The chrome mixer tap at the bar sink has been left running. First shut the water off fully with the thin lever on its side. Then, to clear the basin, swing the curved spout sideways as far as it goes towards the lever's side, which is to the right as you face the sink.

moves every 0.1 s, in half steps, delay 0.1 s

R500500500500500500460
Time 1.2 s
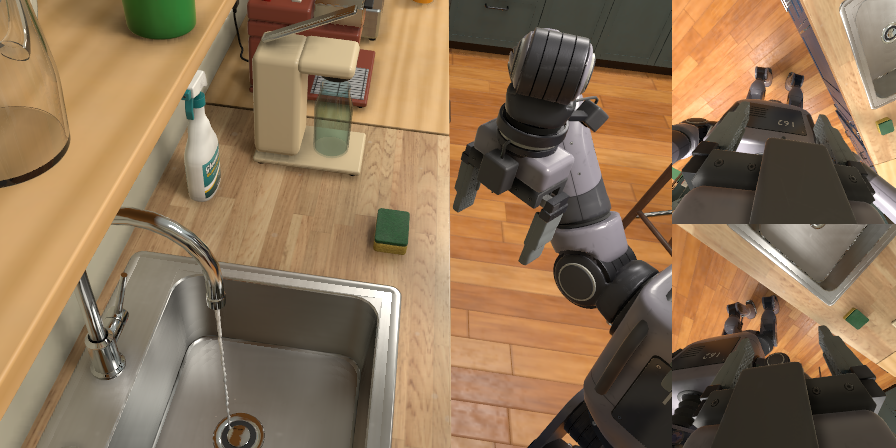C544 R558629382501600501440500580094e582608441 L598627320501600500439501579094e658597289

R490506503499502502460
R476516509498502507460
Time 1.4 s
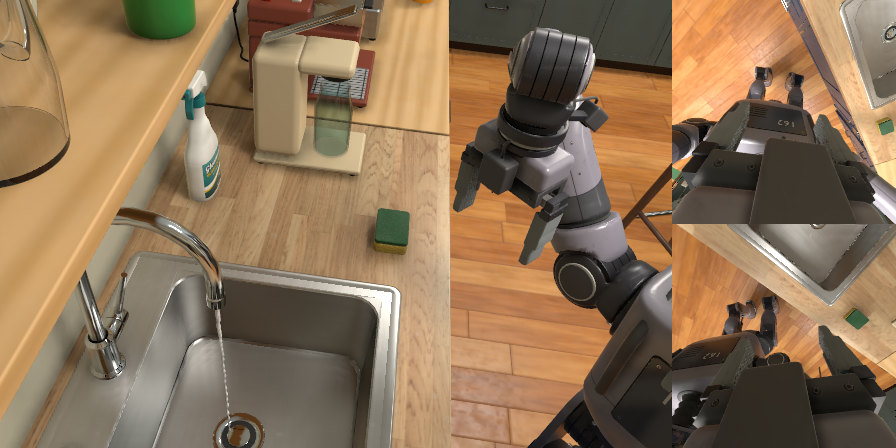C544 R558630382500600501440500580094e582608441 L598627320501600500439501579094e658597289

R455530517495504512500
R434544523491508519460
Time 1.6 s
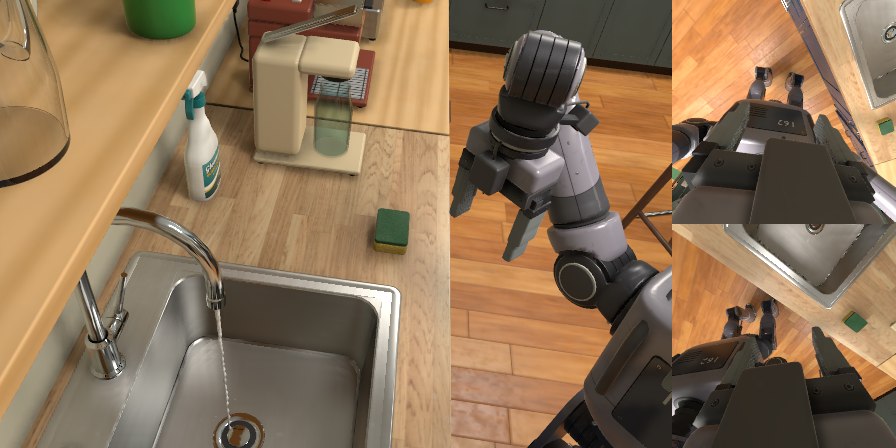C544 R554632383497600499441499580061e581609442 L598627320501600500439501579094e658597289

R418552527490510522460
R411556530488510524464
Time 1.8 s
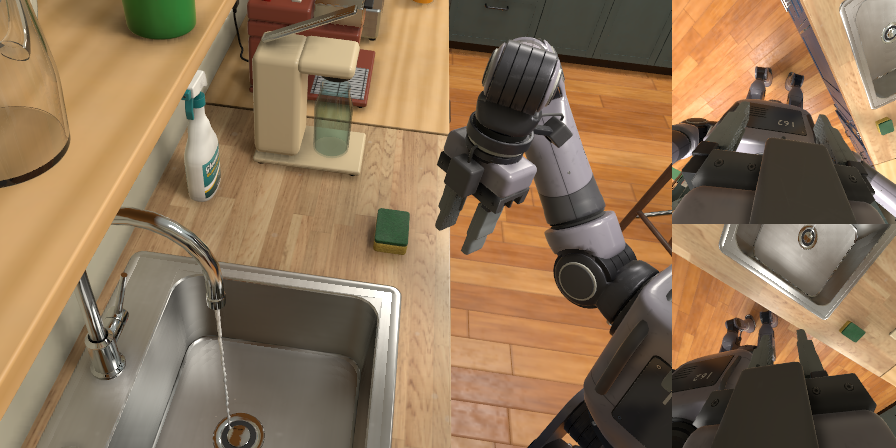C544 R546637386490599496443497582022e579614446 L598627320501600500439501579094e658597289

R406556529489512526500
R407556531489512526500
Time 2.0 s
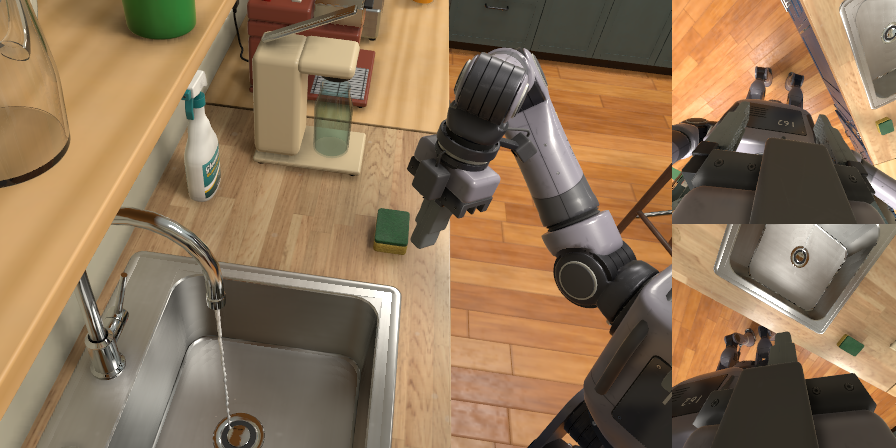C544 R536644389480598492447496585000e576620451 L598627320501600500439501579094e658597289

R407556531489510526500
R407556531489510526500
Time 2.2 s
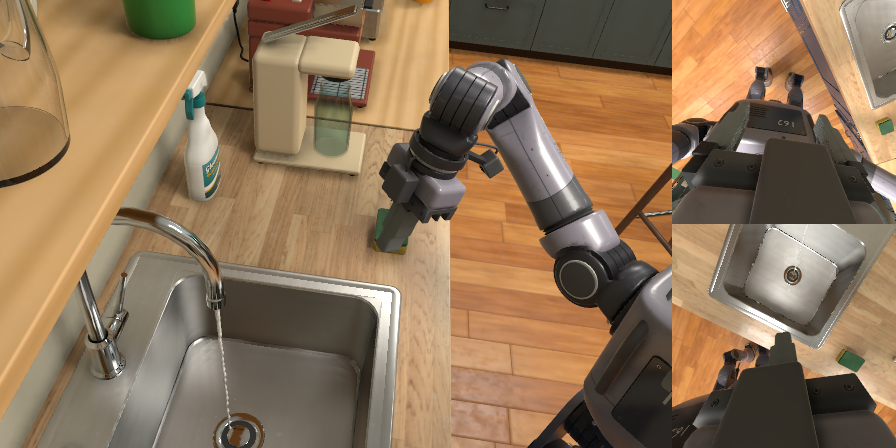C544 R527650392471595489451495587000e573627455 L598627320500600500439501579094e658597289

R406556529491512526500
R406554529491512526500
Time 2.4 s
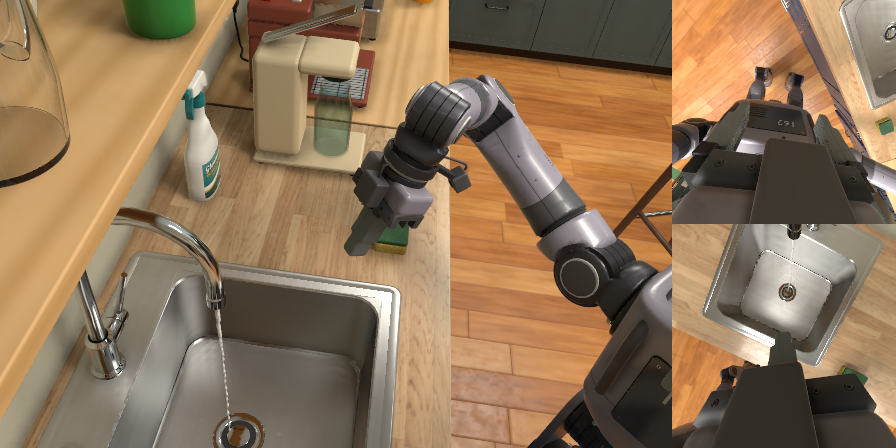C544 R516656395462591486455494589000e570636458 L598627320501600500439501579094e658597289

R413550529490512524500
R420546525490510522500
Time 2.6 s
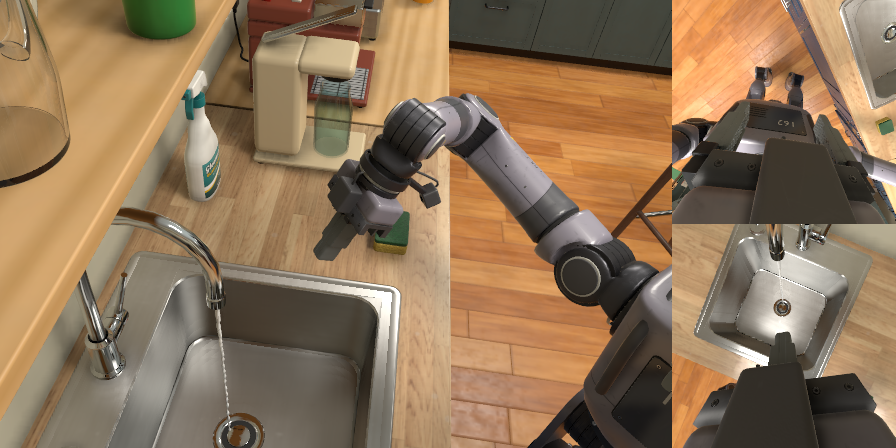C544 R507662398453587484459494591000e567646460 L598627320500600500439501579094e658597289

R423544522491508521500e449640469
R417548522491510521500e459636460
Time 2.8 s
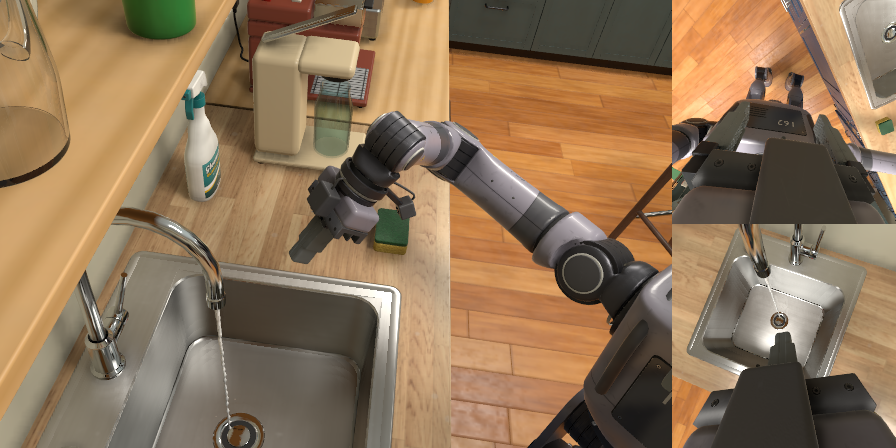C544 R498666400446582482462494592000e562659460 L598627320500600500439501579094e658597289

R408554528490514524500e481618464
R404554529491514526500e499590475
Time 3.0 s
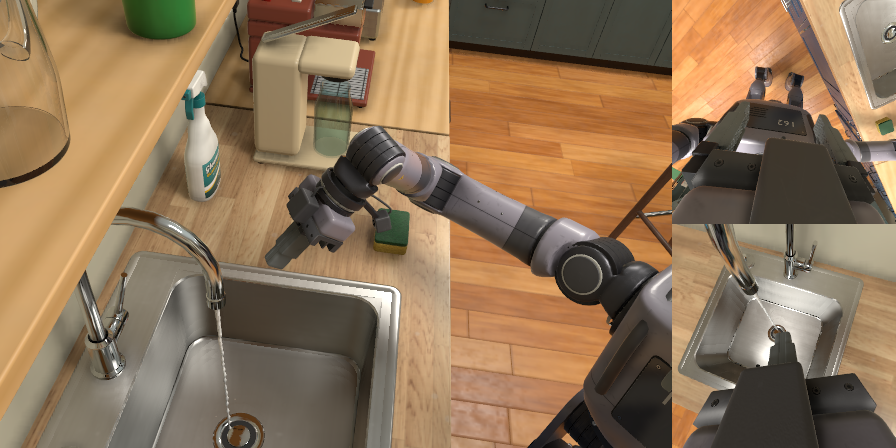C544 R489672402438577482465495594000e557674455 L598627320500600500439501579094e658597289

R404552527491512526500e508568483
R403550524489512526500e510544491
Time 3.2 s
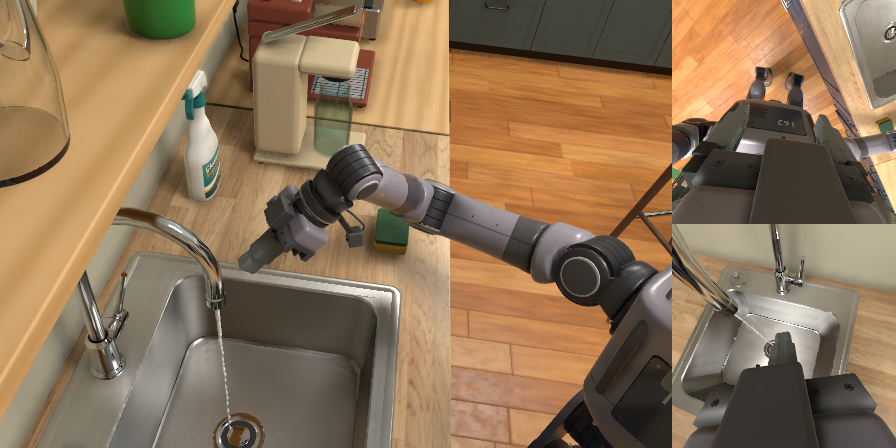C544 R479677405431570482470495595000e557684453 L598627320501600500439501579094e658597289

R400548520489512526500e512512507
R401544516489512526500e506482515
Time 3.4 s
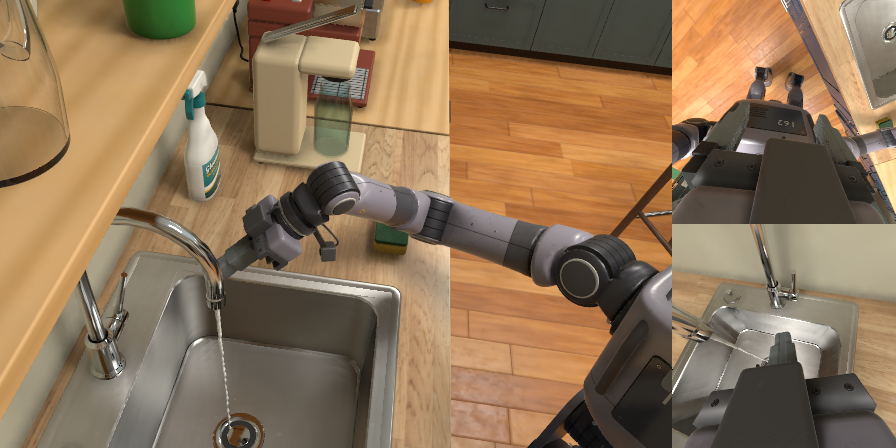C544 R468683407424562482474497597000e558689451 L598627320501600500439501579094e658597289

R402540513490510524500e497466511
R413534510492508517500e484474494
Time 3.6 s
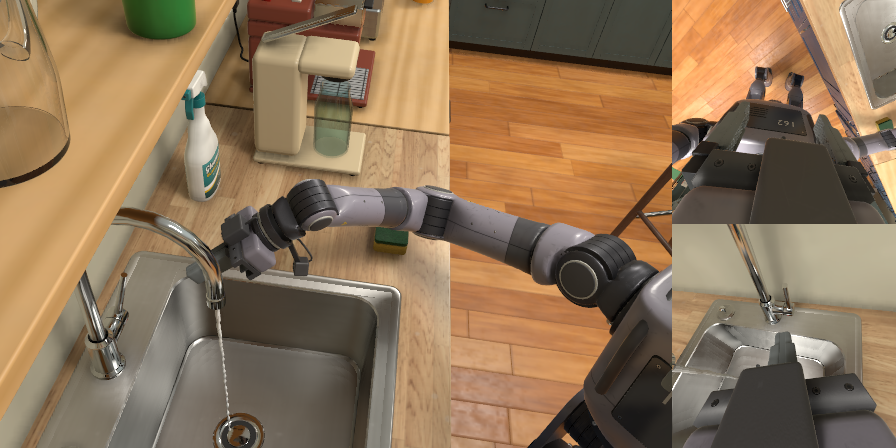C544 R458688408418554482478499598000e559688453 L598627320500600500439501579094e658597289

R429526508496504509500
R449520502
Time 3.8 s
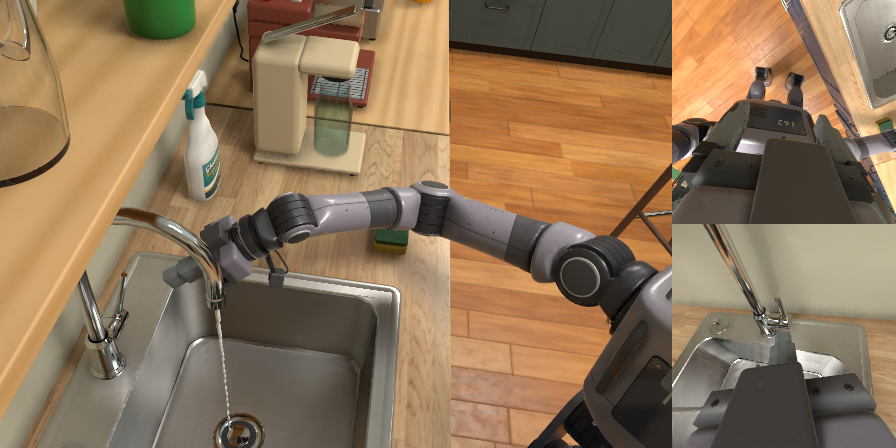C544 R449691409415550483480500598000e557685452 L598627320500600500439501579094e658597289

R465512502
R482506501
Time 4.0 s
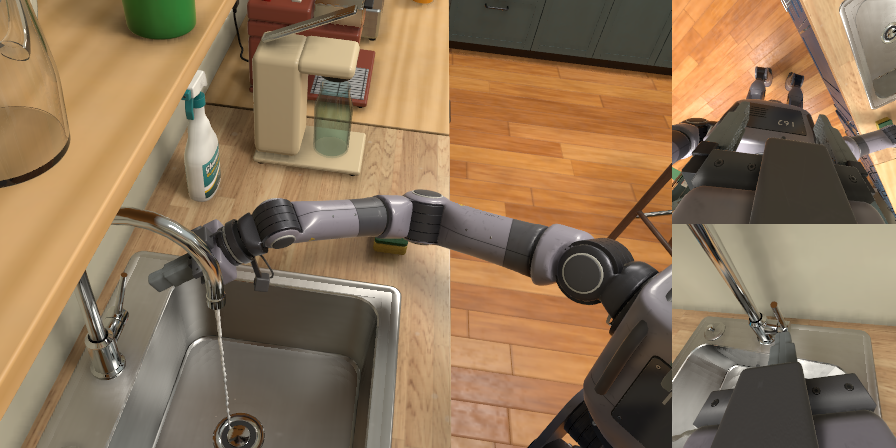C544 R444693409414549483480500598000e554687448 L598627320501600500439501579094e658598289

hold
hold
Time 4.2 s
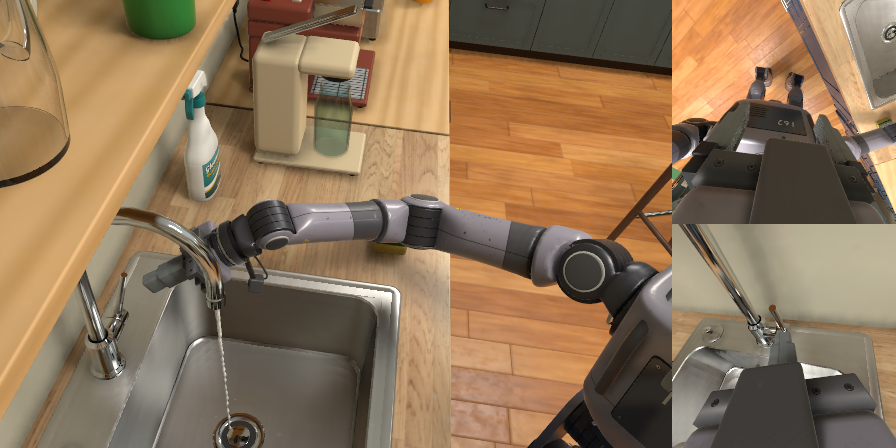C544 R442694409414549483480500598000e553687446 L598627320501600500439501579094e658598289

hold
hold
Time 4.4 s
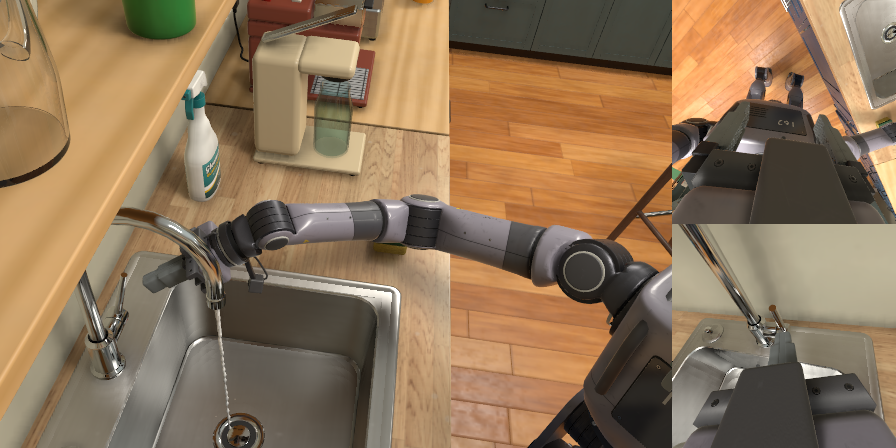C544 R442694409414549483480500598000e553687446 L598627320501600500439501579094e658598289

hold
R498500499
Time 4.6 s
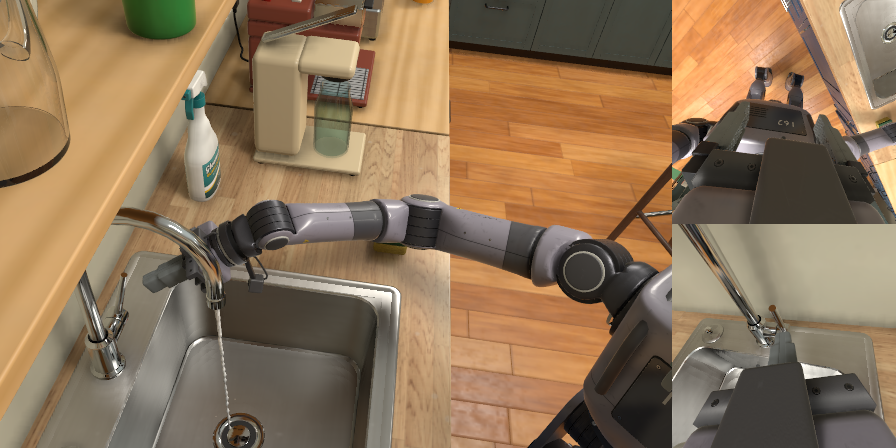C544 R442694409414549483480500598000e553687446 L598627320501600500439501579094e658598289

R493502496
R490502493
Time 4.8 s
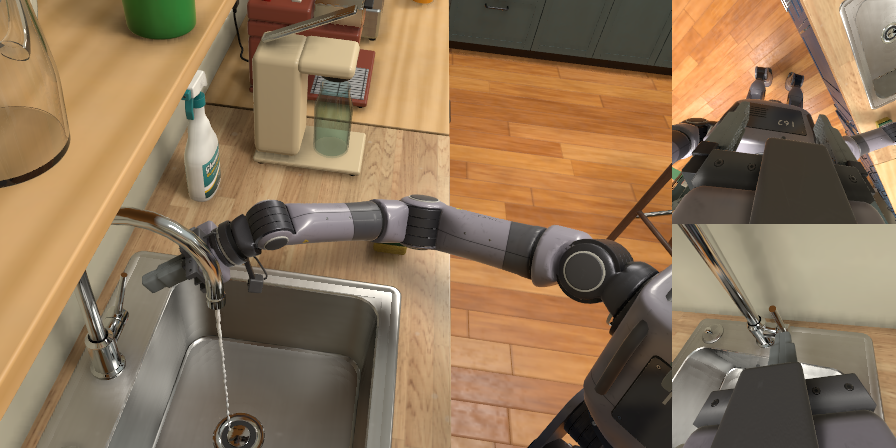C544 R442693408414549483481500598000e552687446 L598627320501600500439501579094e658598289

R490504493
R492502494
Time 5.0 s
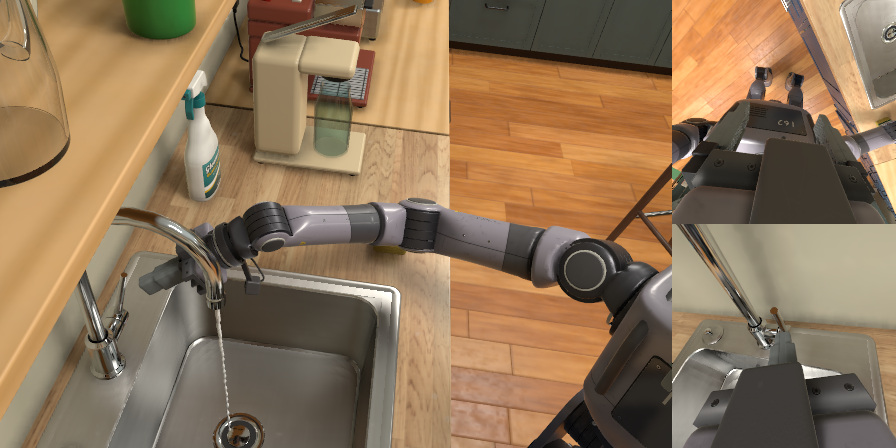C544 R441694408414549483480500598000e552688445 L598627320501600500439501579094e658598289

R492502494
R490502493498498501500
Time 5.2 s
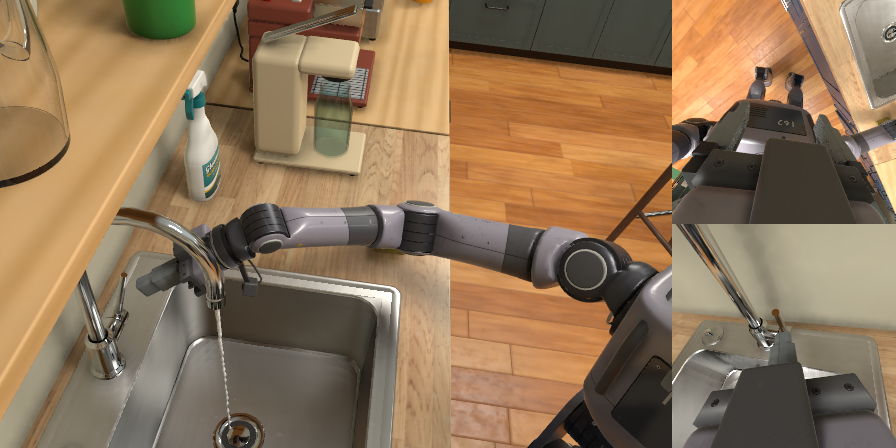C544 R440694407414549483481500598000e551688443 L598627320501600500439501579094e658598289

R490502493e494496493
R491500498500500500500e495492495
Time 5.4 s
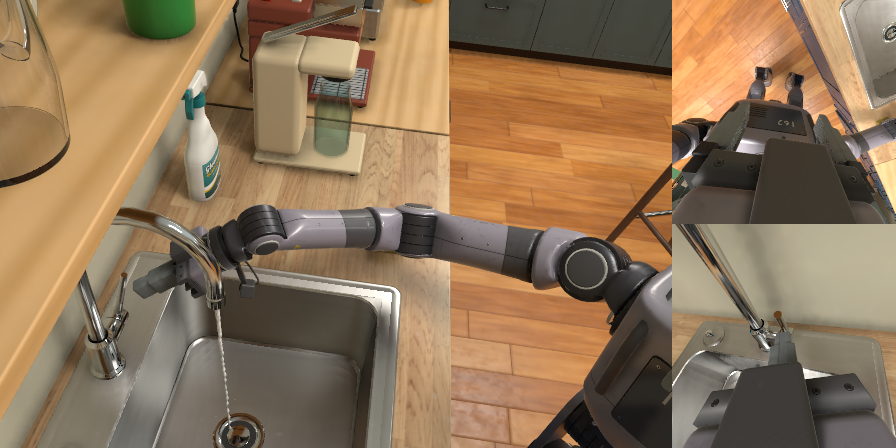C544 R439694406414548482480500598000e550689442 L598627320501600500439501579094e658598289

R490496501e494494493
R488496501e493496491
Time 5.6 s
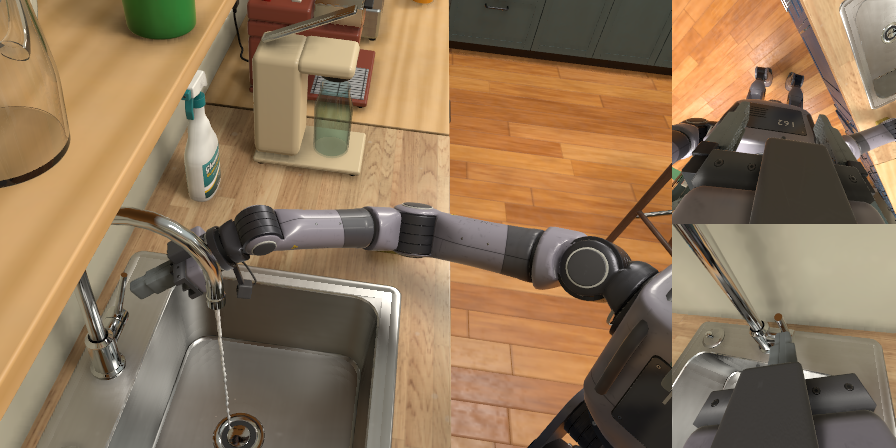C544 R438694406414549482480500598000e549688442 L598627320501600500439501579094e658597289

R488498501e493496491
R490498503
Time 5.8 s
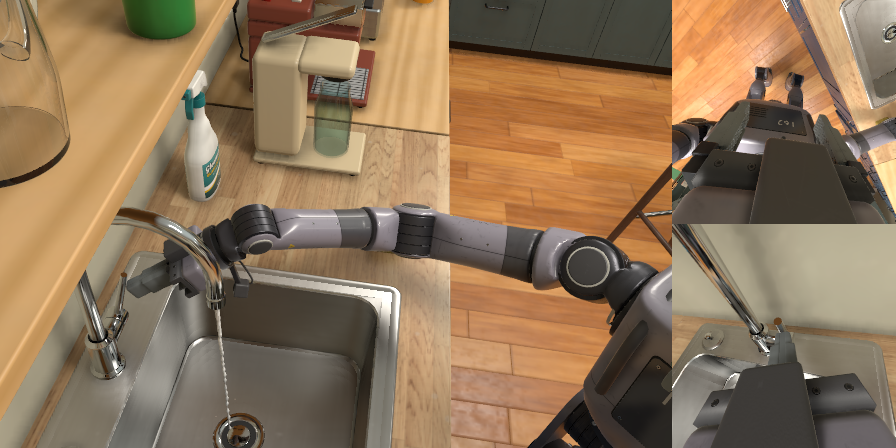C544 R437694406414549482480500598000e549687441 L598627320501600500439501579094e658598289

R488498501
R486498502
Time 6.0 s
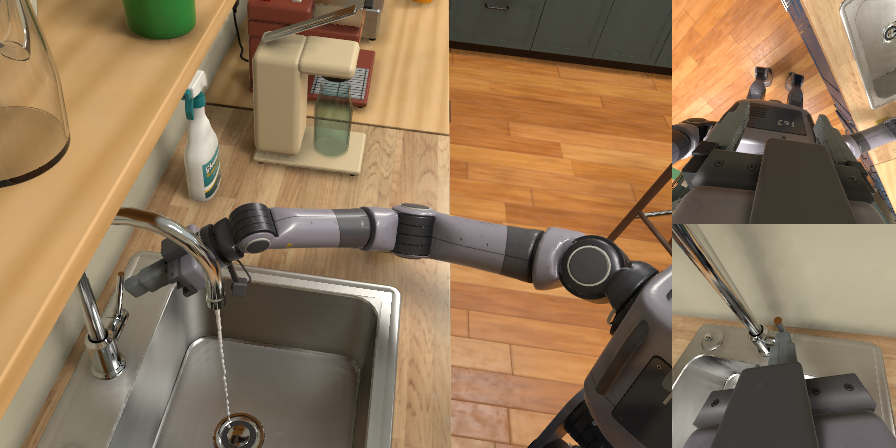C544 R436694406415549482480500598000e548687440 L598627320500600500439501579094e658597289

R486498502
R486498502
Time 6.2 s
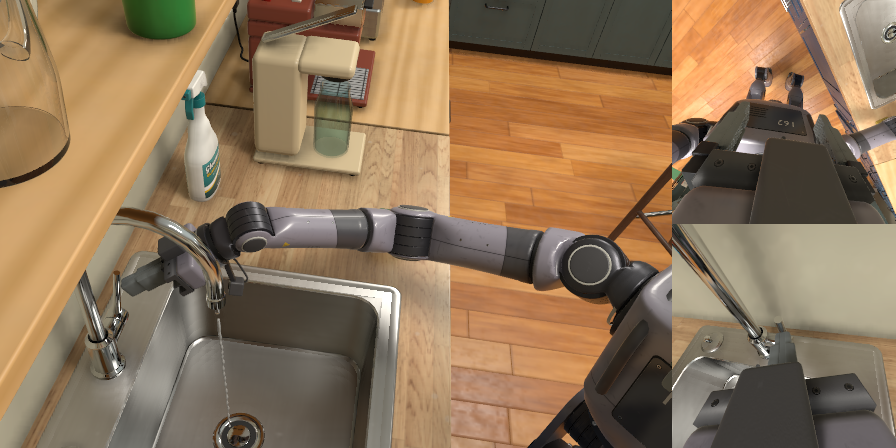C544 R434693406414549482480500598000e547687439 L598627320500600500439501579094e658597289

R488498501e495490495
R488498501e495488497
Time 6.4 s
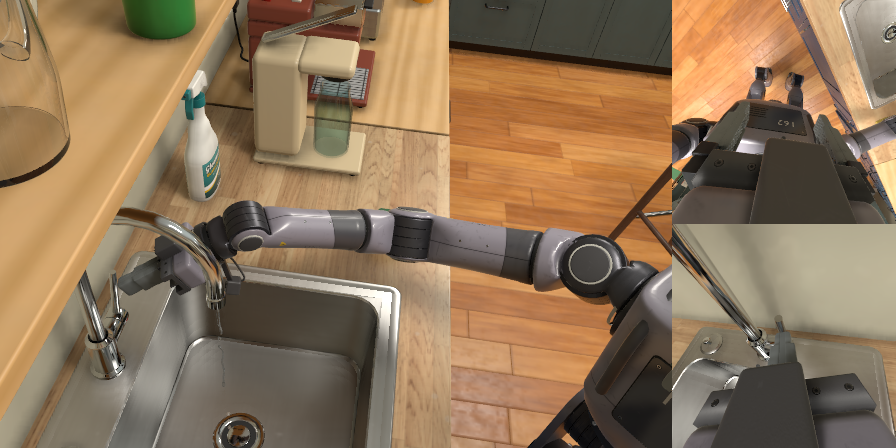C544 R433693407414549482480500598000e546687437 L598627320501600500439501579094e658597289

R490500501e495492495
R490500501
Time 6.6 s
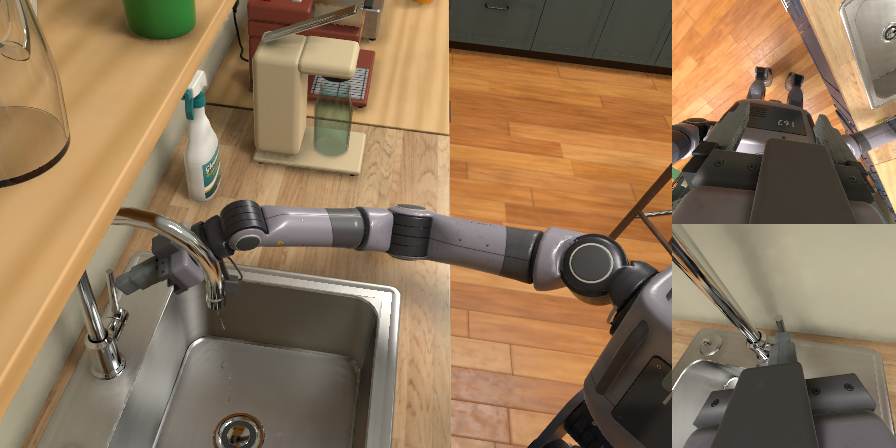C544 R432693407414549482480500598000e546685437 L598627320500600500439501579094e658598289

R490500501
R488500501
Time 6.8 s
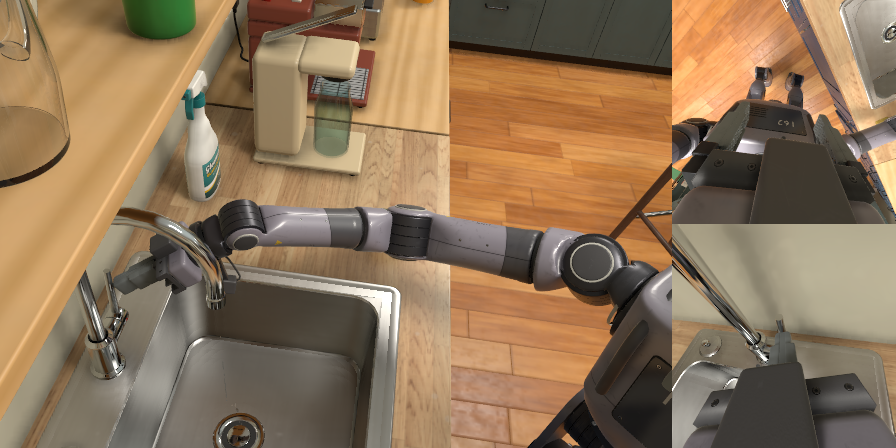C544 R432693407415549482480500598000e545685437 L598627320500600500439501579094e658598289

R498502501
hold
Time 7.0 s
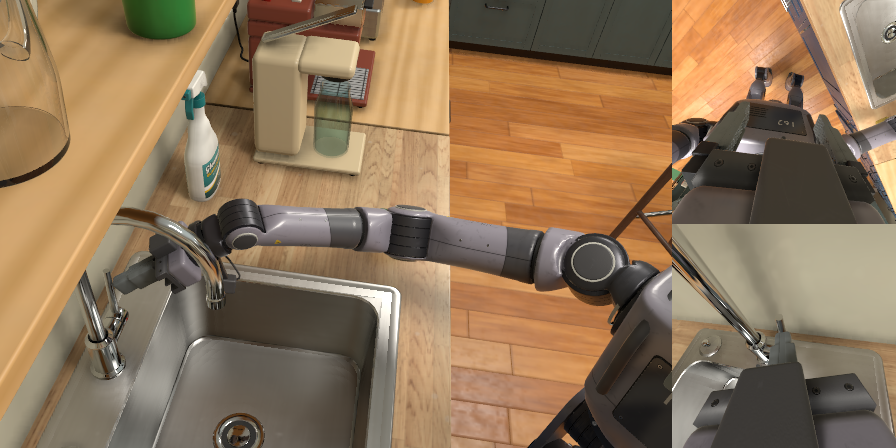C544 R432693407415549482480500598000e545685436 L598627320500600500439501579094e658598289

hold
hold
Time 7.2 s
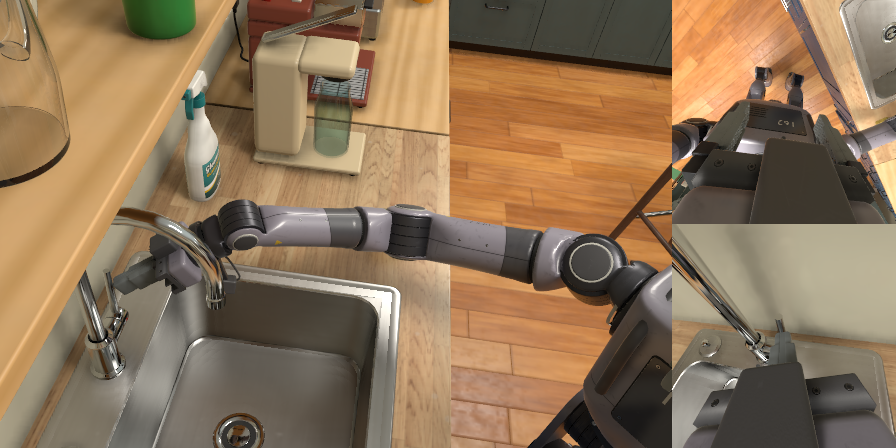C544 R432693407414549482480500598000e545685437 L598627320501600500439501579094e658598289

hold
hold
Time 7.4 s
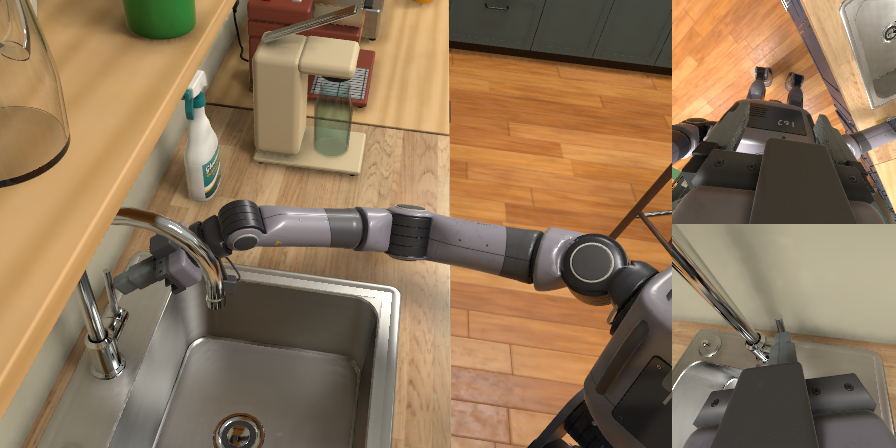C544 R432693407414549483480500598000e545685437 L598627320501600500439501579094e658598289

R516494504
R536486509500500500540
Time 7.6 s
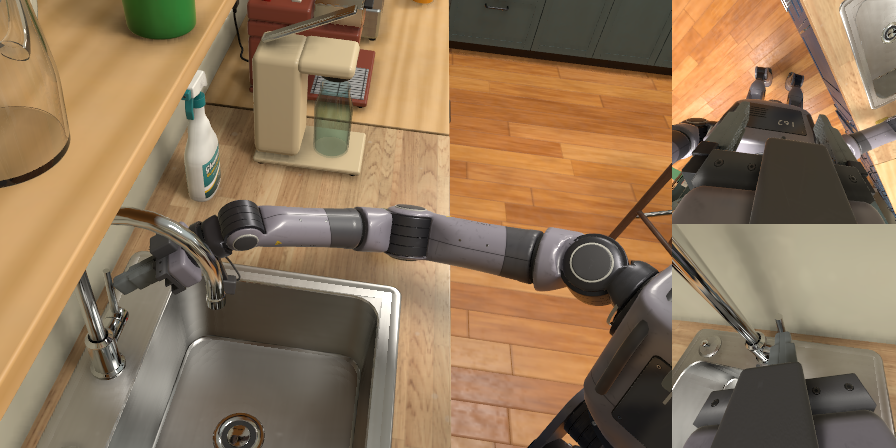C544 R432693407414549483480500598000e545685437 L598627320501600500439501579094e658598289

R563476515500500500540
R581468514500500500540
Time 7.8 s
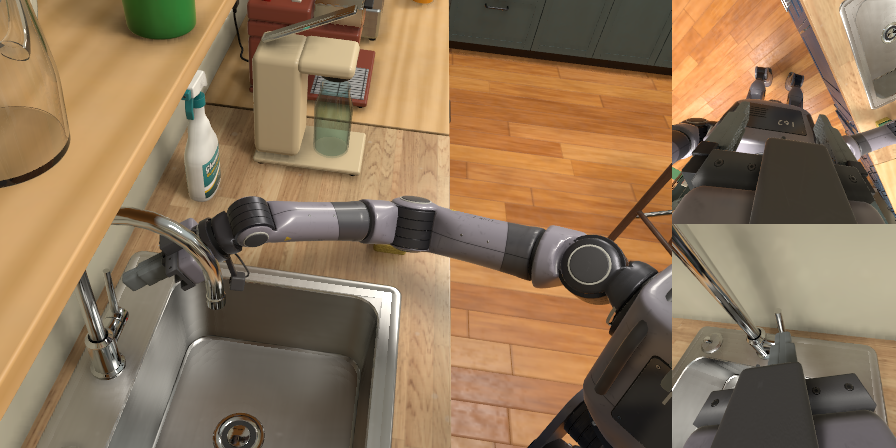C544 R437691408414549483480500598000e548684441 L598627320501600500439501579094e658598289

R582464510501500502540
R573464502501500502540
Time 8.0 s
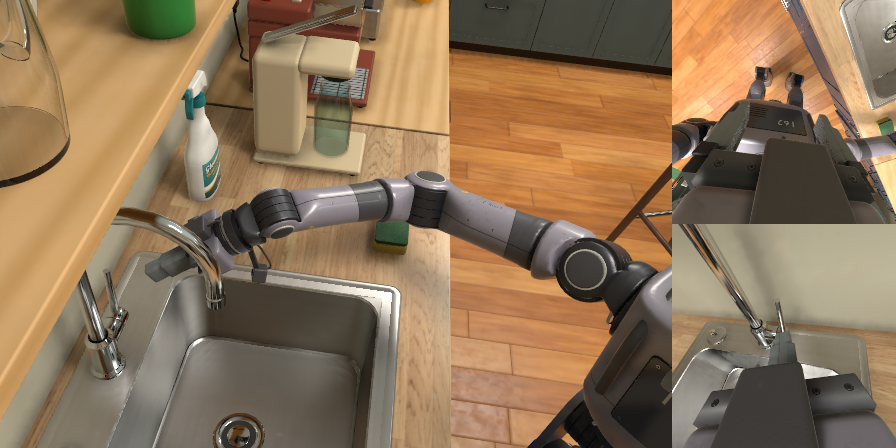C544 R446688410414548483480500598006e554679451 L598627320501600500439501579094e658598289

R572464496500500500540e556350542
R584458495499500498530e564362527
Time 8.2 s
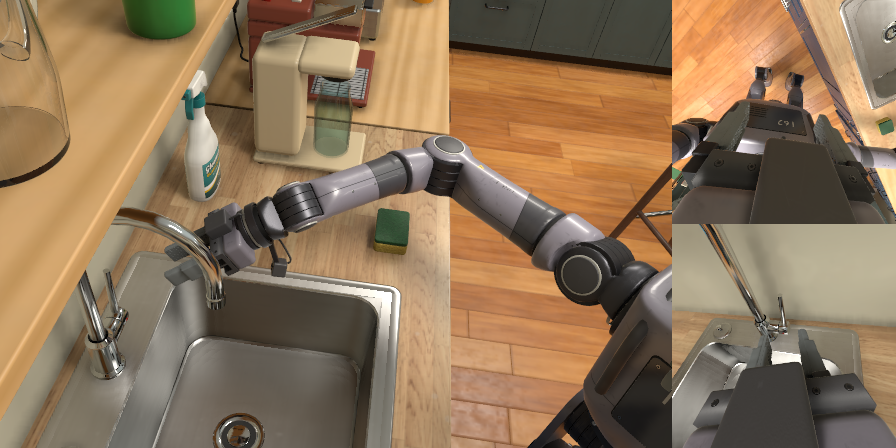C544 R454684410414548484481499598055e560665458 L598627320501600500439501579094e658598289

R592454495
R594450486
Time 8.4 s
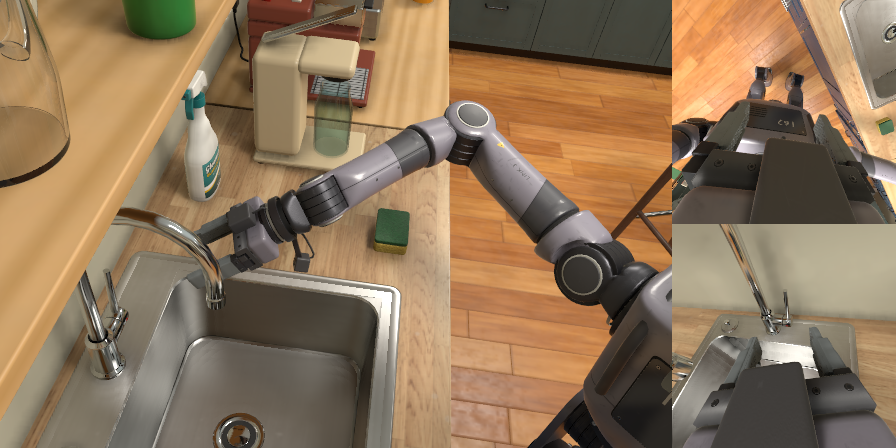C544 R463679410414548484481500598070e566650461 L598627320501600500439501579094e658598289

R587450469499502498500
R571456449
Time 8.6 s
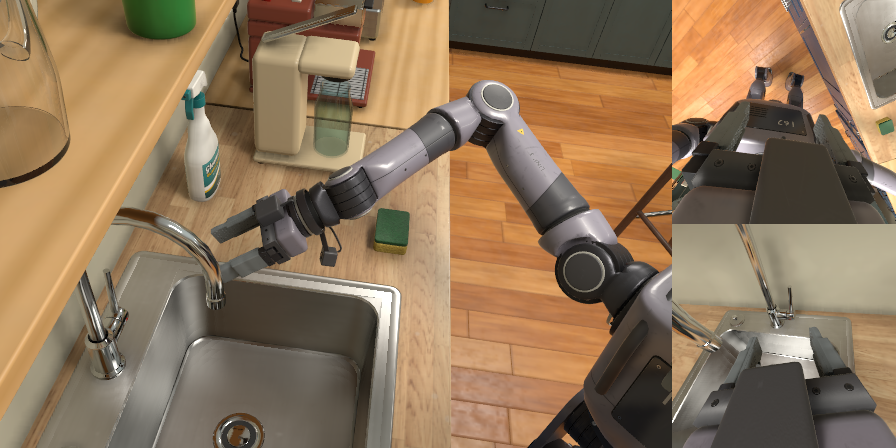C544 R473674408414548484481500598070e574641463 L598627320501600500439501579094e658598289

R552464433
R529476427500500500500
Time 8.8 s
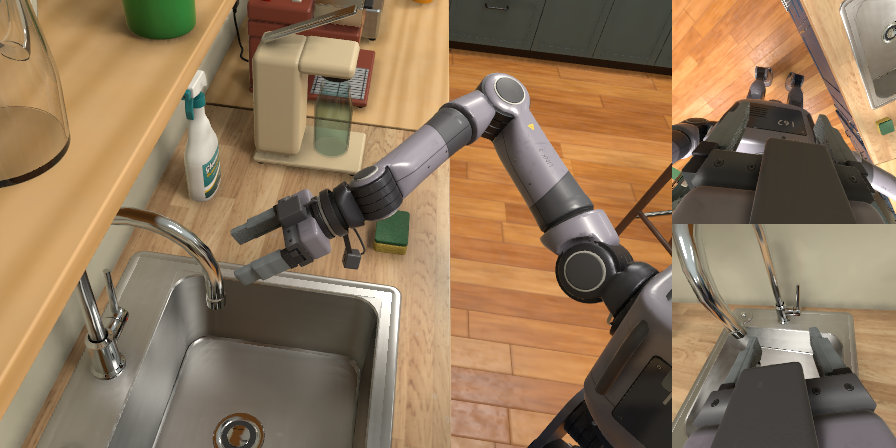C544 R480670402414549485482500598070e577638463 L598627320501600500439501579094e658598289

R505484430e449510473
R478492438500502500500e443500462
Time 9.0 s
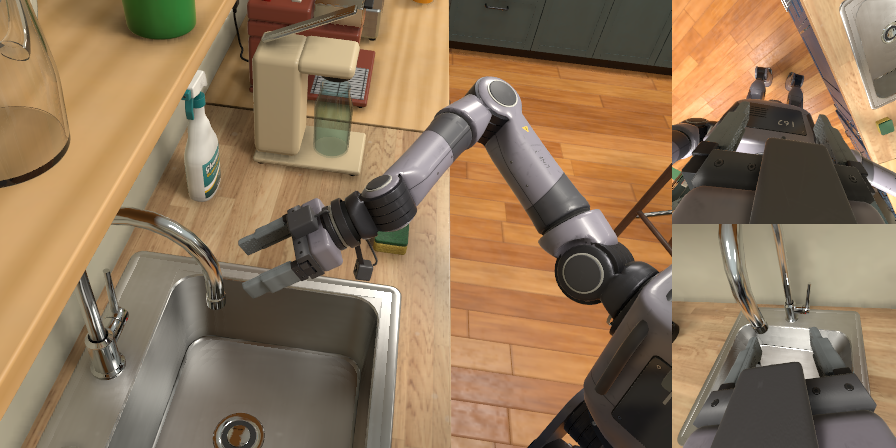C544 R482667394414549485482500598070e573639462 L598627320501600500439501579094e658598289

R459496451
R452498470
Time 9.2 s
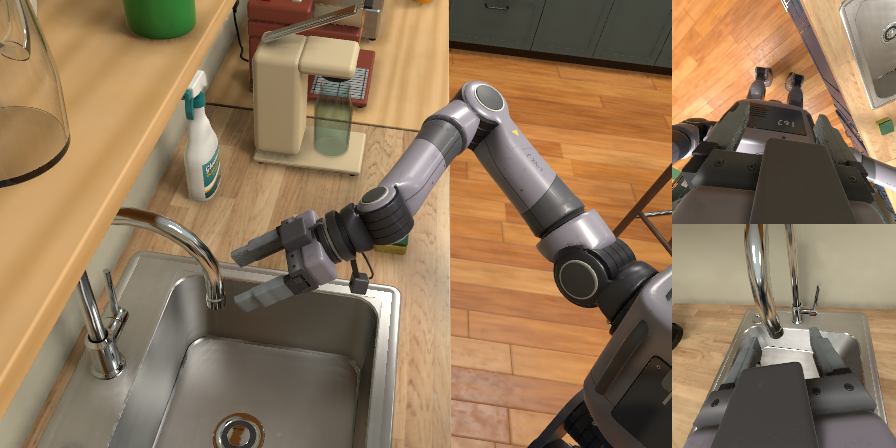C544 R479667388414549486484500599070e567639458 L598627320500600500439501579094e658598289

R449496490
R454498513
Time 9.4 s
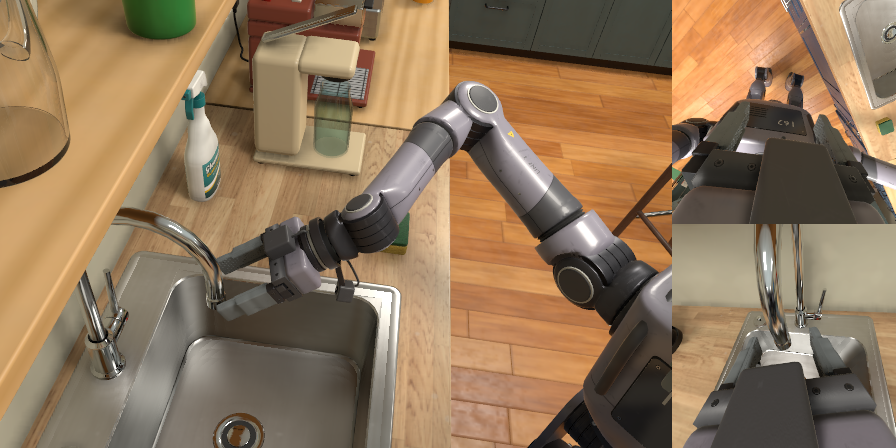C544 R474667386414549486484500599070e563636453 L598627320501600500439501579094e658598289

R466498535498500501500
R481498551498502501500
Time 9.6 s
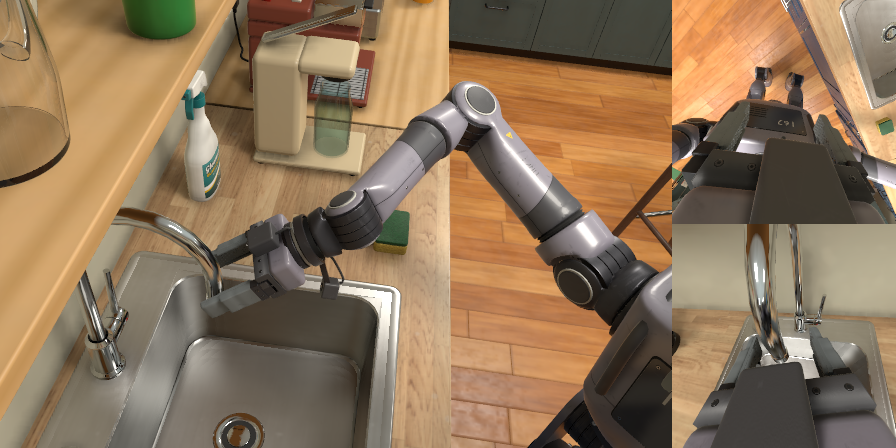C544 R469667388414549486484500599070e562635451 L598627320501600500439501579094e658598289

R492498560
R494500574501504502500
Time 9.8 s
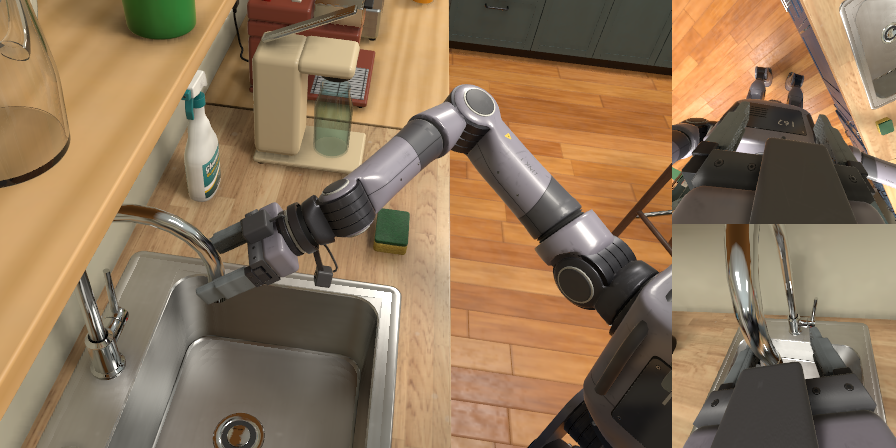C544 R468666394414549486484500599070e563638454 L598627320501600500439501579094e658598289

R489502584500506500500
R482502588500508500500
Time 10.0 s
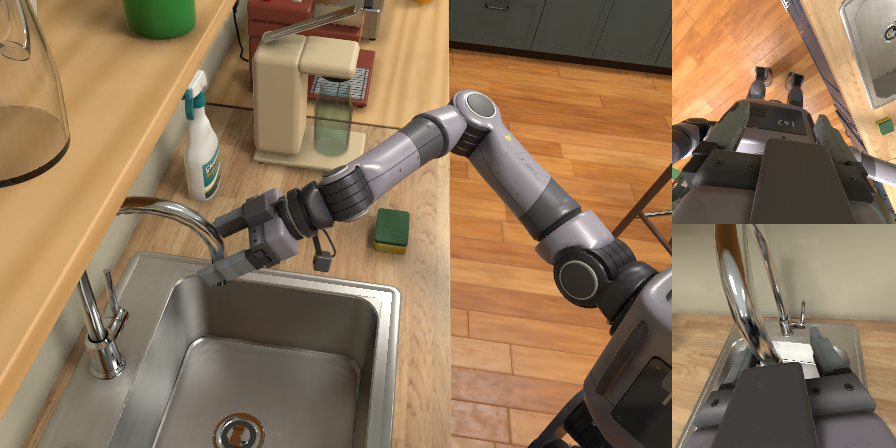C544 R467666402413548487485500599070e566643458 L598627320501600500439501579094e658598289

R475500586502508499500
R466500585502508499500
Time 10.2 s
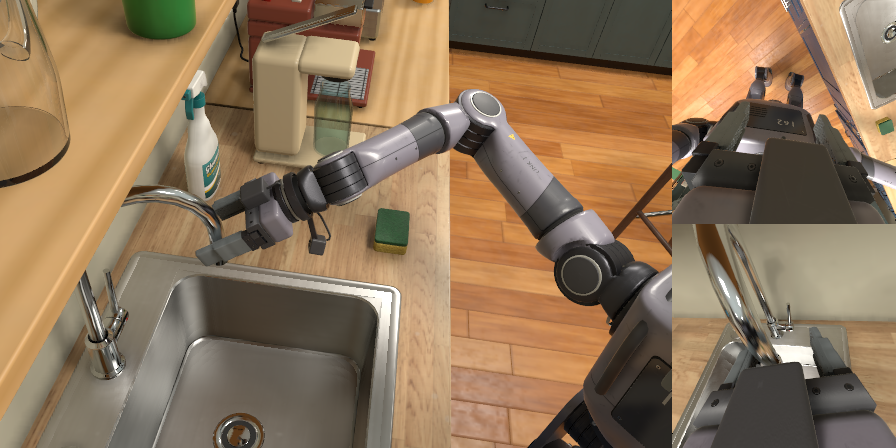C544 R465666411413548489488500599070e569645461 L598627320501600500439501579094e658598289

R458500579500508500500
R455500569500506500500
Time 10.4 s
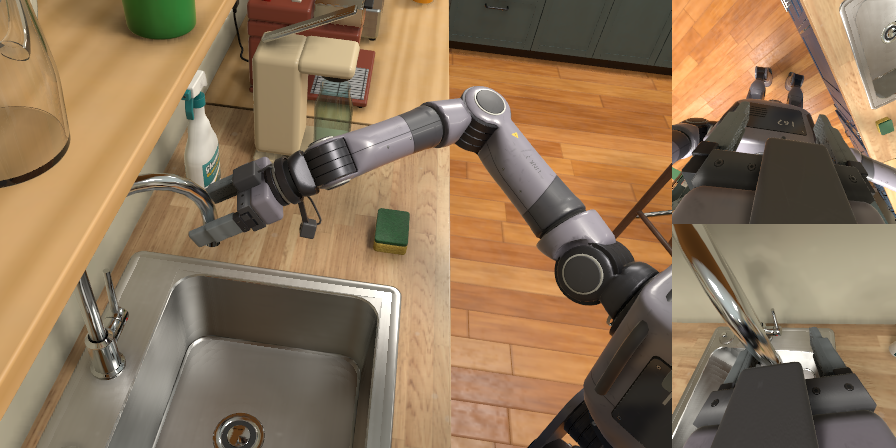C544 R461666420413548492491500600070e570644462 L598627320501600500439501579094e658598289

R456502558500506500500
R464500541
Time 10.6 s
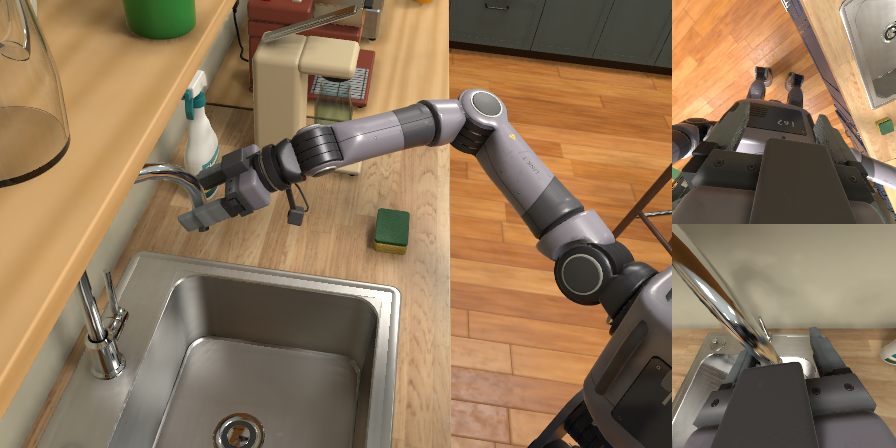C544 R456666427413549494493500600070e569645462 L598627320501600500439501579094e658598289

R476500526
R489500512500502500500
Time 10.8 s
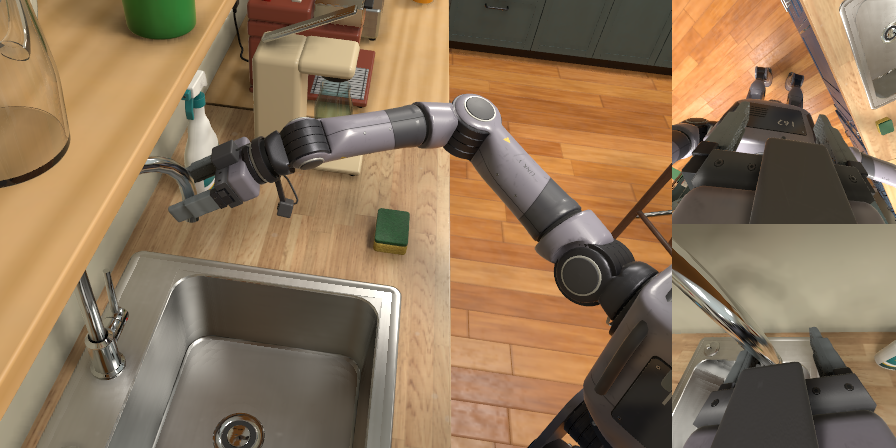C544 R452666431413548495494500600070e567647461 L598627320501600500439501579094e658598289

hold
hold
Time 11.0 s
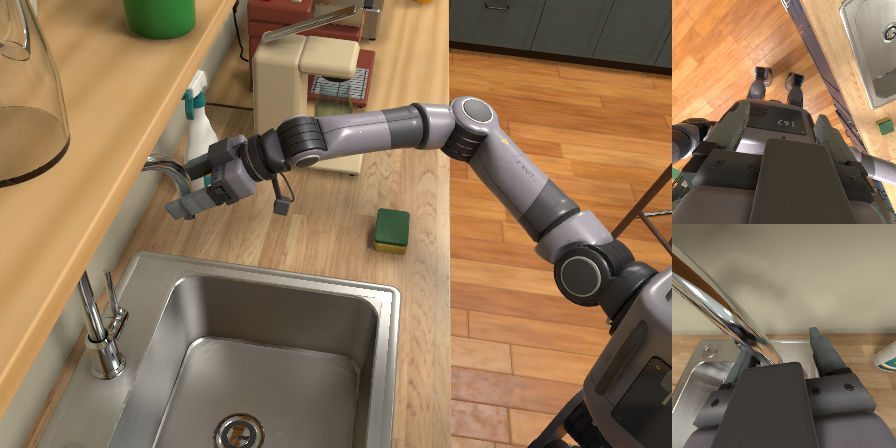C544 R451667432413549495494500600070e566648461 L598627320501600500439501579094e658598289

hold
R499500502
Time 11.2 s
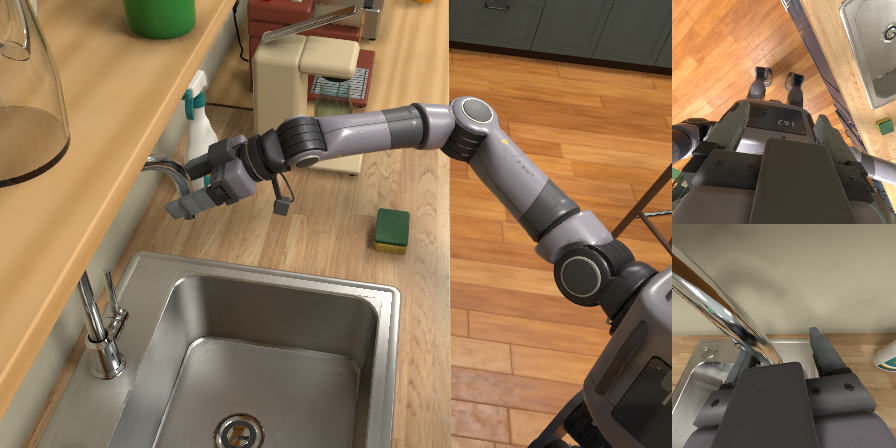C544 R451667432413549495495500600070e566648461 L598627320501600500439501579094e658598289

R495500505
R491500507
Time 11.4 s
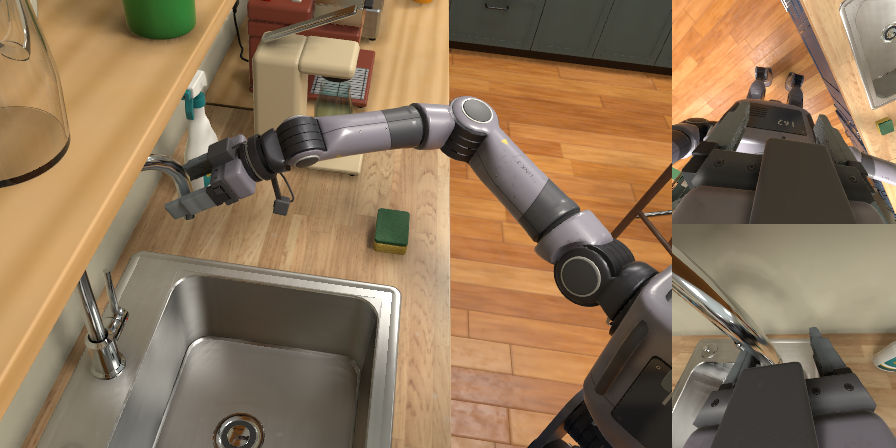C544 R451667432413548495495500600070e566648461 L598627320501600500439501579094e658598289

R491500507
R491500507
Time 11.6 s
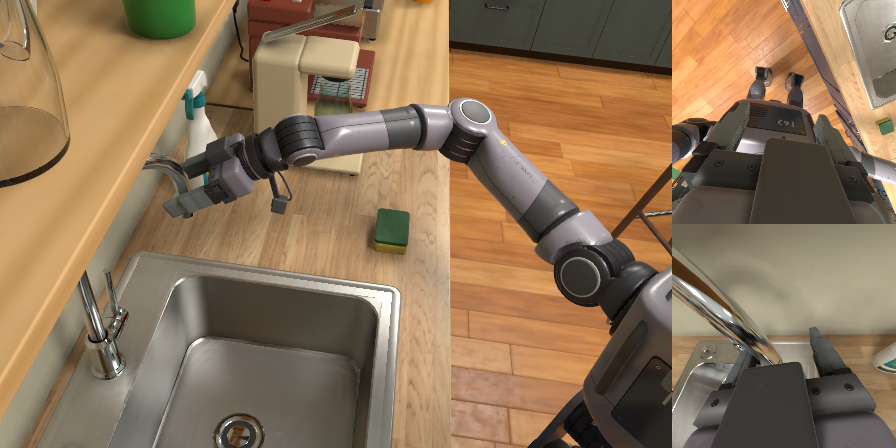C544 R450666433413548495495500600070e566648460 L598627320501600500439501579094e658598289

R493500506
R491500507
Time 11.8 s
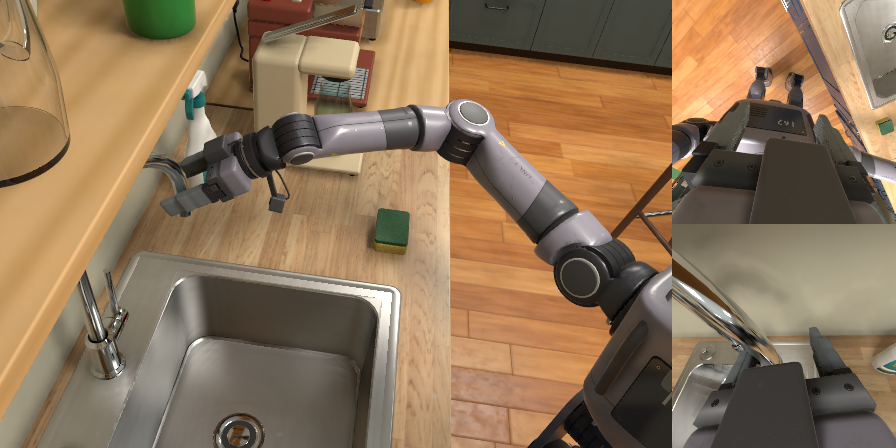C544 R449666433413549495495500600070e565649460 L598627320501600500439501579094e658598289

R490500509
R498502501500500500500
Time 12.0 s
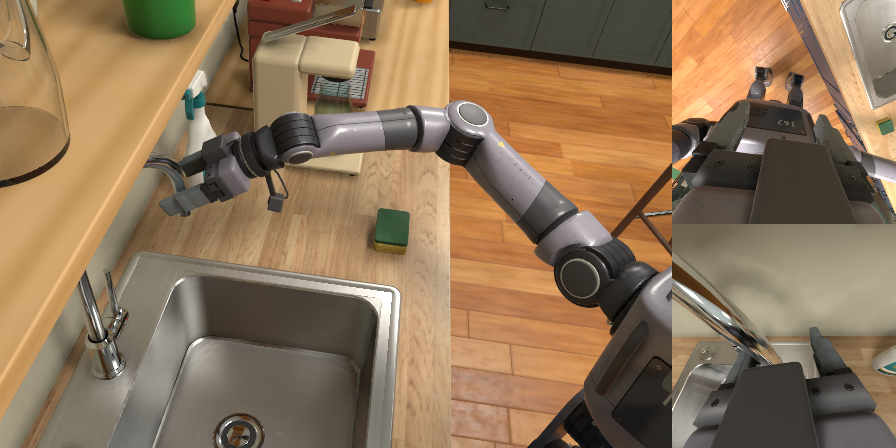C544 R449666433413549495494500600071e565649460 L598627320500600500439501579094e658598289

R502500501500502500500
R503500503
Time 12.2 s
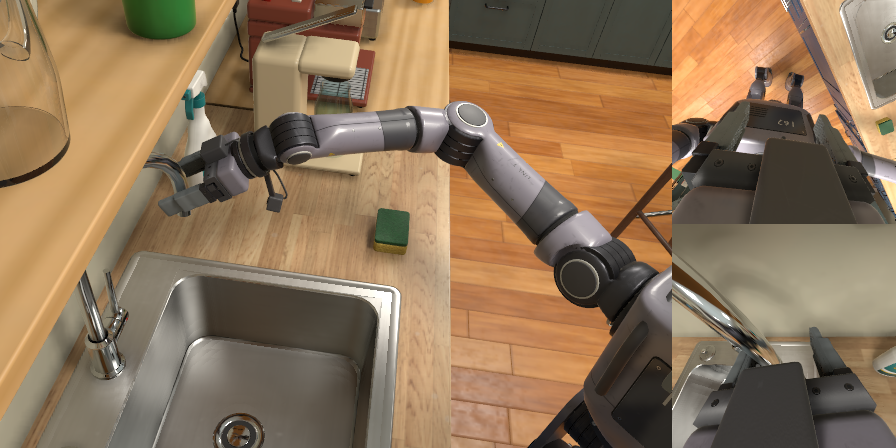C544 R449667433413549495494500600070e564649460 L598627320501600500439501579094e658598289

hold
hold
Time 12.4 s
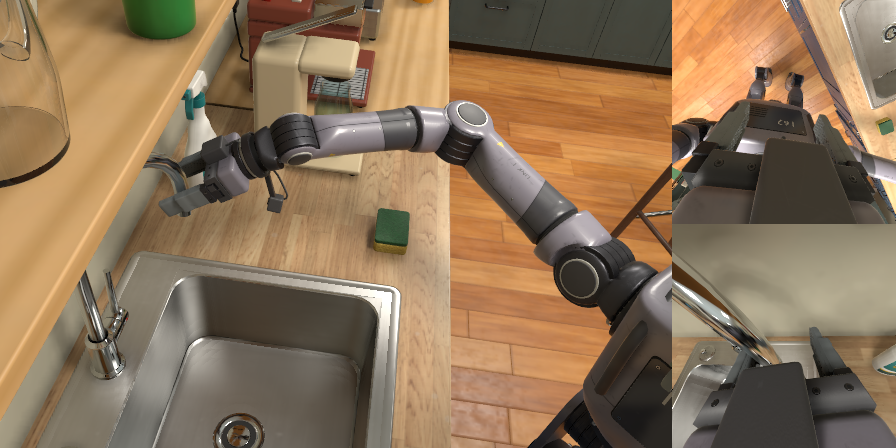C544 R449667433413549495495500600070e565649460 L598627320501600500439501579094e658598289

hold
R502498501500500500523
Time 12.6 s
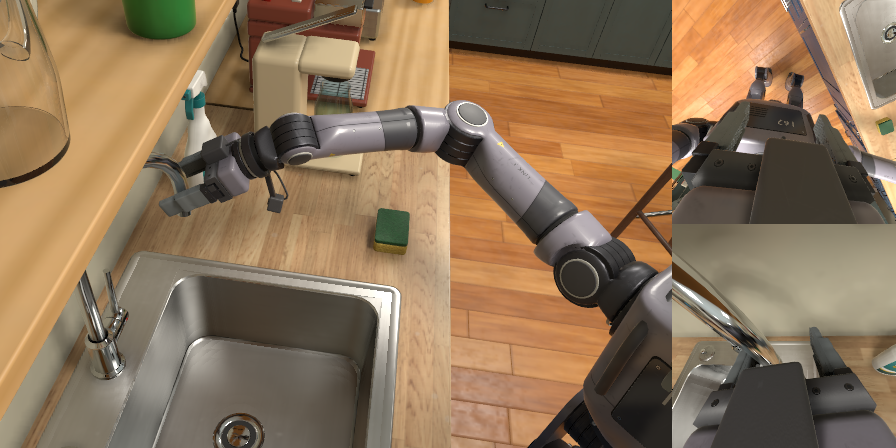C544 R449667433413549495495500600070e565649460 L598627320501600500439501579094e658598289

R509496495
R520494488
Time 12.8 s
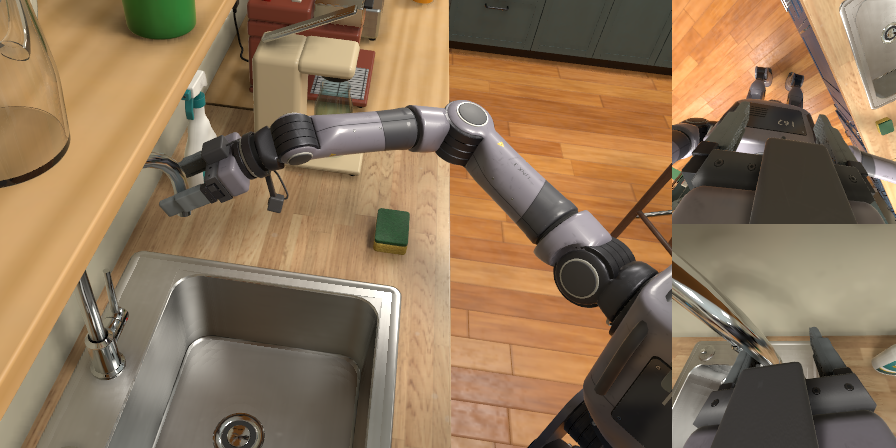C544 R449667433413549496495500600070e565649460 L598627320501600500439501579094e658598289

R535492486
R549490488
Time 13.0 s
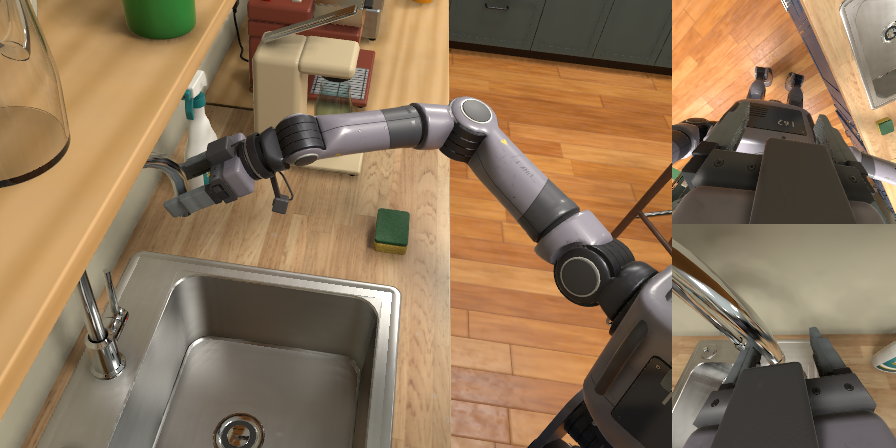C544 R452666432413549496495500600085e566648460 L598627320501600500439501579094e658598289

R566484491
R580480496500500500500
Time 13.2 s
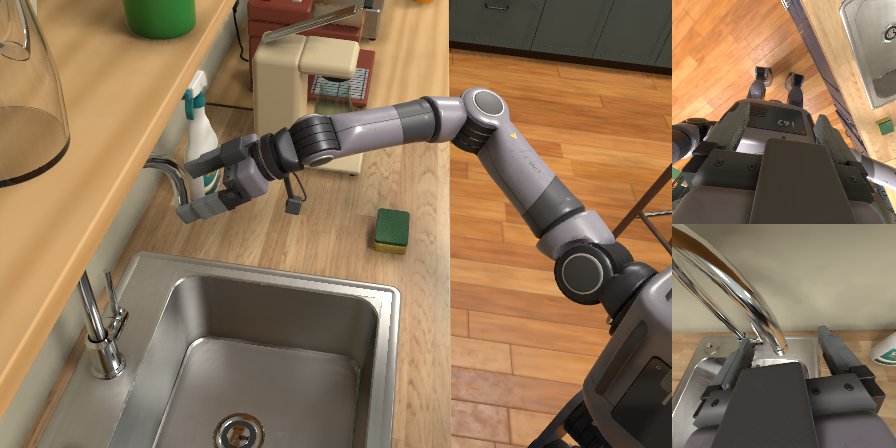C544 R458665431413548496495500600093e570644462 L598627320501600500439501579094e658598289

R589478499
R590480501
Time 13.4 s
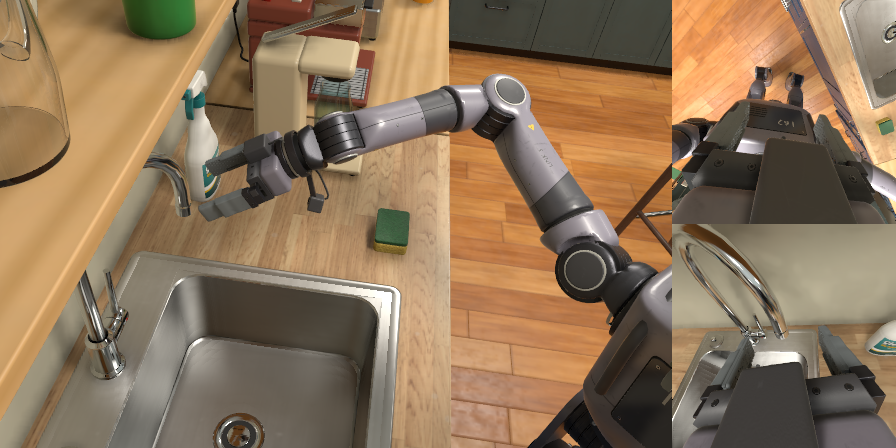C544 R467662431412548496495500600093e578639464 L598627320501600500439501579094e658598289

R582484504
R570486503
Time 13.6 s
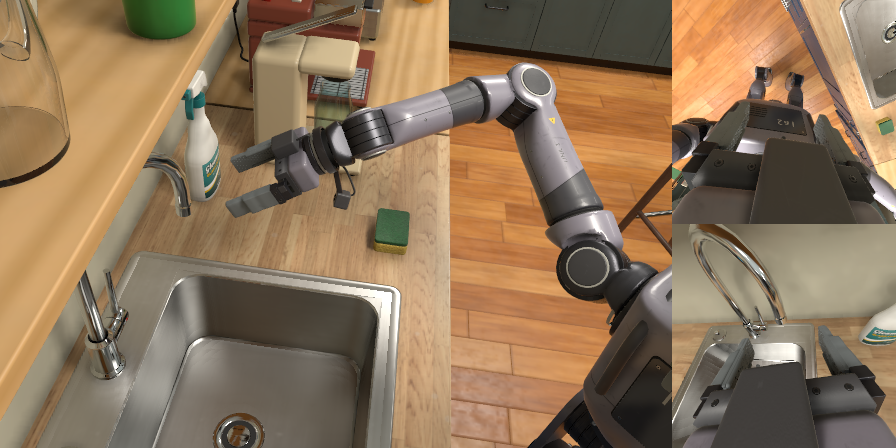C544 R477660431412548496495500600093e587635466 L598627320501600500439501579094e658598289

R551488502
R534490501
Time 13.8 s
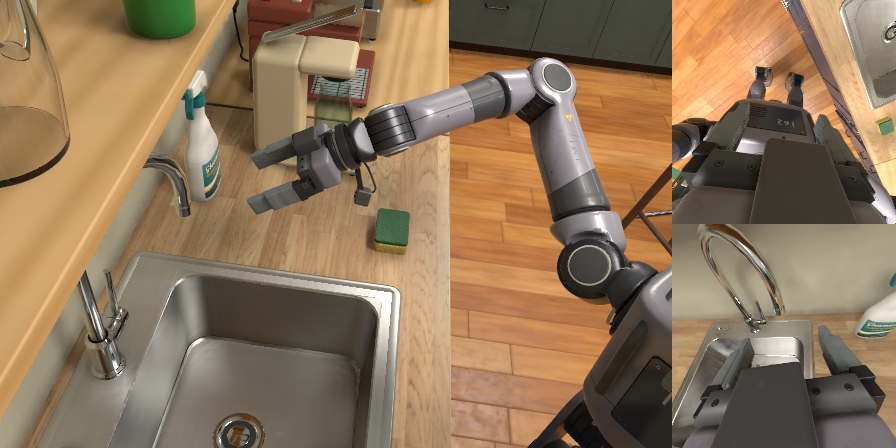C544 R484659431413548496495500600093e595632467 L598627320501600500439501579094e658598289

R516496499
hold
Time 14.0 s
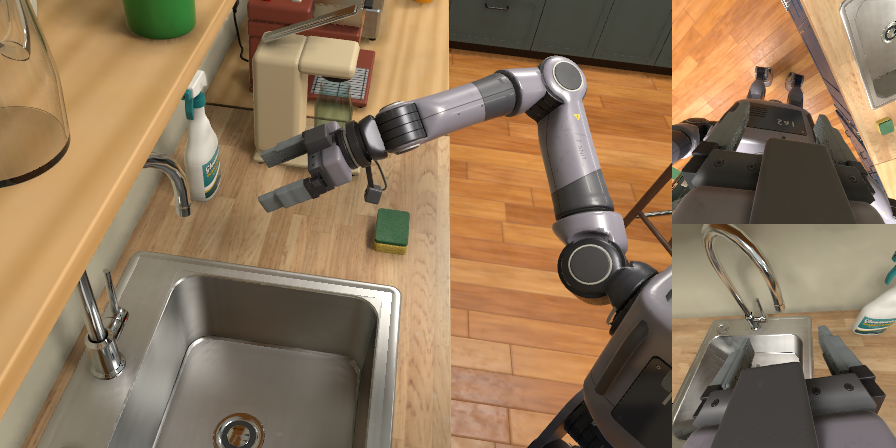C544 R487658432413548496495500600093e599631467 L598627320501600500439501579094e658598289

hold
hold
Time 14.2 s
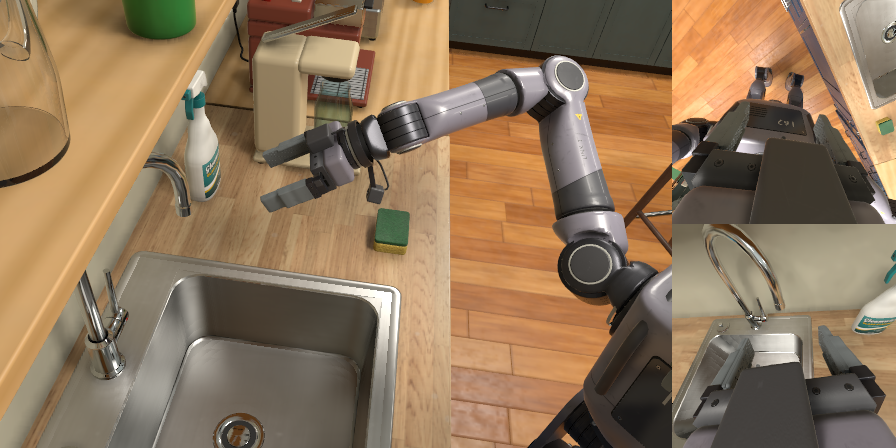C544 R487658432413549496495500600093e599631467 L598627320501600500439501579094e658598289

hold
hold
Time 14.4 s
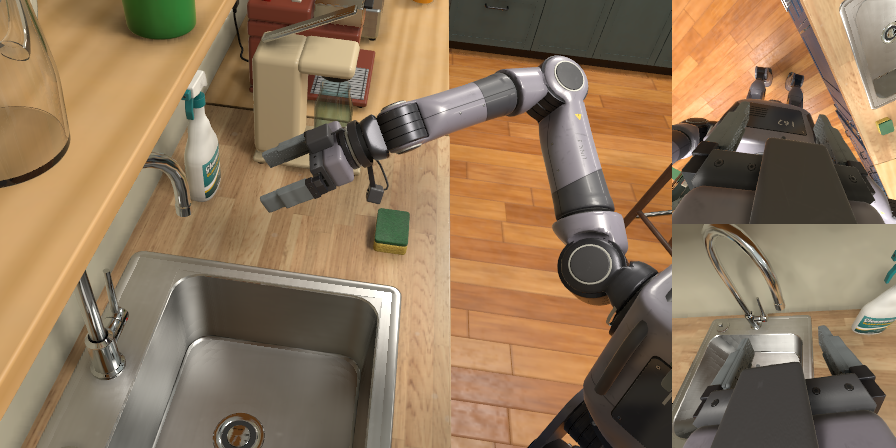C544 R487658432413549496495500600093e599631467 L598627320501600500439501579094e658598289

hold
hold
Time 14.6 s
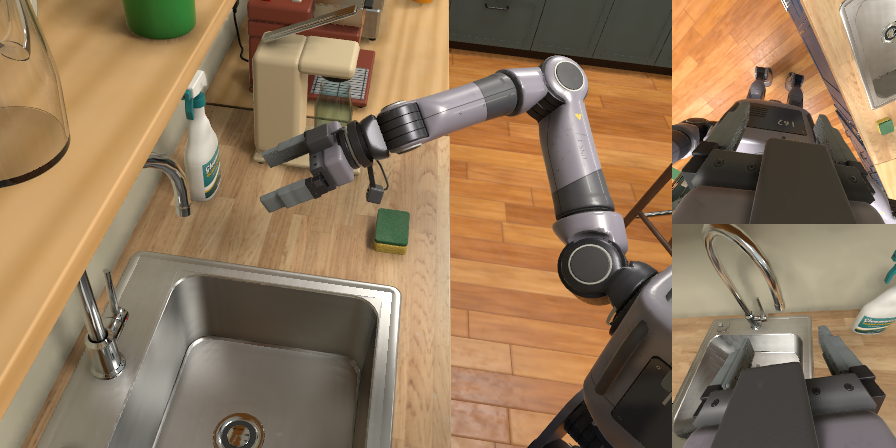C544 R487658431413549496495500600093e599631467 L598627320501600500439501579094e658598289

hold
hold
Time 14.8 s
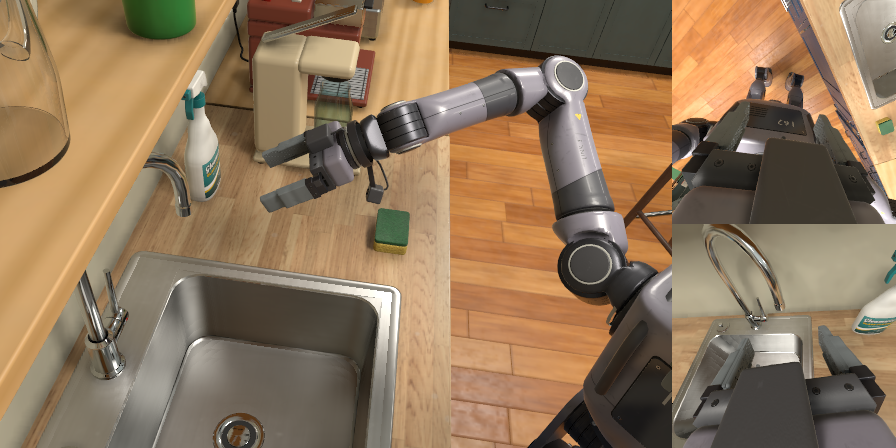C544 R487658431413549496495500600093e599631467 L598627320501600500439501579094e658598289

hold
hold
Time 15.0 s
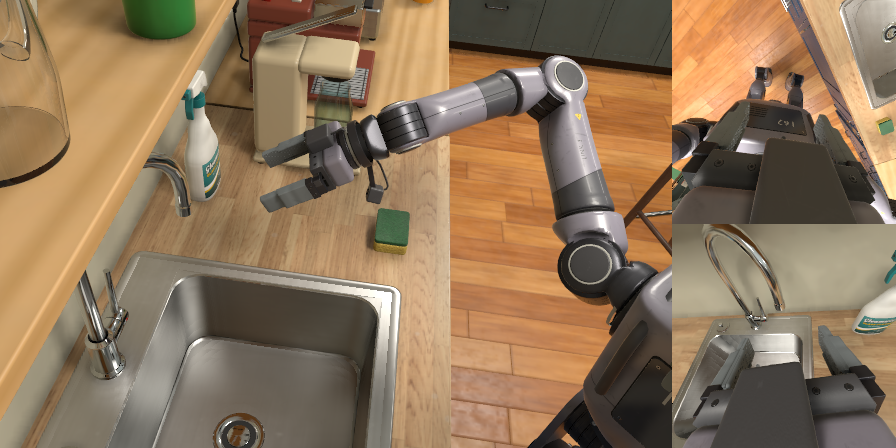C544 R487658431413549496495500600093e599631467 L598627320501600500439501579094e658598289

hold
hold
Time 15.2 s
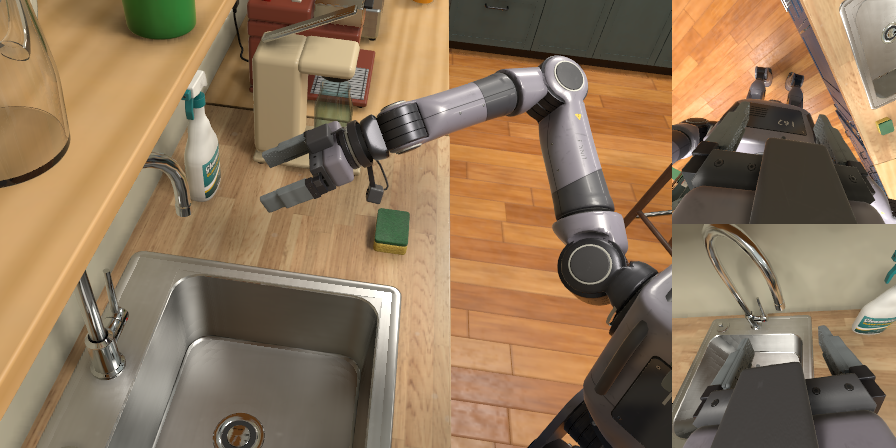C544 R487658431413549496495500600093e599631467 L598627320501600500439501579094e658598289

hold
hold
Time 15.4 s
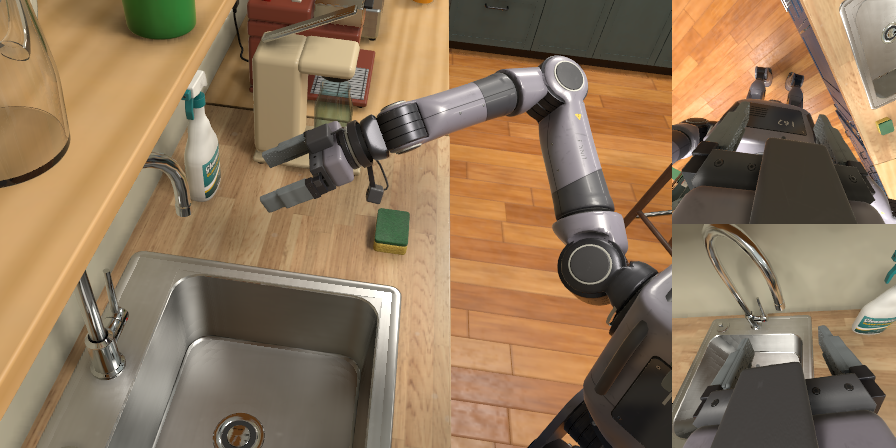C544 R487658431413549496495500600093e599631467 L598627320501600500439501579094e658598289

hold
hold
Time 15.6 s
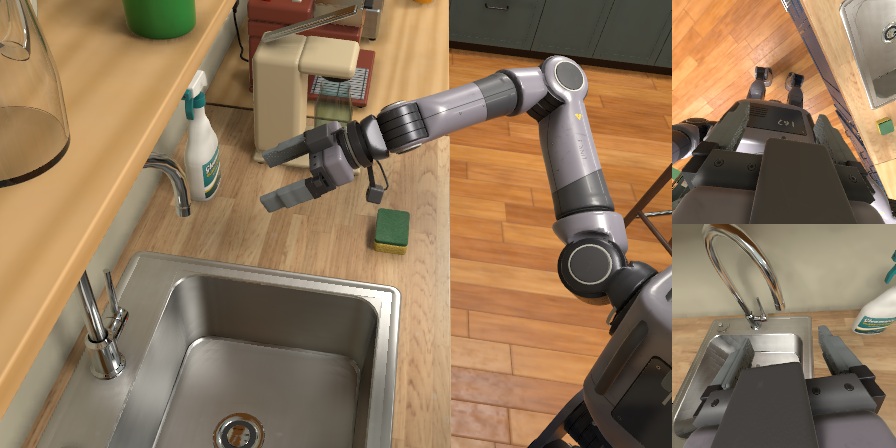C544 R487658431413549495495500600093e599631467 L598627320501600500439501579094e658598289

done
